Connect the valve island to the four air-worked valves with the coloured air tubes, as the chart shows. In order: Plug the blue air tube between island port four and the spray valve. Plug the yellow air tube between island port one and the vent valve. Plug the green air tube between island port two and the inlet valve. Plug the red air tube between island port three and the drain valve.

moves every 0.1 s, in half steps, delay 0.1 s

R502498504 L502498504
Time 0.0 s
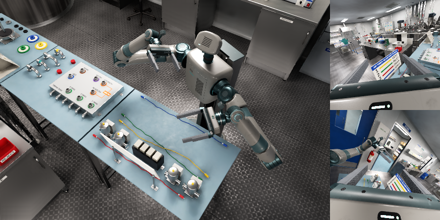C553 R506733496535516408415464462128e427782579 L518746411403519485485503599128e637792395

B497498503
B488494511
B475489523
B463483534
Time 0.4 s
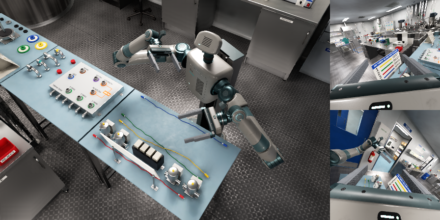C553 R508733496537516408416464460128e428782579 L521747411404520483483502599128e640792398

B454478542
B448474548
B444472553
B443471555
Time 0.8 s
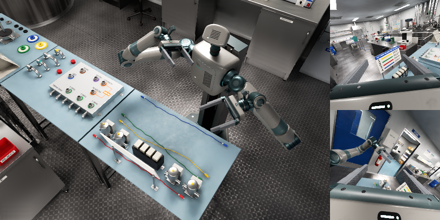C553 R530733508548516414422464449128e436781578 L554745426406519470470503595128e669792424

B445472553
B450474548
B456478542
B465483534
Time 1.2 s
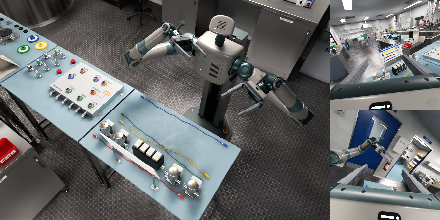C553 R549733523561516422430464438128e447782579 L585745446412519457456503590128e701792462

B476489523
B488495511
hold
hold
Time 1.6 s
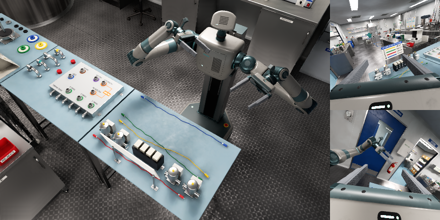C553 R556733530565516426434464434128e452782579 L597746455415519452451503587128e713792482

R498500501
hold
hold
hold
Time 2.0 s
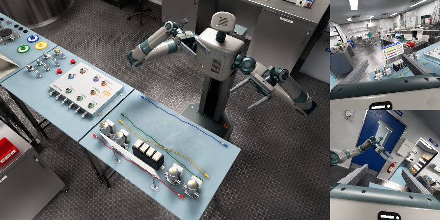C553 R556733529565516426434464434128e452782579 L596746454415519452451503587128e714792482

hold
hold
R492504498500504500460 L497502499500498500460
R484508495502508499460 L496506497502494499460
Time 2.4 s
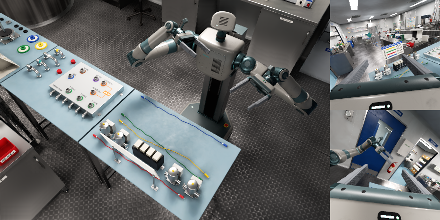C553 R556733529565516426434464434128e452782579 L596746454415520452451502587125e714792482

R467518489504516500460 L491514491503490496460
R450528479506522499460 L486524483504486495460
R430540467509530500460 L479536473504480495460
R415550457511538499479 L475546466506474494482
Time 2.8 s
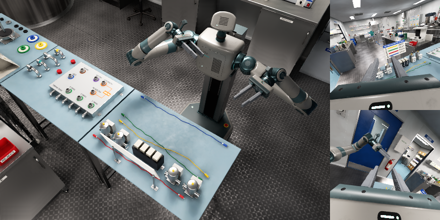C553 R551736526558517421428466440040e451783582 L595749452418522447446502584035e712791481

R404556452512544498500 L472550461508470493500
R398560450514548497500 L473552458507468492500
R394562451514550497500 L473552458507468492500
R394564451515550499500 L473552458509468491500
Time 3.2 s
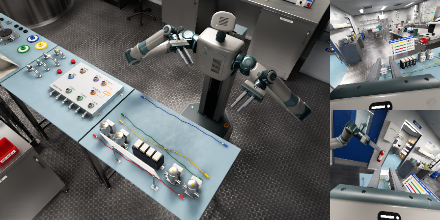C553 R535746518538523411415470456030e448786588 L590757444428527436433501575029e703793473

R392564451515550499500 L471554459510468493500
R393562453515550499500 L471554459510468493500
R392562456513550500500 L474556460507468492500
R396562459512550498500 L476554463507468492500
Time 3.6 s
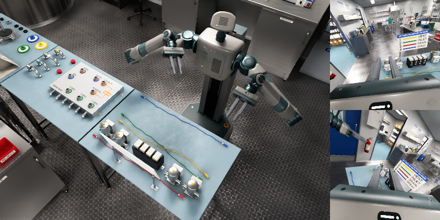C553 R516758508510531406405475482030e446789592 L585768436444534425420500560029e685797464

R403562468512548498500 L481554469510468493500e428504473
R412562479513548495500 L486554478511468494500e440492478
R423560496512550493500 L494552489509468495500e457482483
R435560510510550493500e502492492 L502552499509468495500e462478484
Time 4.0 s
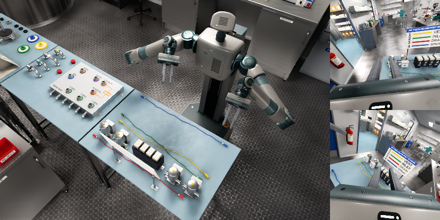C553 R500768503485538409403477506030e447791591 L583777431459540418411501545029e675797460

R446560522509550491500e497470504 L509552509510468497500e463478486
R452560533508550489500e496450514 L514552517511468499500e467470489
R456560540507550487500e495442512 L514552522512470498500e479448491
R459560542507548487500e499442507 L517552523512470498500e493416495
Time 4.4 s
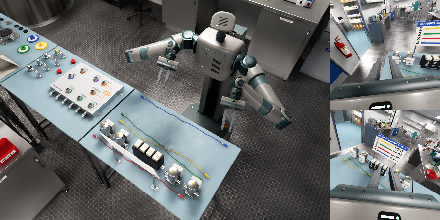C553 R493777506466543416406482529030e446787591 L584785432473545415405500530029e671794458

R460560544507548487500e502440504 L520554524512470498500e496390502
R461560546508548489500e505440497 L522554524512468498500e493380504
R461560546508550489500e508432498 L522554524513468500500e484384504
R463560545509550486500e511420499 L522554524513468500500e472396506
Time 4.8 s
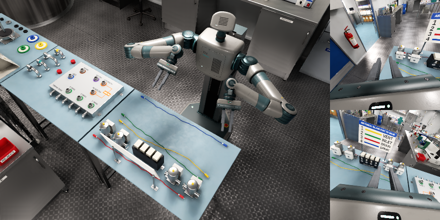C553 R486787513448549430416486553030e446777592 L586794436488550414401499514029e669778457

R463560545509550486500e514412501 L522554524513468500500e464410506
R464560547507550487500e516414500 L520554525512468498500e454422504
R465560549507550487500e519424497 L520554525512468498500e452436503
R466560550507548487500e520438494 L519552526512468498500e449448502
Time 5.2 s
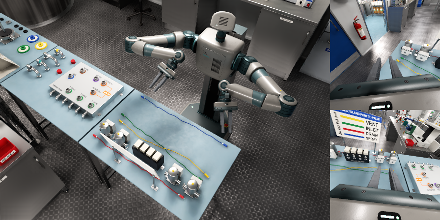C553 R480799520433556451435489576030e449760592 L590804440505556418400499493029e662760459

R468560549506548486500e518452491 L518552525512468501500e451462502
R470558550504548486504e515468490 L518552525512470501505e452476499
R472558549501550486500e512476489 L515552524511470503500e456486499
R473558551500550487500e513476491 L515552524511470503500e456490499
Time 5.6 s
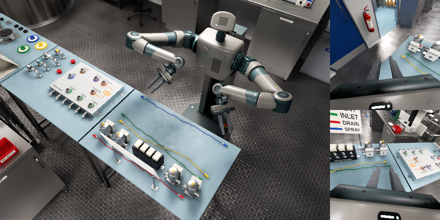C553 R475807527428561469454491589034e451755591 L592812443517561423402500478034e656755459

R476558552498550488500e512470493 L512552523510470506500e458488502
R477558554496548488500e514468497 L512552523510470506500e458486502
R478558553493548488500e514466497 L512552523510468506500e461484503
R478558553493548488500e513466500 L511552524510468506500e461484503
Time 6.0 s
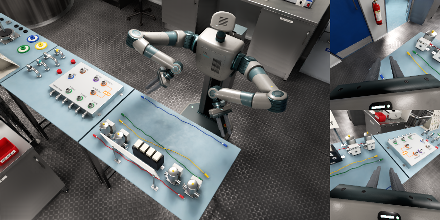C553 R470819536426567491483495598034e454749589 L595822447529566431408499460034e648752459

R480558552493550488500e515468499 L510550522510468506500e462482502
R480558552495550487500e505484502 L510550522510470506500e464484506
R480558552495550487500e494510506 L510550522510470506500e468488504
R480558552495550487500 L510552522510470506500e472502499
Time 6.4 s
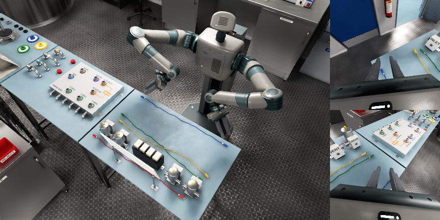C553 R467827543430571506507499600034e456745589 L596829449538570439416499446034e644750459

R482558551493548488500 L510552522508470507500e478518494
R482558551493548488500 L510552522508470507500e484530491
R484558550494548489500 L510552522508470507500
R486556546494546489500 L510548522510472506500
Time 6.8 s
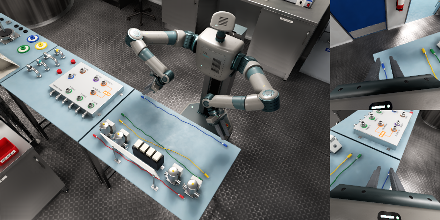C553 R463838552441577524538501593034e451752593 L598839453545575451428499431034e639753458

R488548541495540491500 L509542520508474507500
R491540534495534491500 L507534517507478505500
R494528526496526493500 L505526513505484504500
R497520520497518495500 L503518510504490503500
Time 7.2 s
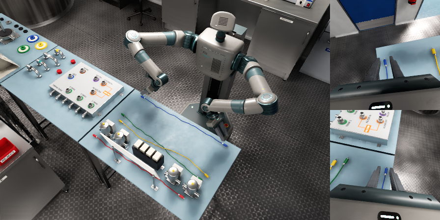C553 R461845557450580532555500584034e448757597 L598845455549578460437500423034e639757457

hold
R498504505 L502504504
hold
hold
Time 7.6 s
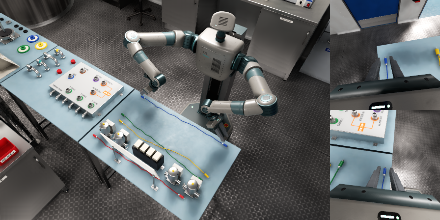C553 R461847559453581535559500580034e447759599 L599847456549579463439500421034e639759457

hold
hold
hold
R504496503 L502496504
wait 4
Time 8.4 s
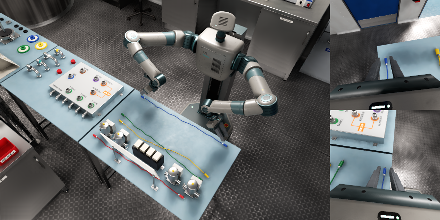C553 R461847559453581535559500580034e447759599 L599847457549579463439500421034e639758457

R499508503500500500496 L503508501500498500495
R500518504 L506518499
R498538505 L509538495
R498554508 L511552494
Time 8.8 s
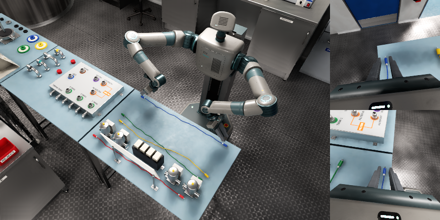C553 R461849559453581535559500580030e447760599 L599848456549579463440500420029e639759457

R498562508e497536486 L512562493e492536493
R496562509 L511562494
R498554508 L509554495
R497544506500500500500 L508544498
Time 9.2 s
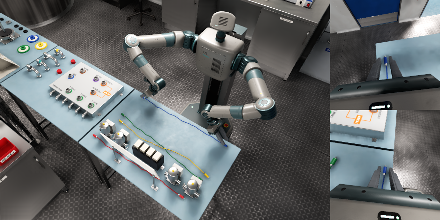C553 R460859560453581535559500580030e446766597 L601859455550579463440501420029e638766455

R498532505 L506532499
R497520504 L504522500
R499512503
L501504502
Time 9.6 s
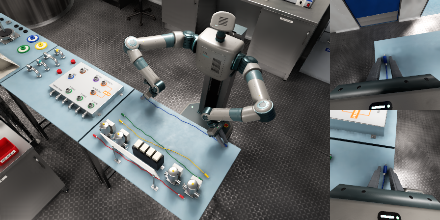C553 R460864561453581535560500580030e446769596 L602864454549579463440500420029e638769455

hold
hold
R501498502500500500470 L501498502500500500470
hold
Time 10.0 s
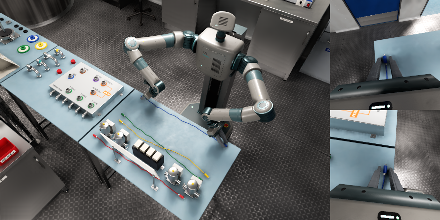C553 R459864561453581535560500580025e446770596 L601864454549579463440500420029e638769455

hold
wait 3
R504490500 L499492503
R506480499 L497482504
R509464495 L495464507
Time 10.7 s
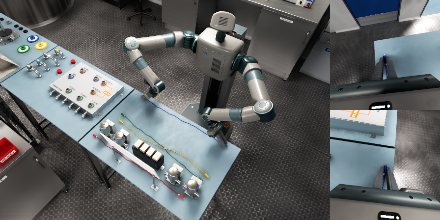C553 R460863560453581535559500580012e446769596 L601863455549579463440500420012e638769455

R512450493 L490448510
R516436487500498500500 L483434511500502500500
R518426479500494500500e514452488 L477426508500506500500e490454510
R518430465500488500500 L470428503500512500500e483454511
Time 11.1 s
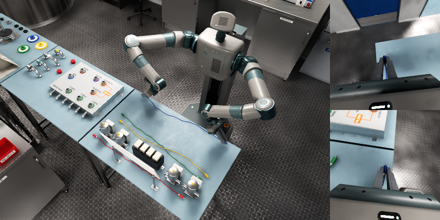C553 R462854558453581534559500581012e447764596 L599854456549579463439500421012e638763456

R517438452500480500500 L461438496500520500500e479458511
R516454437500470500500 L454454486500528500500
R516470423500462500500 L445470478500538500500
R514482413500456500500 L438482470498544501500
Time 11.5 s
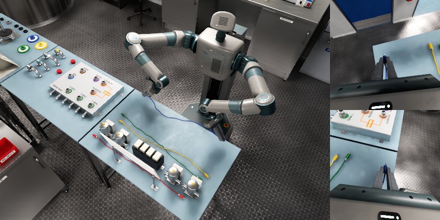C553 R464847551449581529549500587012e449758593 L593846454545579458431501428012e636758457

R515490406498452501500 L435490467498548501500
R514494404498450501500 L434494465498550501500
R516496403498448501500 L432496466500550500500
R516496403498448501500e523494463 L432496466500550500500e494494501
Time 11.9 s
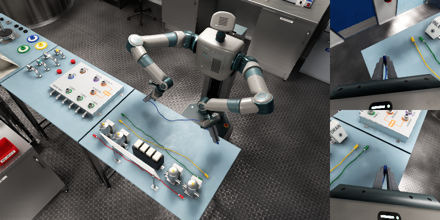C553 R466845533443581513521500598012e454757584 L581845448530579446412501452012e633756458

R518496402500448500500 L430496467500550500500e496494502
R518496402500448500500 L430494467501552502500e504492503
R518496402499448498500 L431494469499552503500
R518494402497448499500 L431494469499552503500
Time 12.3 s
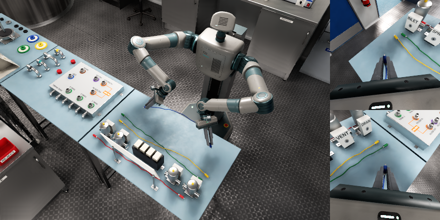C553 R469845517441581496492499600012e458755578 L569844442514579440402501479012e633755458

R518496402497448499500 L431496469498550501500
R518496404498448501500 L431496469500550500500
R518496404498448501500e512504480 L432496471500550500500
R520496403498448501500 L430494472501550502500
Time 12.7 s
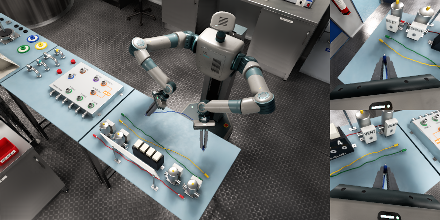C553 R472844501445581479464499593012e459756575 L558844437497579439400501507012e635755458

R520494403499448498500 L431494474499552503500e517504498
R521496404499450498500 L431494474499552503500e511504499
R521496404499450498500 L431496474498550501500
R519500408497452499500 L432498471500548500500
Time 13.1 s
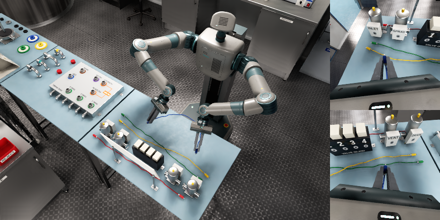C553 R475844487452581467442499581012e461756573 L548844433481579442405500531012e637756458

R514502408497454499500 L434502470500544500500
R504510414497462499500 L438508465499538503500
R493518420498470501500e511528474 L442516461499530503500e482522496
R483528430498480501500e513534470 L447528456499520503500
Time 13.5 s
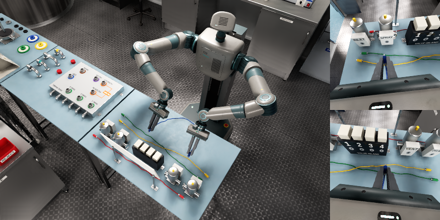C553 R477845472462581456424500565012e461759571 L537845427468579448415500553012e638757457

R473532437498488501500e515534469 L452534453500512500500
R470534448 L458534457
R471530459 L467530461
R478522471 L478522471
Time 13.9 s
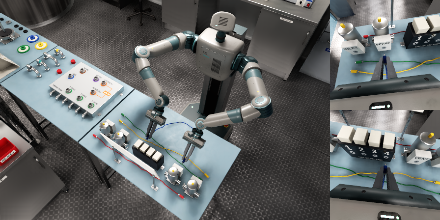C553 R472851460465581453420500559012e464765565 L529851418464579451419500559012e631762456

R485516481 L485514481
L493506490
hold
hold
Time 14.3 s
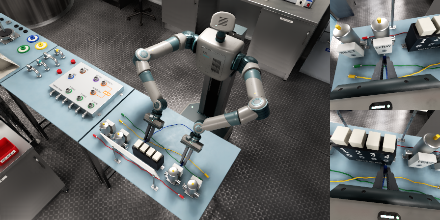C553 R470854458465581453419500559012e465768564 L527853416464579451419500559012e629764456

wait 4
R499498503
hold
hold
R498498501 L497498499
R495498496 L494498497
R493496490 L489498492
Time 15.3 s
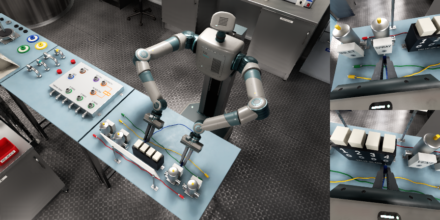C553 R470854457465581453419500559012e465768564 L527853415464579451419500559012e629765456

R491496487 L487498489
R489496483 L485498485
R489498483 L487498484
R489498483 L487496484
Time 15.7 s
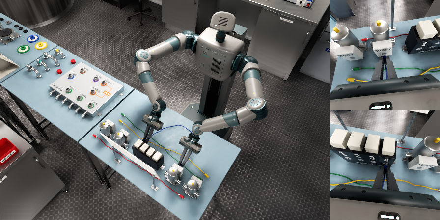C553 R468854455465581453420500559012e466769562 L525854413464579451419500559012e626765456

R487496484 L486496483
R482498480 L484496479
R480498476 L481498478e477504503
R480498476 L480498476
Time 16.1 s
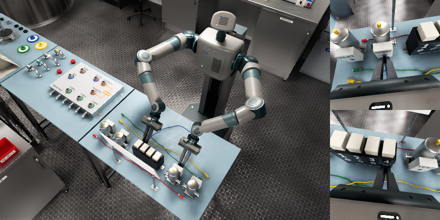C553 R468854454466582454420500559012e467770561 L524853412465580451419500559012e625766457

R481498478 L482498480
L484498483496502505500
R487498484 L487498484
R490498490 L491498491
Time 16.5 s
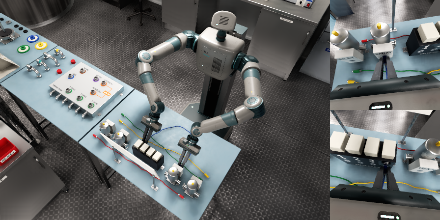C553 R467854453466583455419499559012e468771560 L524853411465580452419500559012e623766457

R496498497 L496498497
R499498503 L499498503
R503498505 L501498506
hold
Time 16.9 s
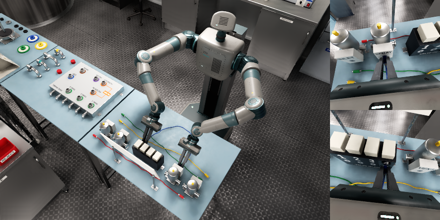C553 R467854453465581453419500559012e466770561 L524854411464579451419500559012e625766457

hold
hold
hold
R500498504500500500514 L500498504500500500514
hold
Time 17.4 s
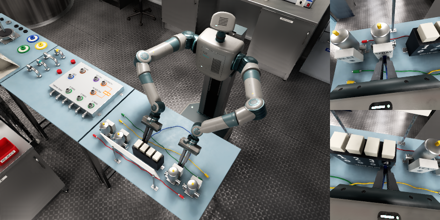C553 R467854453465581453420500559012e466770562 L524854411464579450419500559012e626765456

hold
hold
L501496502
L501496502
R503492505 L502492504
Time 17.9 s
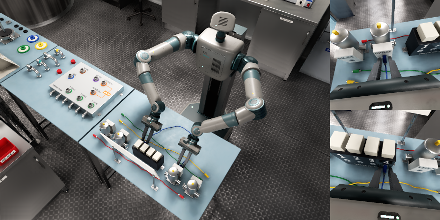C553 R467854453465581453419500559026e466770562 L524854412464579451419500559026e626765457

R505486509 L505486509
R509474513e500482504 L509474513
R512462518e499474507 L513462520
R512454527500504500500e499468510 L519454522500498500500
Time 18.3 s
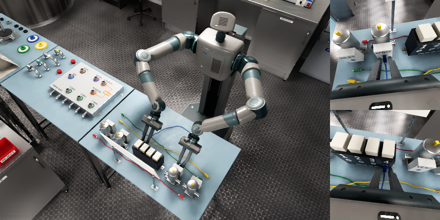C553 R468851454465581453419500559026e466769563 L524851413464579451419500559026e627764457

R511452533499508498500e496468514 L524450523498494501500
R500454538501516497508 L527454520497488499508
R491462541500522496500 L530462513497482499500
R476474545502530495500 L531474503497474499500
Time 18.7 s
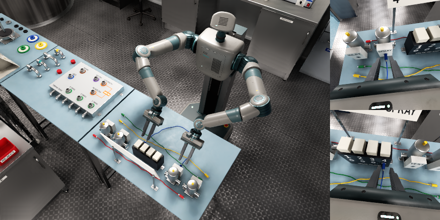C553 R469843460463581455424501565034e465761566 L529843416466578448416501555034e631759457

R464488547502538495500 L534486495496468500500e482490505
R455498547502544495500 L535494488496462500500
R449502548502548495500 L535500485495460498500
R447504549501550493500 L535502485495460498500
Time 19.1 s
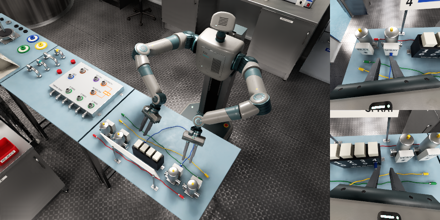C553 R462842467456583465440503580034e464760567 L534842414477577441407501538034e629757458

R447504549501550493500 L535504485493460499500
R449504548501550493500 L537504485493458499500
R450504550502548495500 L536504487493458499500
R450504550502548495500e502508495 L536502487493458499500e460506506
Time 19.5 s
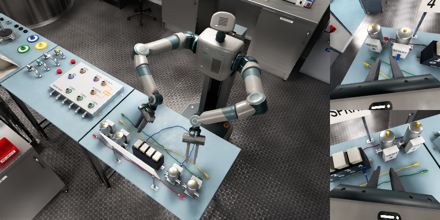C553 R455843474452585477462504592034e463761568 L539843412490575435402503518034e625758458

R450506550502548495500e502508495 L537502489493460499500e460508506
R450506550501550493500 L536502487493460499500e458508507
R451504549501550493500 L539504488495460498500
R451504549501550493500 L537504489495458498500
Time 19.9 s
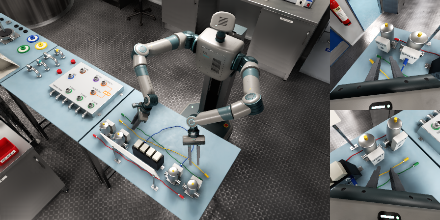C553 R446844481451587490489505599034e463762568 L545844409505573432400503495034e620758459

R453504548502550495500 L537504489495458498500
R454504550502548495500 L537502489494458501500
R456504549502548495500 L537502489493460499500
R456504549501548493500 L538504491493460499500
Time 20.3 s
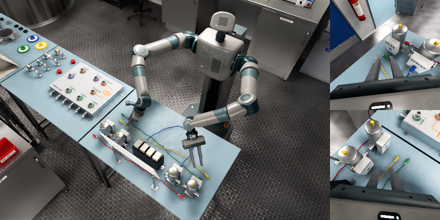C553 R437846490454589506520504598034e462764569 L552845407523571433405503470034e614761460

R456504549501550493500 L538504491495460498500
R455504547501550493500 L536502492496460500500
R457504546502548495500 L535502493496460500500
R461504541502544495500 L533502494494464501500
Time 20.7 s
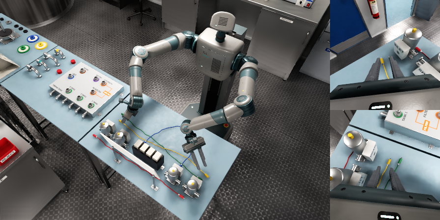C553 R431847496461590517543502590034e461767569 L557846405536569437413502451034e610764461

R468502538500538496500 L529502496493468499500
R476502531501530497500 L523502497495474498500
R483500523499522498500 L517502498497482499500
R490500515 L511498499497488499500
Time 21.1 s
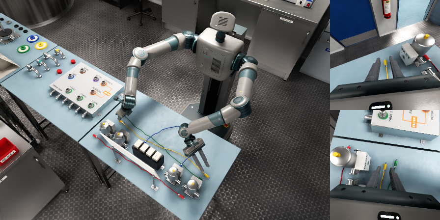C553 R425847502467591525561500579034e461769569 L561846404547567443423500437034e607767461

R495498507500506500500 L507498501
L504498503500498500500
L504498503
hold
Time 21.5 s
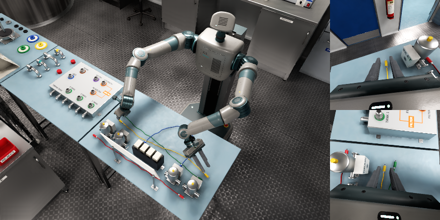C553 R424847503469591526564500577034e461770568 L562846404549567444425500434034e605768461

R502498504500500500500
R502500504500500500496 L501498502500500500496
R502506504 L503506501
R501518502 L505518497
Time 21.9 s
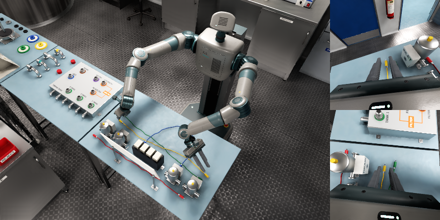C553 R424848503469591526564500577030e461770568 L562847404549567444425500434030e606768461

R499536503500502500500 L508536493
R499552503 L511552492
R498560505 L511562492e488542499
R498560505 L511562492e489538501
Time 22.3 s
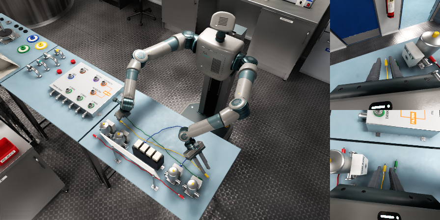C553 R423855503469591527565500576030e461775568 L563854403549567445425501434030e605773461

R497552506 L508552493
R497542506 L507542496
R498530505 L505530497
R500522504 L504522500
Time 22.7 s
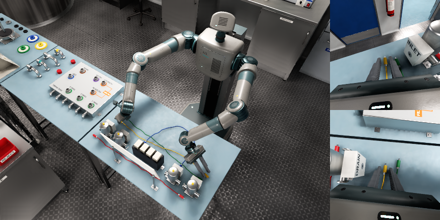C553 R423863504469591527565500576030e460779567 L564862401549567444425500434030e604777461

hold
hold
hold
R502498504500500500470 L501498502500502500470
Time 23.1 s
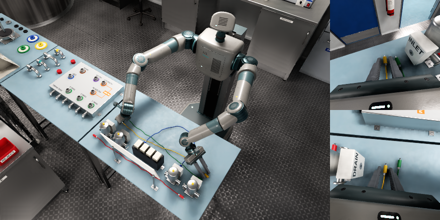C553 R423865504469591527565500576030e460780567 L565864401549567444425500434030e604778461

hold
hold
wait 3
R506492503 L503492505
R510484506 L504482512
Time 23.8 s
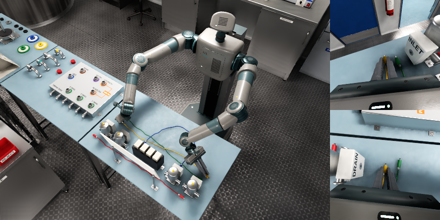C553 R423865504469591527565500576013e460780567 L564864401549567444424501435012e604778461

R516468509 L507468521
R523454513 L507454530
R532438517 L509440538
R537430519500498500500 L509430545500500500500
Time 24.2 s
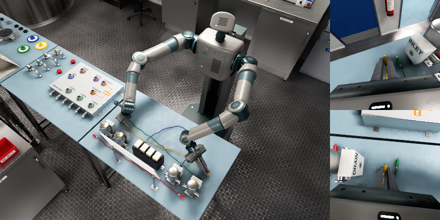C553 R425861505469591527565500576013e459777569 L565860404549567444424500435013e606775460

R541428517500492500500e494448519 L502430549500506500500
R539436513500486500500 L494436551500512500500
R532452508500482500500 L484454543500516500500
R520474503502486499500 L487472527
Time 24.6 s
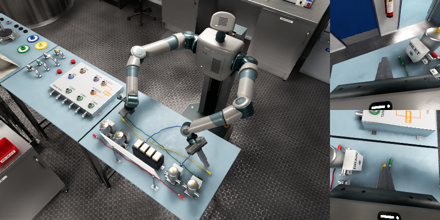C553 R431849507467591524561501579000e457767575 L565848412546567442421500438000e611765460

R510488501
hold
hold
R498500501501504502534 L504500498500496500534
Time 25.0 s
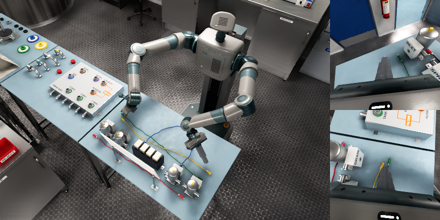C553 R433847507466591524557500582000e457766575 L563846414544567440419500441000e611763460

R496500502501510502500 L504500495500492500500
R490506499502520504500 L508506489500486500500
R486508496505528504500 L508510482500480500500
R483512493506534506500 L509512479500476500500
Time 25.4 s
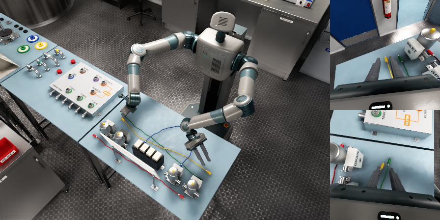C553 R432847507467591526561500579034e458767573 L564846413546567442421500438034e610764461

R483510493506536506500 L509512479500474500500
R486508496504530507500 L509510484498478501500
R492504498503522505500 L508506489498482501500
R496502500
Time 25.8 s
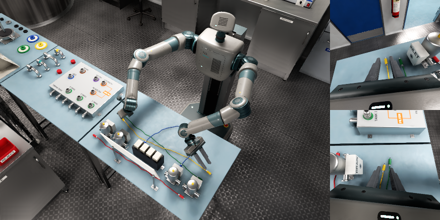C553 R429850505470589535576500565034e464772564 L565849409554567449432500427034e605769461

R499500503501506502500
L503498501
hold
hold
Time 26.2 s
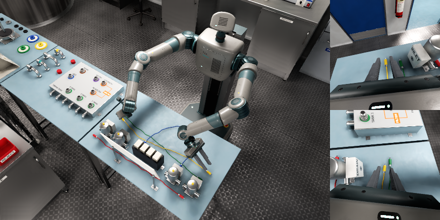C553 R428850505471588537579500562034e464773563 L565849409556567451434500425034e604770461

R500508504500500500488 L504508498500500500496
R498520505500498500500 L507520496
R496540509 L513540491500498500500
R492552511500496500500 L516552487
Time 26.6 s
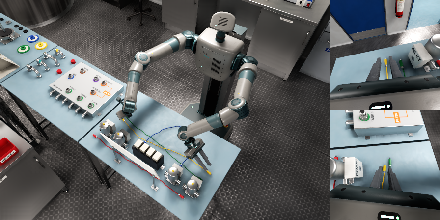C553 R428853506471588537578500562022e464774563 L566852408556567451434500425030e604772461

R493558513 L517558489500498500500
R495554512 L513554491
R498542508 L509542495
R499530507 L506530499
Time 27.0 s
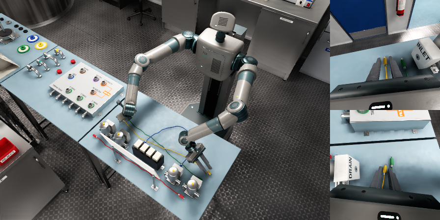C553 R427862507470588537577500563022e463779564 L568862406557567452435500424030e604778461

R500516504 L504516500
hold
hold
hold
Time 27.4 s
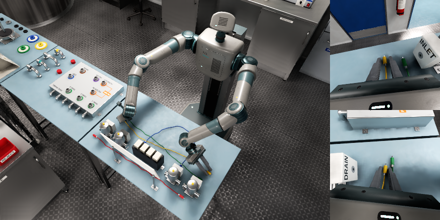C553 R426864507470588537577500563022e463781564 L569864405556567452435500424030e604780461

R502498504498500501478 L501498502500500500470
hold
hold
R501498502500500500500
hold
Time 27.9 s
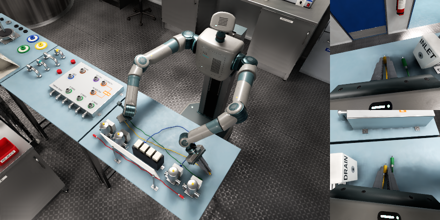C553 R426864508470588536577500563012e463781564 L569864405556567452435500424012e604780461

hold
hold
R505492504 L500490504
R509482504 L500482509
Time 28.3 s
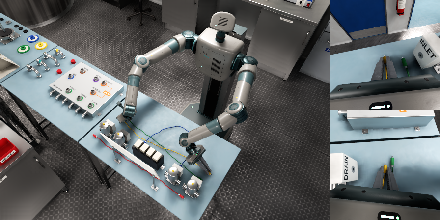C553 R426864507470588536577500563012e463781564 L569864406556567452435500424012e604780461

R514464504 L499464514
R519448506 L499450519
R525434505500498500500 L494434523
R528428505500494500500 L490426528500504500500
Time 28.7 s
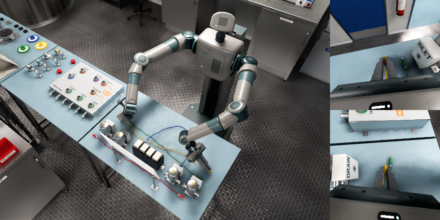C553 R429858508470588536577500564012e462776566 L568857408556567451435500424012e605775460

R529428503500488500500 L484430534500508500500
R528438501502482499500 L477438533500516500500e499454507
R525454496502472499500 L468454533500522500500
R522468490500464500500 L461468533500530500500
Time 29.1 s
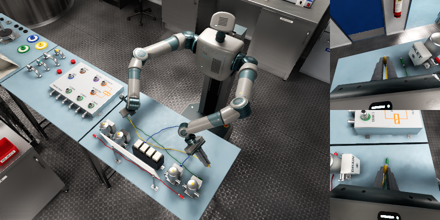C553 R433848508467588533571500570012e461768569 L564847413552567447429500429012e607767461

R518482488500458500500 L454482532500534500500
R516488487499454498500 L449490532500538500500
R516494487499452498500 L445492532500540500500
R517496484499450498500 L446494534500540500500
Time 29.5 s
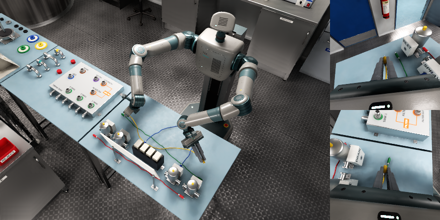C553 R435845506460588526554500584012e460765571 L557845417542567439418500443012e606764462

R517496484500450500500e493482517 L444496535500542500500
R517496484500450500500e493482517 L444496535500542500500
R518496483500450500500e492488518 L444496535501542502500
R518496483500450500500 L446496534501542502500
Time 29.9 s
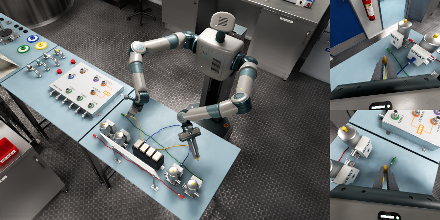C553 R438845502455588512525500597012e457761576 L547844423525567430406500466012e606761463

R518496483500450500500 L444496535500542500500
R518496483500450500500 L444498535500542500500e496488505
R520496482499450498500 L445496537500540500500
R518496483499450498500 L445496537500540500500
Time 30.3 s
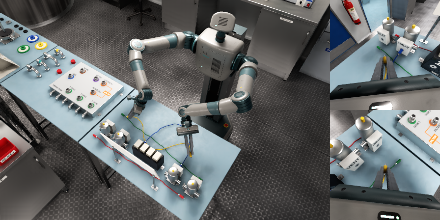C553 R440845500453588500501500600012e456761579 L539844428510567426401500486012e606759463

R521496484499450498500 L445496537500542500500
R521496484498450501500 L443496538500542500500
R521496484498450501500 L445496537501542502500
R522494481500450500500 L444496539501542502500e503494501
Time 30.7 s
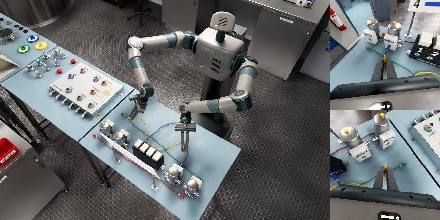C553 R444845497455588485469500595012e452760585 L528844434491567426401500512012e606757464

R523494483500450500500 L444496539500542500500
R523494483500450500500e489502522 L444496539500542500500
R524496485500450500500e488502525 L444498539500540500500
R521496484500450500500e491500521 L446496538500540500500
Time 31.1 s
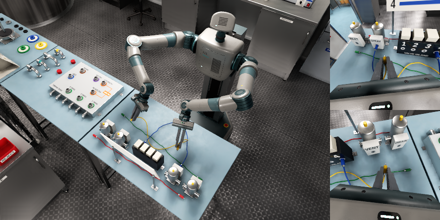C553 R447844494461588474444500583012e450760590 L519843440474567430406500535012e606756464

R519500481499452498500e490508519 L447500536500538500500
R515504478499458498500 L448504526500536500500
R505512472499464498500 L449512511501530502500
R494518464498472501500 L451520497501524502500
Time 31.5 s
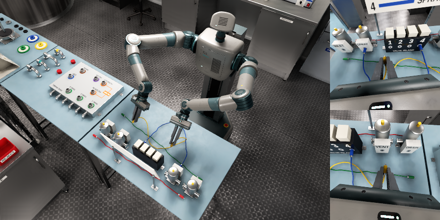C553 R449845491468588466427500568012e449760592 L511844445462567436414501551012e606756464

R483528457498482501500 L455528479501516502500
R475534454498490501500 L457532466500510500500e478532501
R472534456500494500500 L463532461e474532503
R473530462 L471530463e474532503
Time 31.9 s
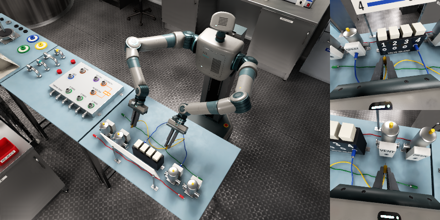C553 R447849484472588462420500560012e449765590 L503849441456567440419500559012e605760463

R479522470 L479522473e480528502
R487514480 L485514481e485522501
L494508489e489516501
R497500495
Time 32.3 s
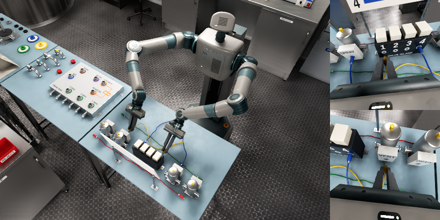C553 R443854479473589462419500559012e450769586 L499853436456567440419500559012e602764464

hold
R503498501
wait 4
R503498501
hold
R504498500 L501498502
hold
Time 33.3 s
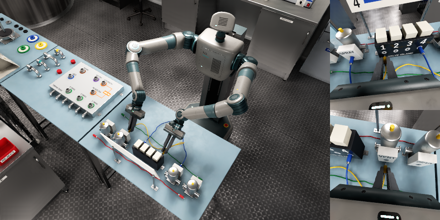C553 R443854478473588462419500559012e451769585 L499853436456567440420500559012e601765464

hold
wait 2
R499496498 L499498498
R497496495 L496498493
R494498489 L492498489
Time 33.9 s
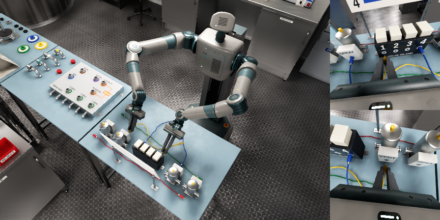C553 R443854478473588462419500559012e451769585 L499853436456567440420500559012e601765464

R491498484 L490498485
R489498483 L489498483
R489498483 L489498483
R489498483 L489498483
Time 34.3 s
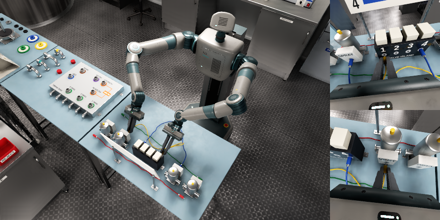C553 R441854475473589462419500559012e452770582 L497853433456567440419500559012e600766464

R488496482 L488496482
R485498476 L483498477e485506506
R485498476 L482498475
R485498476 L481498474
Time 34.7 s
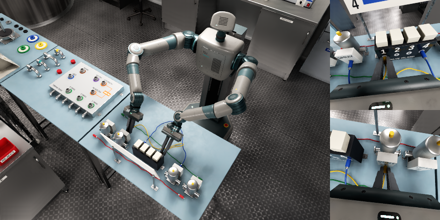C553 R440854474473589464420500559012e453771581 L496853432457568441419500559012e599766464

R486498478 L483500477
hold
R490498481 L487498484
R493498488 L493498492
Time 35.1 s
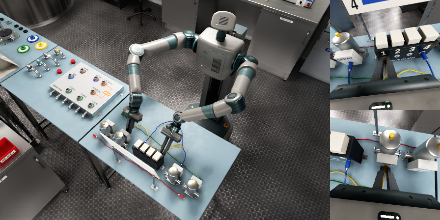C553 R439854474474590465419500559012e454772579 L495853431457569441419500559012e598766465

R500498496 L499498498
R503498501493500504500 L502498504
R506498503 L504498507
R506498503 L504498507
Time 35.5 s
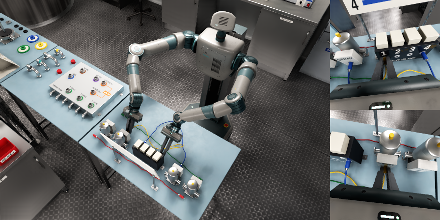C553 R439854473473589464419500559012e453771580 L495853431457568441419500559012e598766465

hold
hold
hold
R505498502500500500514 L506498506500500500514
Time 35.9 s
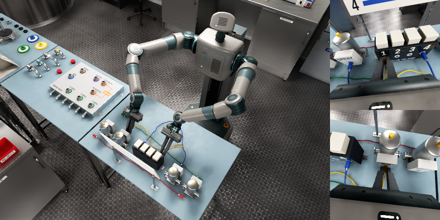C553 R439854473472588462420500559012e452771581 L495853431456567440419500559012e599766464

hold
L505498504
hold
hold
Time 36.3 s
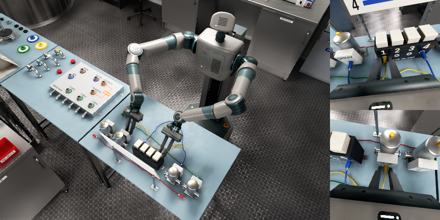C553 R440854474472588462420500560026e452771581 L496853431456567440419500559026e599766464

L501498502
R505494504 L504494503
R507486508 L507486508
R509476513 L511476512
R514464517e500476509 L514464517e510472501
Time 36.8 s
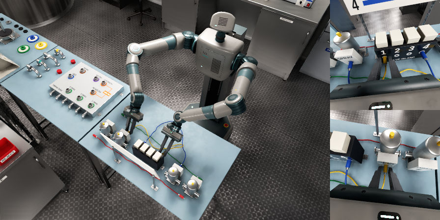C553 R440853474472588462420500559026e452770582 L496853432456567440419500559026e600766464

R515456524500502500500 L519456519501498502500e513466502
R516450530499506503500 L526450518503496501500
R513452532500512504508 L533454511504490500508
R507460535500520504500 L539460501507482501500
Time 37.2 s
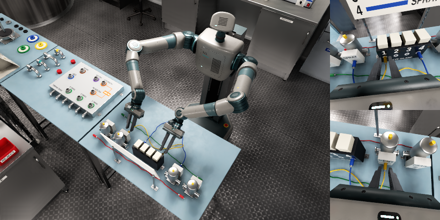C553 R442847477472588462420500560026e451765585 L498847434456567440419500559026e602760464

R500472534501528506500 L544474490509474500500
R493484533499536507500 L548486474510468501500
R487494534499540510500 L550496466513464502500e504500498
R485500535499544512500 L552502461514460501500e504504498
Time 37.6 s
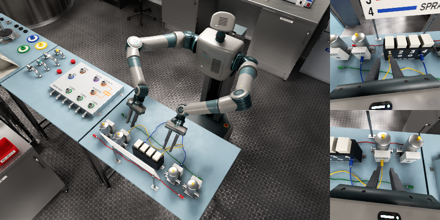C553 R442842482464587466429498571034e452761586 L505842433464570438412497548034e605757464

R482500535499546512500 L553504460514458501500e499508498
R482500535499548512500 L554504462514458501500e501510497
R483502536499548512500 L556506461514458501500e501510497
R483502536499548512500 L556506461514458501500
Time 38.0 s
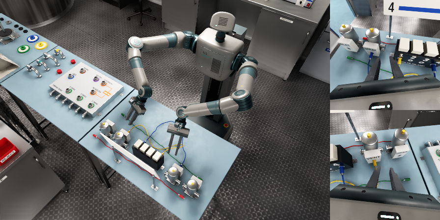C553 R439843489450584478452495588034e454759582 L514842426479575437403493524034e606757464

R483502536499546512500 L553506460514458501500
R484502538499546512500 L554504462515458503500
R484502538499548512500 L553504463515458503500
R486504537499548512500 L553504463515458503500
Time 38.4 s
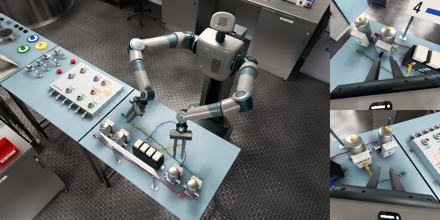C553 R436843494441580492477493597034e457760577 L522844419492580441400490500034e608759463

R489504538499548512500e523514458 L553504463514458501500
R487504539499546512500e522512461 L553506463514458501500
R487502539499546512500 L553506464514458501500
R487502539499546512500 L553504464514458501500
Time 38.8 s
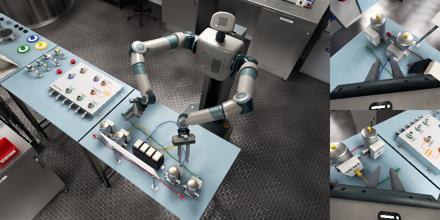C553 R434844499437577506501493600034e459761573 L530845414503584446403490479034e608760462

R489500538499548512500 L552504465514458501500
R489502538499548512500 L552504465514458501500
R489502538499548512500 L552504465514458501500
R491504539499546512500 L550504466514458501500
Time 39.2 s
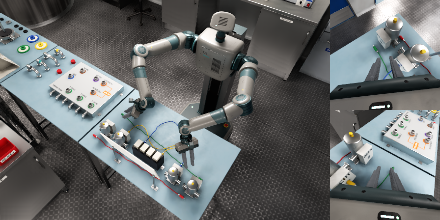C553 R431845506436573525531494595034e462765567 L539846407515589457412493453034e608764461

R491502539499546512500 L550502466514460501500
R491502539499546512500 L547504470514460501500
R491502534500542509500 L544502472513464502500
R493500529500536509500 L539502475510468501500
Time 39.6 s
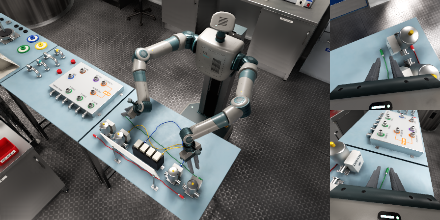C553 R429846511440570539552497585034e464768565 L546847402522592468424496436034e606768461

R495500525499528507500 L531502481507474501500
R499500519498520505500 L523500488505482502500
R499498514499514503500 L515498494503488501500
R499498507
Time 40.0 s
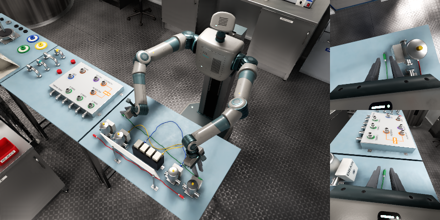C553 R428846515445567550567500574034e465771562 L551848397526594478436500423034e604771461

hold
hold
hold
hold
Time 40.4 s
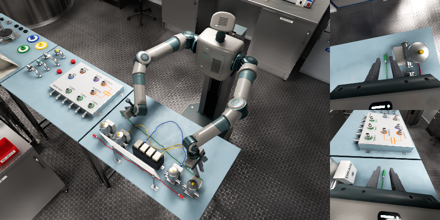C553 R428846516446567551569500572034e466771562 L552848397526594478437500422034e603771462

hold
R500498504
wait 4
R500508504500500500496 L502506504500500500496
R497518506 L504518503
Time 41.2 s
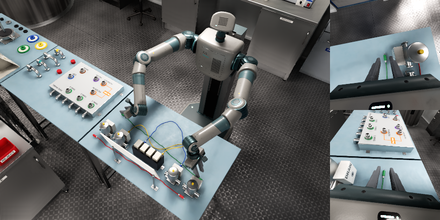C553 R428846516446567551569500572034e465771562 L552848397526594478437500422034e603771462

R492538511 L504536503
R489554513 L505552502
R489562513 L505560502
R489562513 L505560502
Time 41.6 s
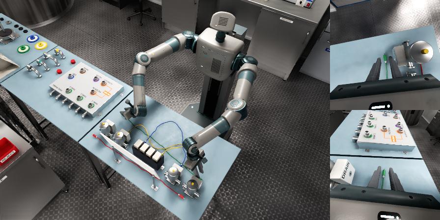C553 R427851517446567551569500572030e465775562 L552852397526594478437500422030e603774461

R492554511 L506552499
R494542510 L506542499
R498530508 L505530502
R498520505 L504520503
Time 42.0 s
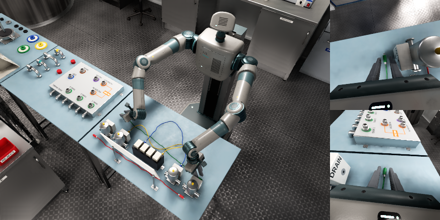C553 R425861518446567551569500572030e464781562 L553863396527594478437500422030e603780461

R499512503
L504506503
hold
hold
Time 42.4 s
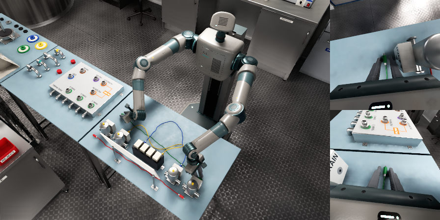C553 R425864519446567551569500572030e464782562 L553865396526594478437500422030e603782461

hold
R502498504500500500470 L502496504500500500470
hold
hold
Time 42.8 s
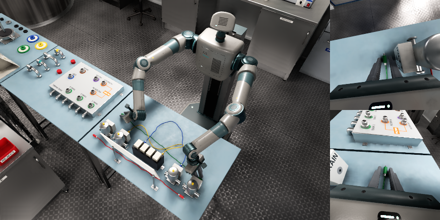C553 R425864519446567551569500572012e464782562 L553865396527594478437500422012e603782461

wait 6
L502496504
hold
hold
R505492504 L502490508
R510484506 L505482513
R516468509 L505468522
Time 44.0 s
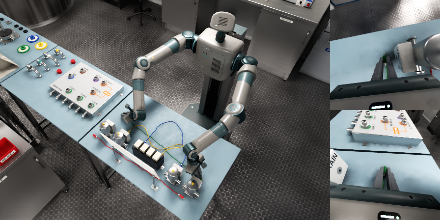C553 R425864519446567551569500572012e464782562 L553865396527594478437500422012e603781461

R525454512 L507456530
R533440514 L508440536e521452498
R538430516500498500500e497448511 L509430543500502500500
R544430510500492500500 L509430543500506500500
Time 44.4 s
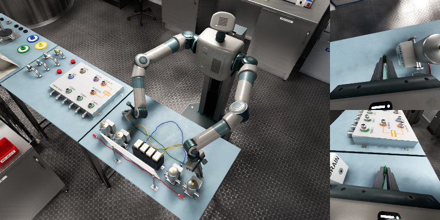C553 R428858520446567551569500573012e463777564 L554859400526594478437500422012e607776460

R547434499500486500500 L510436540502512499500
R551448484500478500500 L513450532502520499500
R554462469500472500500 L512464523502526499500
R555478454500464500500 L511476512500532500500
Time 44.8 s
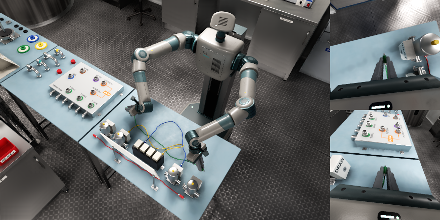C553 R436847520442567546562501578012e463767566 L556848407525594476431500428012e615765459

R556488445500458500500 L508486507500538500500
R558494439500454500500 L509492504501542502500
R558494435500452500500 L506496503501544502500
R560496434500452500500 L508496502500544500500
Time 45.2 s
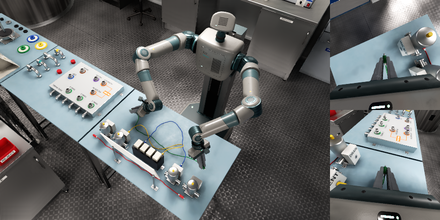C553 R444845512434567534545500589012e466764564 L557846407520594472419500441012e621763458

R561496433500452500500 L506496503500542500500
R560498434500452500500 L508494502500542500500
R561496433499452498500e526488477 L506494503500544500500
R561496433499452498500e525486480 L508494502500544500500
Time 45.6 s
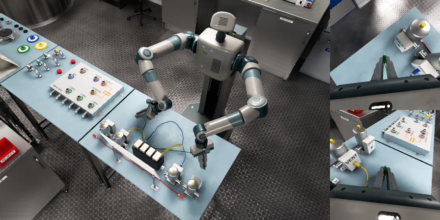C553 R455844499426567512516500599012e470761559 L558845407512594468406500465012e630762457

R561496433499450498500 L506496503500544500500
R562496435500450500500 L507496505500542500500
R562496435500452500500 L507496505500542500500
R564496434500452500500 L507496505500544500500
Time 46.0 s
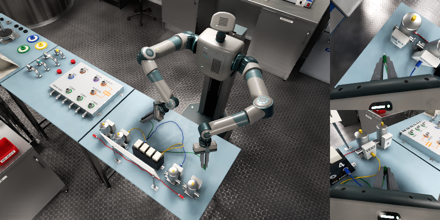C553 R464844489426567494492500600012e473759557 L559845407505594466401500486012e635762456

R564496434499452498500 L506496503500544500500
R565496435497452499500e516494487 L505494504500544500500
R567496434497450499500 L506494506500542500500
R567496434498450501500 L506494506500544500500
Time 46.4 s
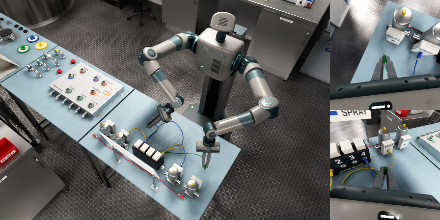C553 R476844477431567472463500593012e477758555 L560845408495594466401500514012e644763456

R567496434500450500500 L507496505500544500500
R568496436500452500500 L507496505500544500500e532506501
R566498437499452498500 L507496505500542500500
R560500438499456498500e509506491 L502498504500540500500
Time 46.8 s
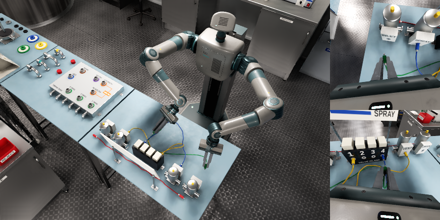C553 R485843467439567457442500581012e478757554 L561845408488594468406500535012e649764456

R551504438499460498500e507508492 L499504498500536500500
R535512438500466500500 L491512487500530500500
R516520441500474500500 L483520477500522500500
R495528444498482501500 L473528467500514500500
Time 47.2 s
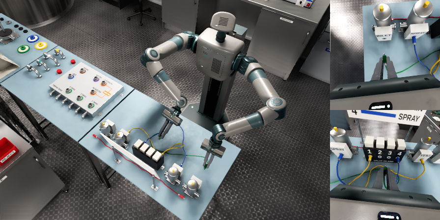C553 R494844457451567444425500566012e479758552 L561845407482594471416500554012e652765456

R480534447 L467532461498508501500
R473534453 L467532461
R473530462499498498500e509536484 L472528465498502501500
R479520473 L479522473
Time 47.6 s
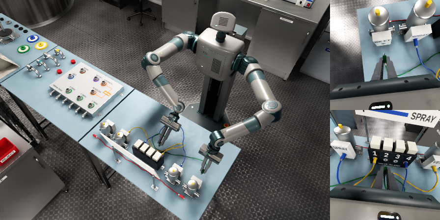C553 R492850446455567440420500560012e480766549 L556851400480594473419500559012e645770455

R486514483 L486514483
L491506491
R496502497
hold
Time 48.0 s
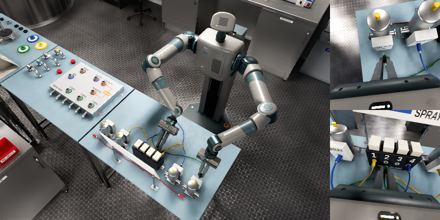C553 R490853443456567440419500559012e481767549 L554854397480594473420500560012e642772454

hold
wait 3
L497496504
hold
hold
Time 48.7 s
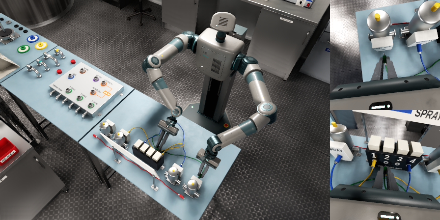C553 R489853443456567440419500559012e481768548 L554854397479594472420500560012e642772454

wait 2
R496496500 L497498499
R494498497 L494498497
R490498490 L489498492
R488498486 L487498489
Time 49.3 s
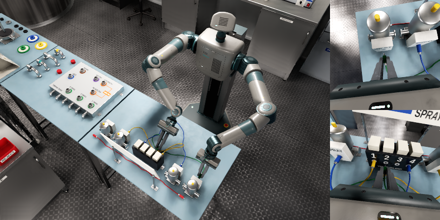C553 R489853442456567440420500559012e481768548 L553854396479594473420500559012e640773454

R487498484 L486498487
R485498485 L485498485
R487498484 L487498484
R485498485 L487498484
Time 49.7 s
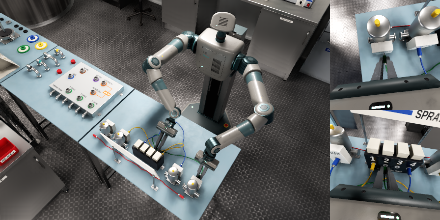C553 R487853440456567440420500559012e481769548 L551854394480594473420500560012e638773454

R481498478 L482498480
R480498476 L480498479
R480498475 L480498479
R480498475 L483498482
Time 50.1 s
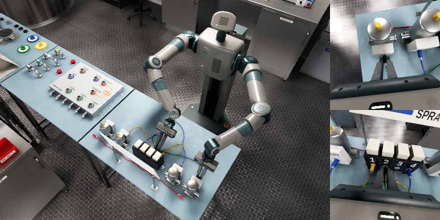C553 R486853439457569442420500560012e482770547 L550854392481595474420500559012e633775455

hold
R486498483 L485498485
R492498489 L491498491
R495498496 L495498498
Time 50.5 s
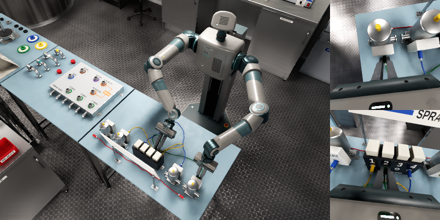C553 R486853438457569442420500560012e483771547 L550854392481595475420500559012e631776455

R498498501e500494500 L499498503
R502498504 L501498506
R502498504
hold
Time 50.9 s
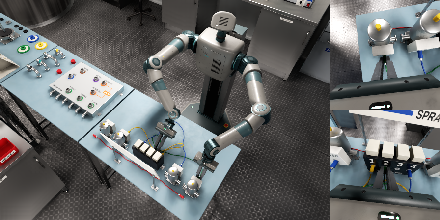C553 R486853438456568441420500559012e482770547 L550854392480594473420500559012e634774454

hold
hold
R500498504498500501514 L498498505500500500514
hold
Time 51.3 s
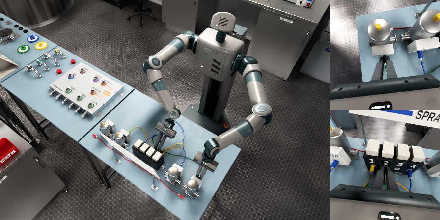C553 R486853438456567440420500560013e482769547 L550854392480594472419500559012e636774454

hold
hold
hold
L502494504
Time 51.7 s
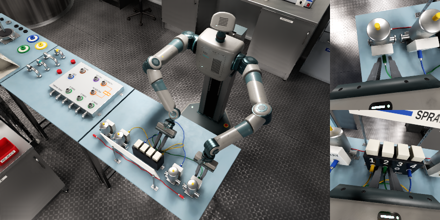C553 R486853438456567440420500560026e482769547 L550854393480594473419500559026e636774454

R502492504 L503492505
R505486509 L505484509
R508474514 L508474514e505486502
R511464521 L511462521e513478502
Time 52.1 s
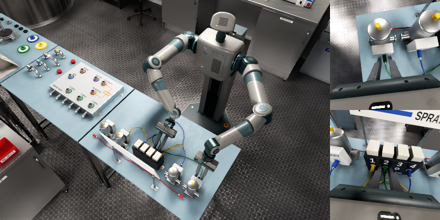C553 R486852439456567440420500559026e482768547 L550853393480594473419500559026e636774454

R509454529502502499500 L516454525500498500500e518470504
R505446538503506496500 L518446529500494500500
R493446547502512492524 L518446529502488499524
R478452555502518487500 L514448526504480500500
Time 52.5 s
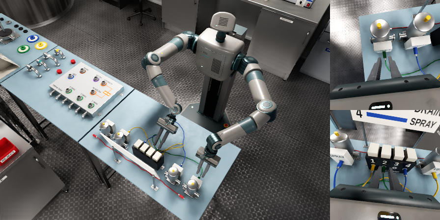C553 R488845443455568441421501561031e481763550 L553846396480594472418500558026e640768455

R460462560503526485500 L509458525506472499500
R440468566505532479500e465476540 L505466522508466498500
R430476572506536477500e462480543 L502472520508462498500
R424478575506540474500e459484547 L502476517508458498500
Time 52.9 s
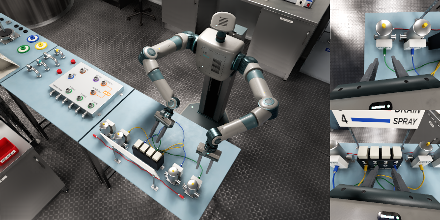C553 R481839452454573449430506572050e476758556 L554840400485595473411499545050e641764456

R424480578506540474500e459488547 L501478515508456498500
R423480576506542474500 L501478515508456498500
R423482576506542474500 L500478516509456500500
R421482577506542474500 L501478518509456500500
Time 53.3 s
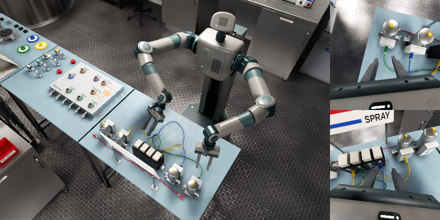C553 R469836464455581462450513586050e469754564 L555837402492596474402498522050e637761457

R424482578506540474500 L501478518511456499500
R424480578506540474500 L501478518510456497500
R424480578506542474500 L501478518508456498500
R424480575506542474500e473500542 L501478518508458498500
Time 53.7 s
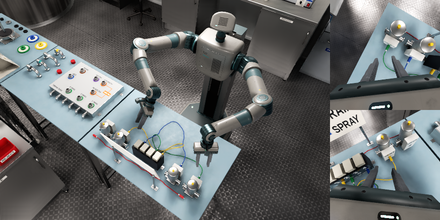C553 R454833478462589476476515596050e460754575 L555833405499598479400498493050e631758458

R424480575506542474500 L501478518508458498500
R426480574506540474500 L501478518508456498500
R427480576506540474500 L499478519509456500500
R427482576506542474500 L499478519509456500500
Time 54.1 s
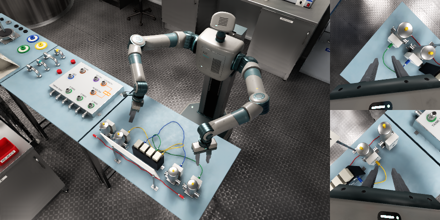C553 R442830489471595487501514599050e455754583 L554830407505599484405500469050e627756459

R429480575506542474500 L501478518511456499500
R430480572506542474500 L501478518510456497500
R430478572506540474500 L501478518508456498500
R428480573506540474500 L499478519508458498500
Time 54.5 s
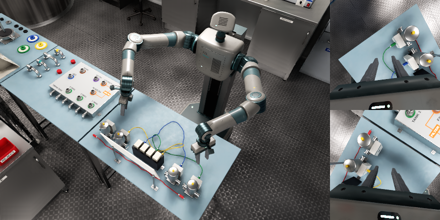C553 R430827501484599496526508596050e452756589 L554827410508599492415503447050e622756460

R430478572506540474500 L499478519508458498500
R432478571507540476500 L498478517509458500500
R438478563506536478500 L500480516508460498500
R448482555506532481500 L500482513506466499500
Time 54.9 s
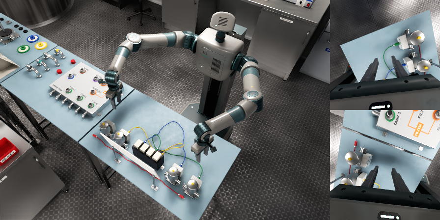C553 R419824511497600501545500589050e450758591 L554824412510599497428505430050e620755460

R460486544503526485500 L502486512506474499500
R472490533503518489500 L503490510504480500500
R482492521503512494500
R492494511 L503496505
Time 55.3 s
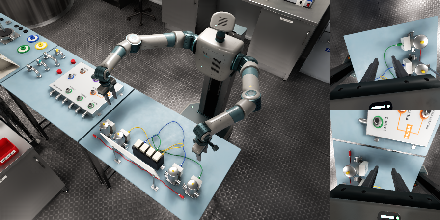C553 R412822518506600503557494582050e450759591 L553822414511599502440508421050e617755461

L504498503500498500500
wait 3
L501498502
hold
R504496500
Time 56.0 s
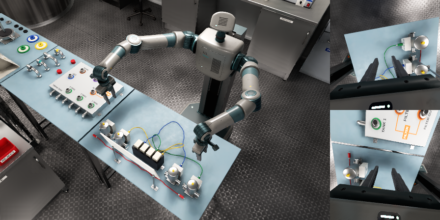C553 R412822518507600504558493581050e450760590 L554822414511599503441509420050e617755461

hold
hold
R504498503
hold
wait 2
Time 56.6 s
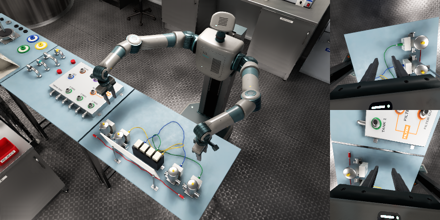C553 R412822518507600504558493581050e450760590 L553822414511599503441509420050e617755461

B504500500
B511500500
B520501500
B528501500
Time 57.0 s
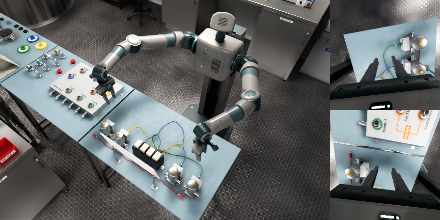C553 R411821516507600504558493581050e449760588 L552821412511599502441508420050e616755459

B535501500
B540501501
B544501501
B546501500
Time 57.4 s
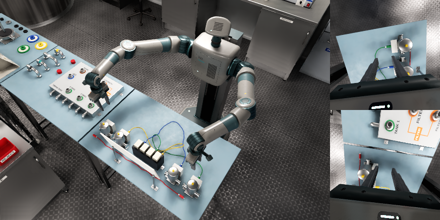C553 R401822503507600504558493581050e441760576 L543822398511599503441509420050e607755448

B547501500
B547501501
B546501501
B543501500
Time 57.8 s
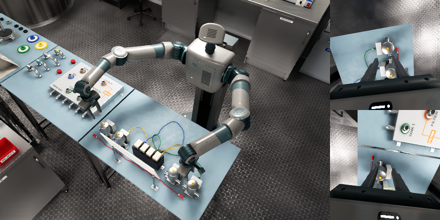C553 R390822486507600504558493581050e430760560 L532822382511599503441509420050e597755432

B538501500
B532501500
B525501500
B518501500
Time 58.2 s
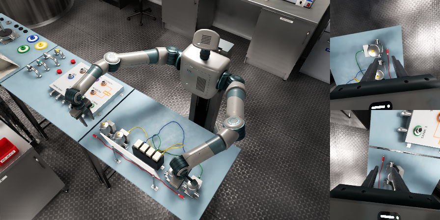C553 R380822472507600504558493581050e418759545 L522822368511599503441509420050e586754416

L505496504 B509500501
hold
hold
hold
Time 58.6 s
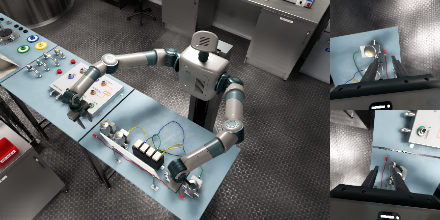C553 R379822470507600504558493581050e417759543 L521822366511599503441509419050e585754414

hold
hold
hold
hold
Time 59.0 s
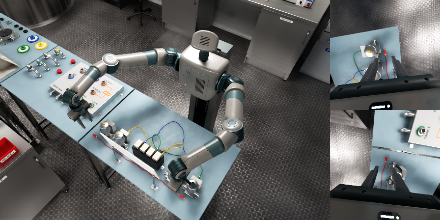C553 R379822470507600504558493581050e417760542 L521822366511599503441509419050e585755414

hold
R505506504500500500480 L503506505500500500474
R505518504 L503520505
R506540506500502500500 L503542505
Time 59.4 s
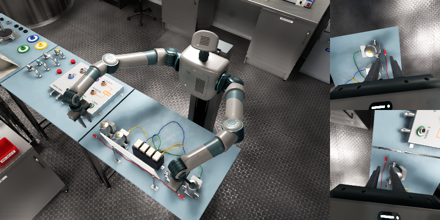C553 R379822470507600504558493581030e417760542 L521822367511599503441509419024e585755414

R505556509 L506558506
R507572512 L507572508
R507580512 L507580510
R507586510 L506586511
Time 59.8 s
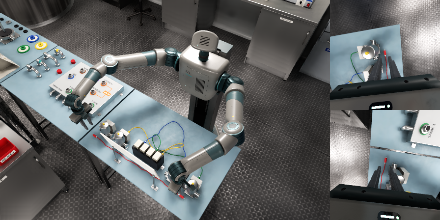C553 R380832471507600504558493581030e415763545 L522832367511599503441509419024e586758413

R508590507 L504590512
R508590507 L504592512
R510590506 L506592511
R508588507 L506588511
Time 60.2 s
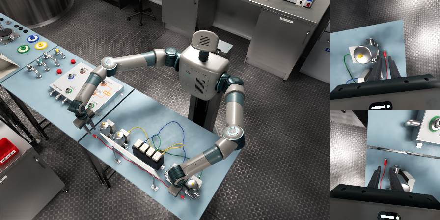C553 R381847472507600504558493581030e413770547 L522847369511599503441509420024e588765411

R506582506 L507582508
R504572507 L506572506
R504558507 L507560505
R503542505 L506542503
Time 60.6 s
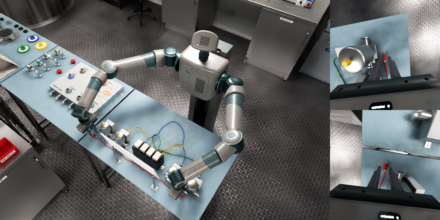C553 R381861473507600504558493581030e412778547 L523861370511599503441509419024e588774410

R503528505 L506528503
R502516504 L505514502
hold
L503502501
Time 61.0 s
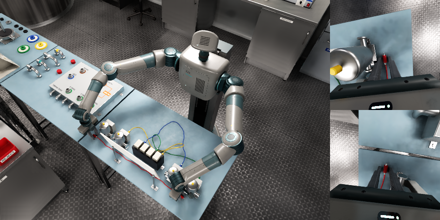C553 R381865474507600504558493581030e412780548 L524865370511599503441509419024e588775409

hold
R501498502500500500470 L501498502500500500476
L501498502
hold
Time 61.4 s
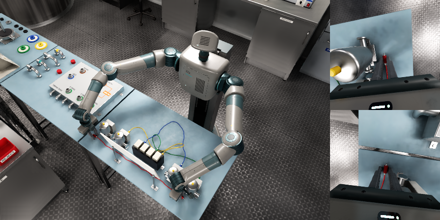C553 R381866474507600504558493581013e412781547 L524865370511599503441509419012e588776409

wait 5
L505498502
hold
hold
L503498501
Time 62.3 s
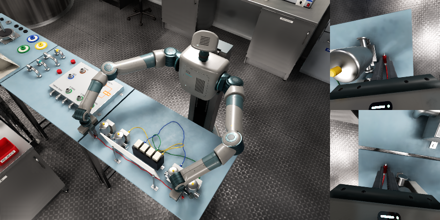C553 R381866474507600504558493581013e412781547 L524865370511599503441509420012e588776409

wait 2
R504488503 L501490502
R504478503 L501478502
R504458503 L501458502
R503438501 L504440503
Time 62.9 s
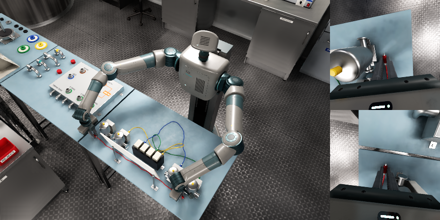C553 R381865474507600504558493581013e412780548 L524864370511599503441509420012e589775409

R503416501 L504418503
R502400504 L504400503
R501386502 L504386503e494444510
R502378504 L502378504e491440514
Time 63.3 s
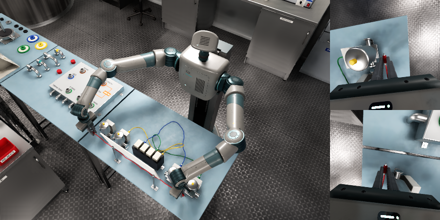C553 R381851474507600504558493581013e412772549 L524851370511599503441509419012e590767410

R504376503e516440487 L502376504
R505378504 L505380504
R512386514 L511388512
R521400527 L520400525
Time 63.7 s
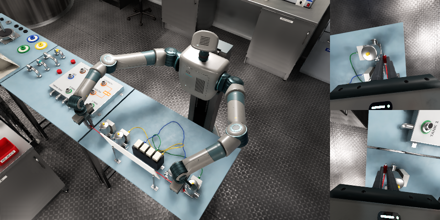C553 R381834474507600504558493581013e413765549 L524834370511599503441509419012e590759412

R535420547 L534420545
R550440566 L549438565
R564460586 L563462584
R577478601 L576478598
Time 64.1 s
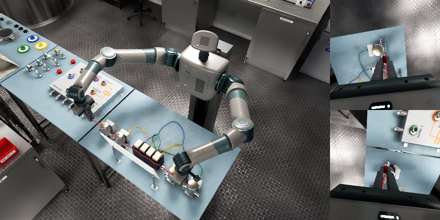C553 R385820480506600504559493581013e413757557 L528820376511599502441508419012e597750413

R582490610 L579492609
R584498609501498497500e488502618 L576498611502502499500e593486509
R578504599501492497500e493506601 L559504609503510501500e573490508
R571508585501484497500e496508582 L540508603503516501500
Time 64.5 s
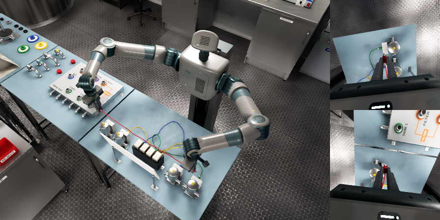C553 R399817498506600503558494581013e409755582 L541817394511599502441508420012e618746415

R559512563499474498500 L513514595503526501500
R548518547499466498500 L490518587501534502500
R538522529499458498500 L467522582501542502500
R532524517499454498500 L453524578501546502500
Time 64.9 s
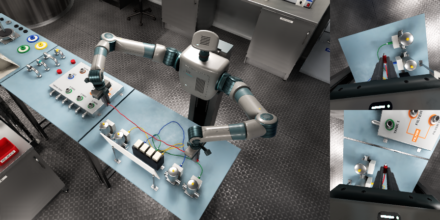C553 R408819508506600503548494587013e409757591 L543819408510599501432508428012e621745415

R528522510497452499500 L442524574501548502500
R527522508497450499500 L441522573502550504500
R528522510497450499500 L440524573500550504500
R528524510497450499500 L440522573500552504500
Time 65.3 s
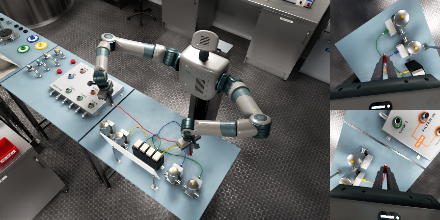C553 R412823510506600504523495597013e408759593 L535823420510600498415507448012e613746414

R527522508497450499500 L441524573500552504500e430504501
R527522508497450499500 L440524573500552504500
R529522507497450499500e498508501 L440524573500550504500
R529522507497450499500e499504498 L440524573500550504500
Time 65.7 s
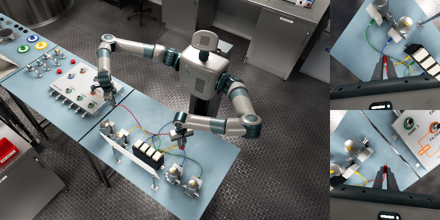C553 R417828511505600504492496600013e408762594 L523827433506600496402505478012e599746415

R526522506497450499500 L440524571500550504500
R526522506497450499500 L440524573502550504500
R527524508497450499500 L439524572500550504500
R529524507497450499500 L440524573500550504500
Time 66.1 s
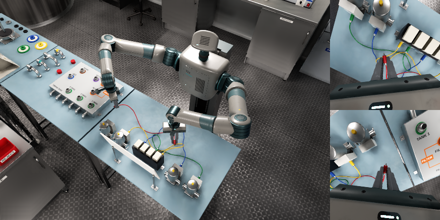C553 R420831512504600504467497594013e408763594 L514831443503600494400504503012e589747416

R529524507497450499500 L440524573500550504500
R528522505497450499500 L440524573500550504500
R525522505497452499500 L441524568500550504500e423518521
R523526501497454499500 L442526561500548504500
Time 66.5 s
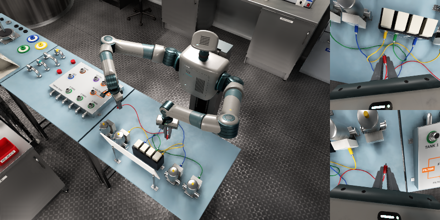C553 R424835513503600504442499581013e407765595 L504835455500600494405502531012e576750418

R514530492497460499500 L443530547499542503500
R505534484497466499500 L445536529501534502500
R491540471498476501500 L448540501501524502500
R478546460498484501500 L451546481501516502500
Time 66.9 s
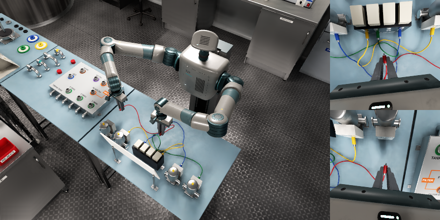C553 R426841512503600503423500564013e407768592 L493841463497600494416501555012e563755422

R471550450e497512447 L454550461
R464550447500496500500 L457552450
R466544450 L464546451
R470538457 L470540457
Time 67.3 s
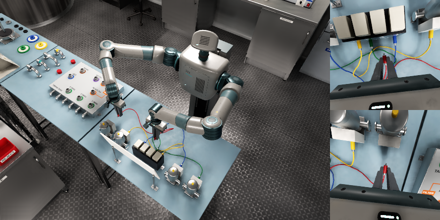C553 R421849504503600503420500560013e406771584 L485849457497600495419501559012e560763421

R478528468 L478528468
R486518478 L486518478
R493508488 L493508488
hold
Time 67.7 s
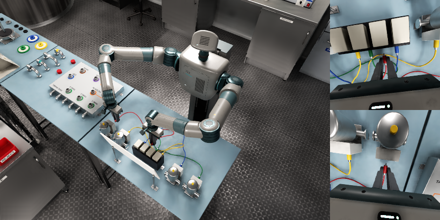C553 R418854499503600503420500559013e406772581 L481854452497600495419501559012e559766421

hold
hold
hold
hold
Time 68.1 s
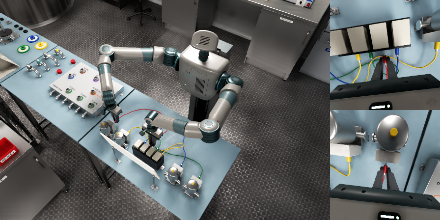C553 R417855498503600503420500560013e406772580 L481855452496600494419500559012e558766421

hold
R503498501 L504500498
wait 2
R500498496 L501498497
R498498492 L496498493
R494498485 L493498488
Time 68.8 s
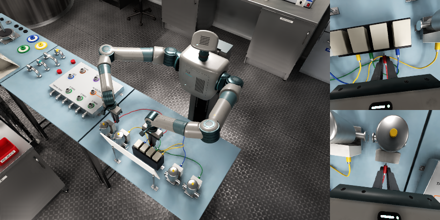C553 R417855498503600503420500560013e406773580 L480855451496600494419500559012e559766421

R492498481 L489498483
R490498481 L489498483
R490498481 L488498482
R489496483 L491498482
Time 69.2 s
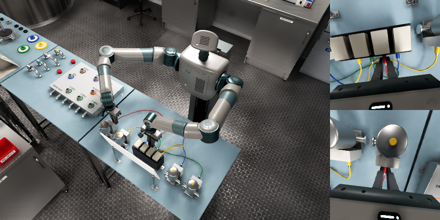C553 R415855495503600503420500560013e406773577 L478855448497600495419500559012e558767422

R488496482499500503500 L491498482
R486498478 L485498476
R485498476 L483500473497500504500
R485498476 L484500475
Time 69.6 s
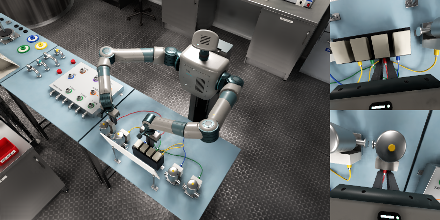C553 R413855493503600504420500559013e406773574 L477854447497600495420500559012e557768422

R487498480 L486500478
hold
R488498482 L488500482
R493498488495500503500 L493500488
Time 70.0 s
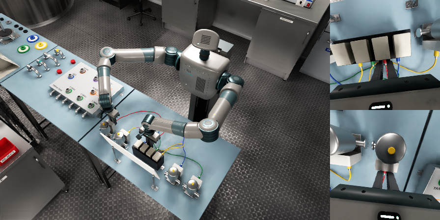C553 R413855493503600505420500559013e407773573 L477855446498600496420500560012e557769422

R499498494 L499500494
R502498499 L502500499
R505498502 L505500502
R505498502 L505500502
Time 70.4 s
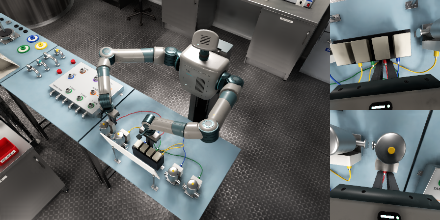C553 R413855493503600504419500559013e406773573 L477855446497600495420500559012e557768422

L505500502
hold
hold
R504498500500500500513 L505500502500500500513
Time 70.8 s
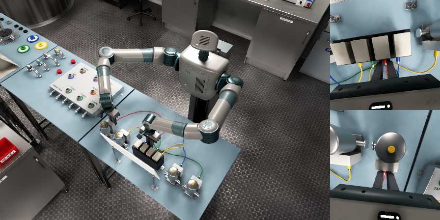C553 R413855493502600503420500559013e406773575 L477855446496600494420500559012e558768421

hold
hold
hold
hold
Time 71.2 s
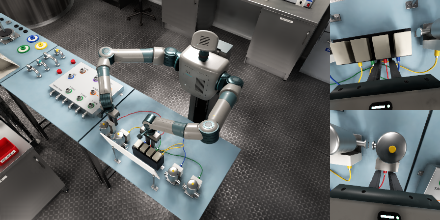C553 R414855493502600503420500559026e406773575 L477855447496600495420500559025e558768421

hold
R503496501
R505492504 L504492503
R507486505 L507486505
R511474512 L510474510e500478504
R516464517 L516466517e502476504
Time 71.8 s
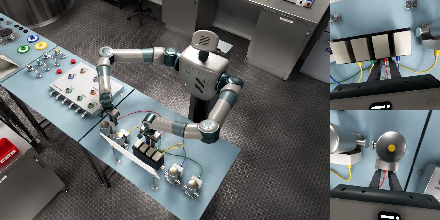C553 R414854494502600503420500559026e406773576 L477854447496600495420500559025e558767421

R519452526496500502500 L521454523498500501500e508468502
R523444533495500503500 L528446530496500502500e514464501
R525440541490500507500e503476555 L536440533494500506500e519456501
R526440548488500511500e503478569 L543440538490500507500
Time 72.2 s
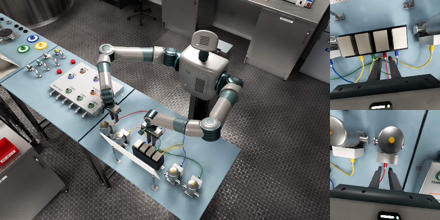C553 R416848497501600502420500559026e406770581 L480848450495600494420500559025e560762422

R524442557481500515500e506484590 L552442538483500511500
R523446565474500519500 L559446541481500515500
R523448567470500521500 L563448541477500517500
R523452567469500523500 L563452541477500517500
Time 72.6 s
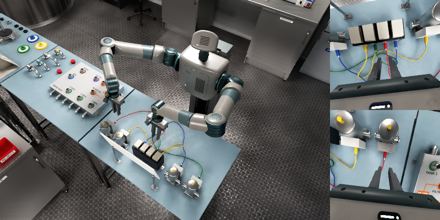C553 R420838507492599489419500559026e407768600 L488838457488598484420500559025e566750422

R521458559473500521500 L558458537479500516500
R518464550475500518500 L550464530482500512500
R513472536483500514500 L536474521487500509500
R510480527487500509500 L526482515491500505500
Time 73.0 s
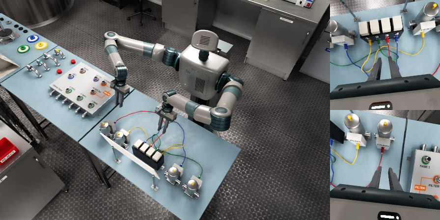C553 R423831517481595474420500559026e411771616 L497831463480594473420500560025e569742424

R506488515 L515488508495500503500
L509494504
hold
hold
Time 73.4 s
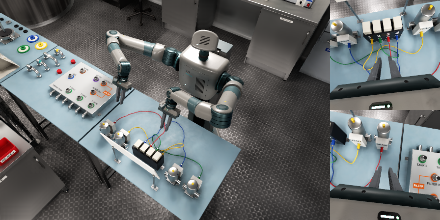C553 R423829519478593470420500559026e412772620 L499829464478593470420500559025e569740425

hold
hold
hold
hold
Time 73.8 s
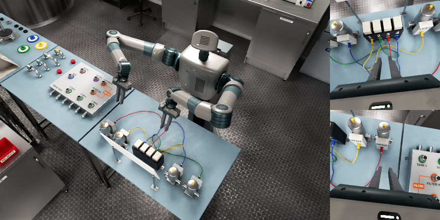C553 R423829519478593470420500559026e412772620 L499829464478593470420500559025e569740425

hold
hold
hold
hold
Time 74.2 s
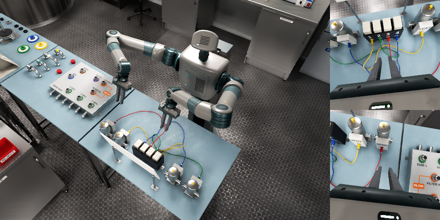C553 R423829519478593470420500559026e412772620 L499829464478593470420500559025e569740425

done
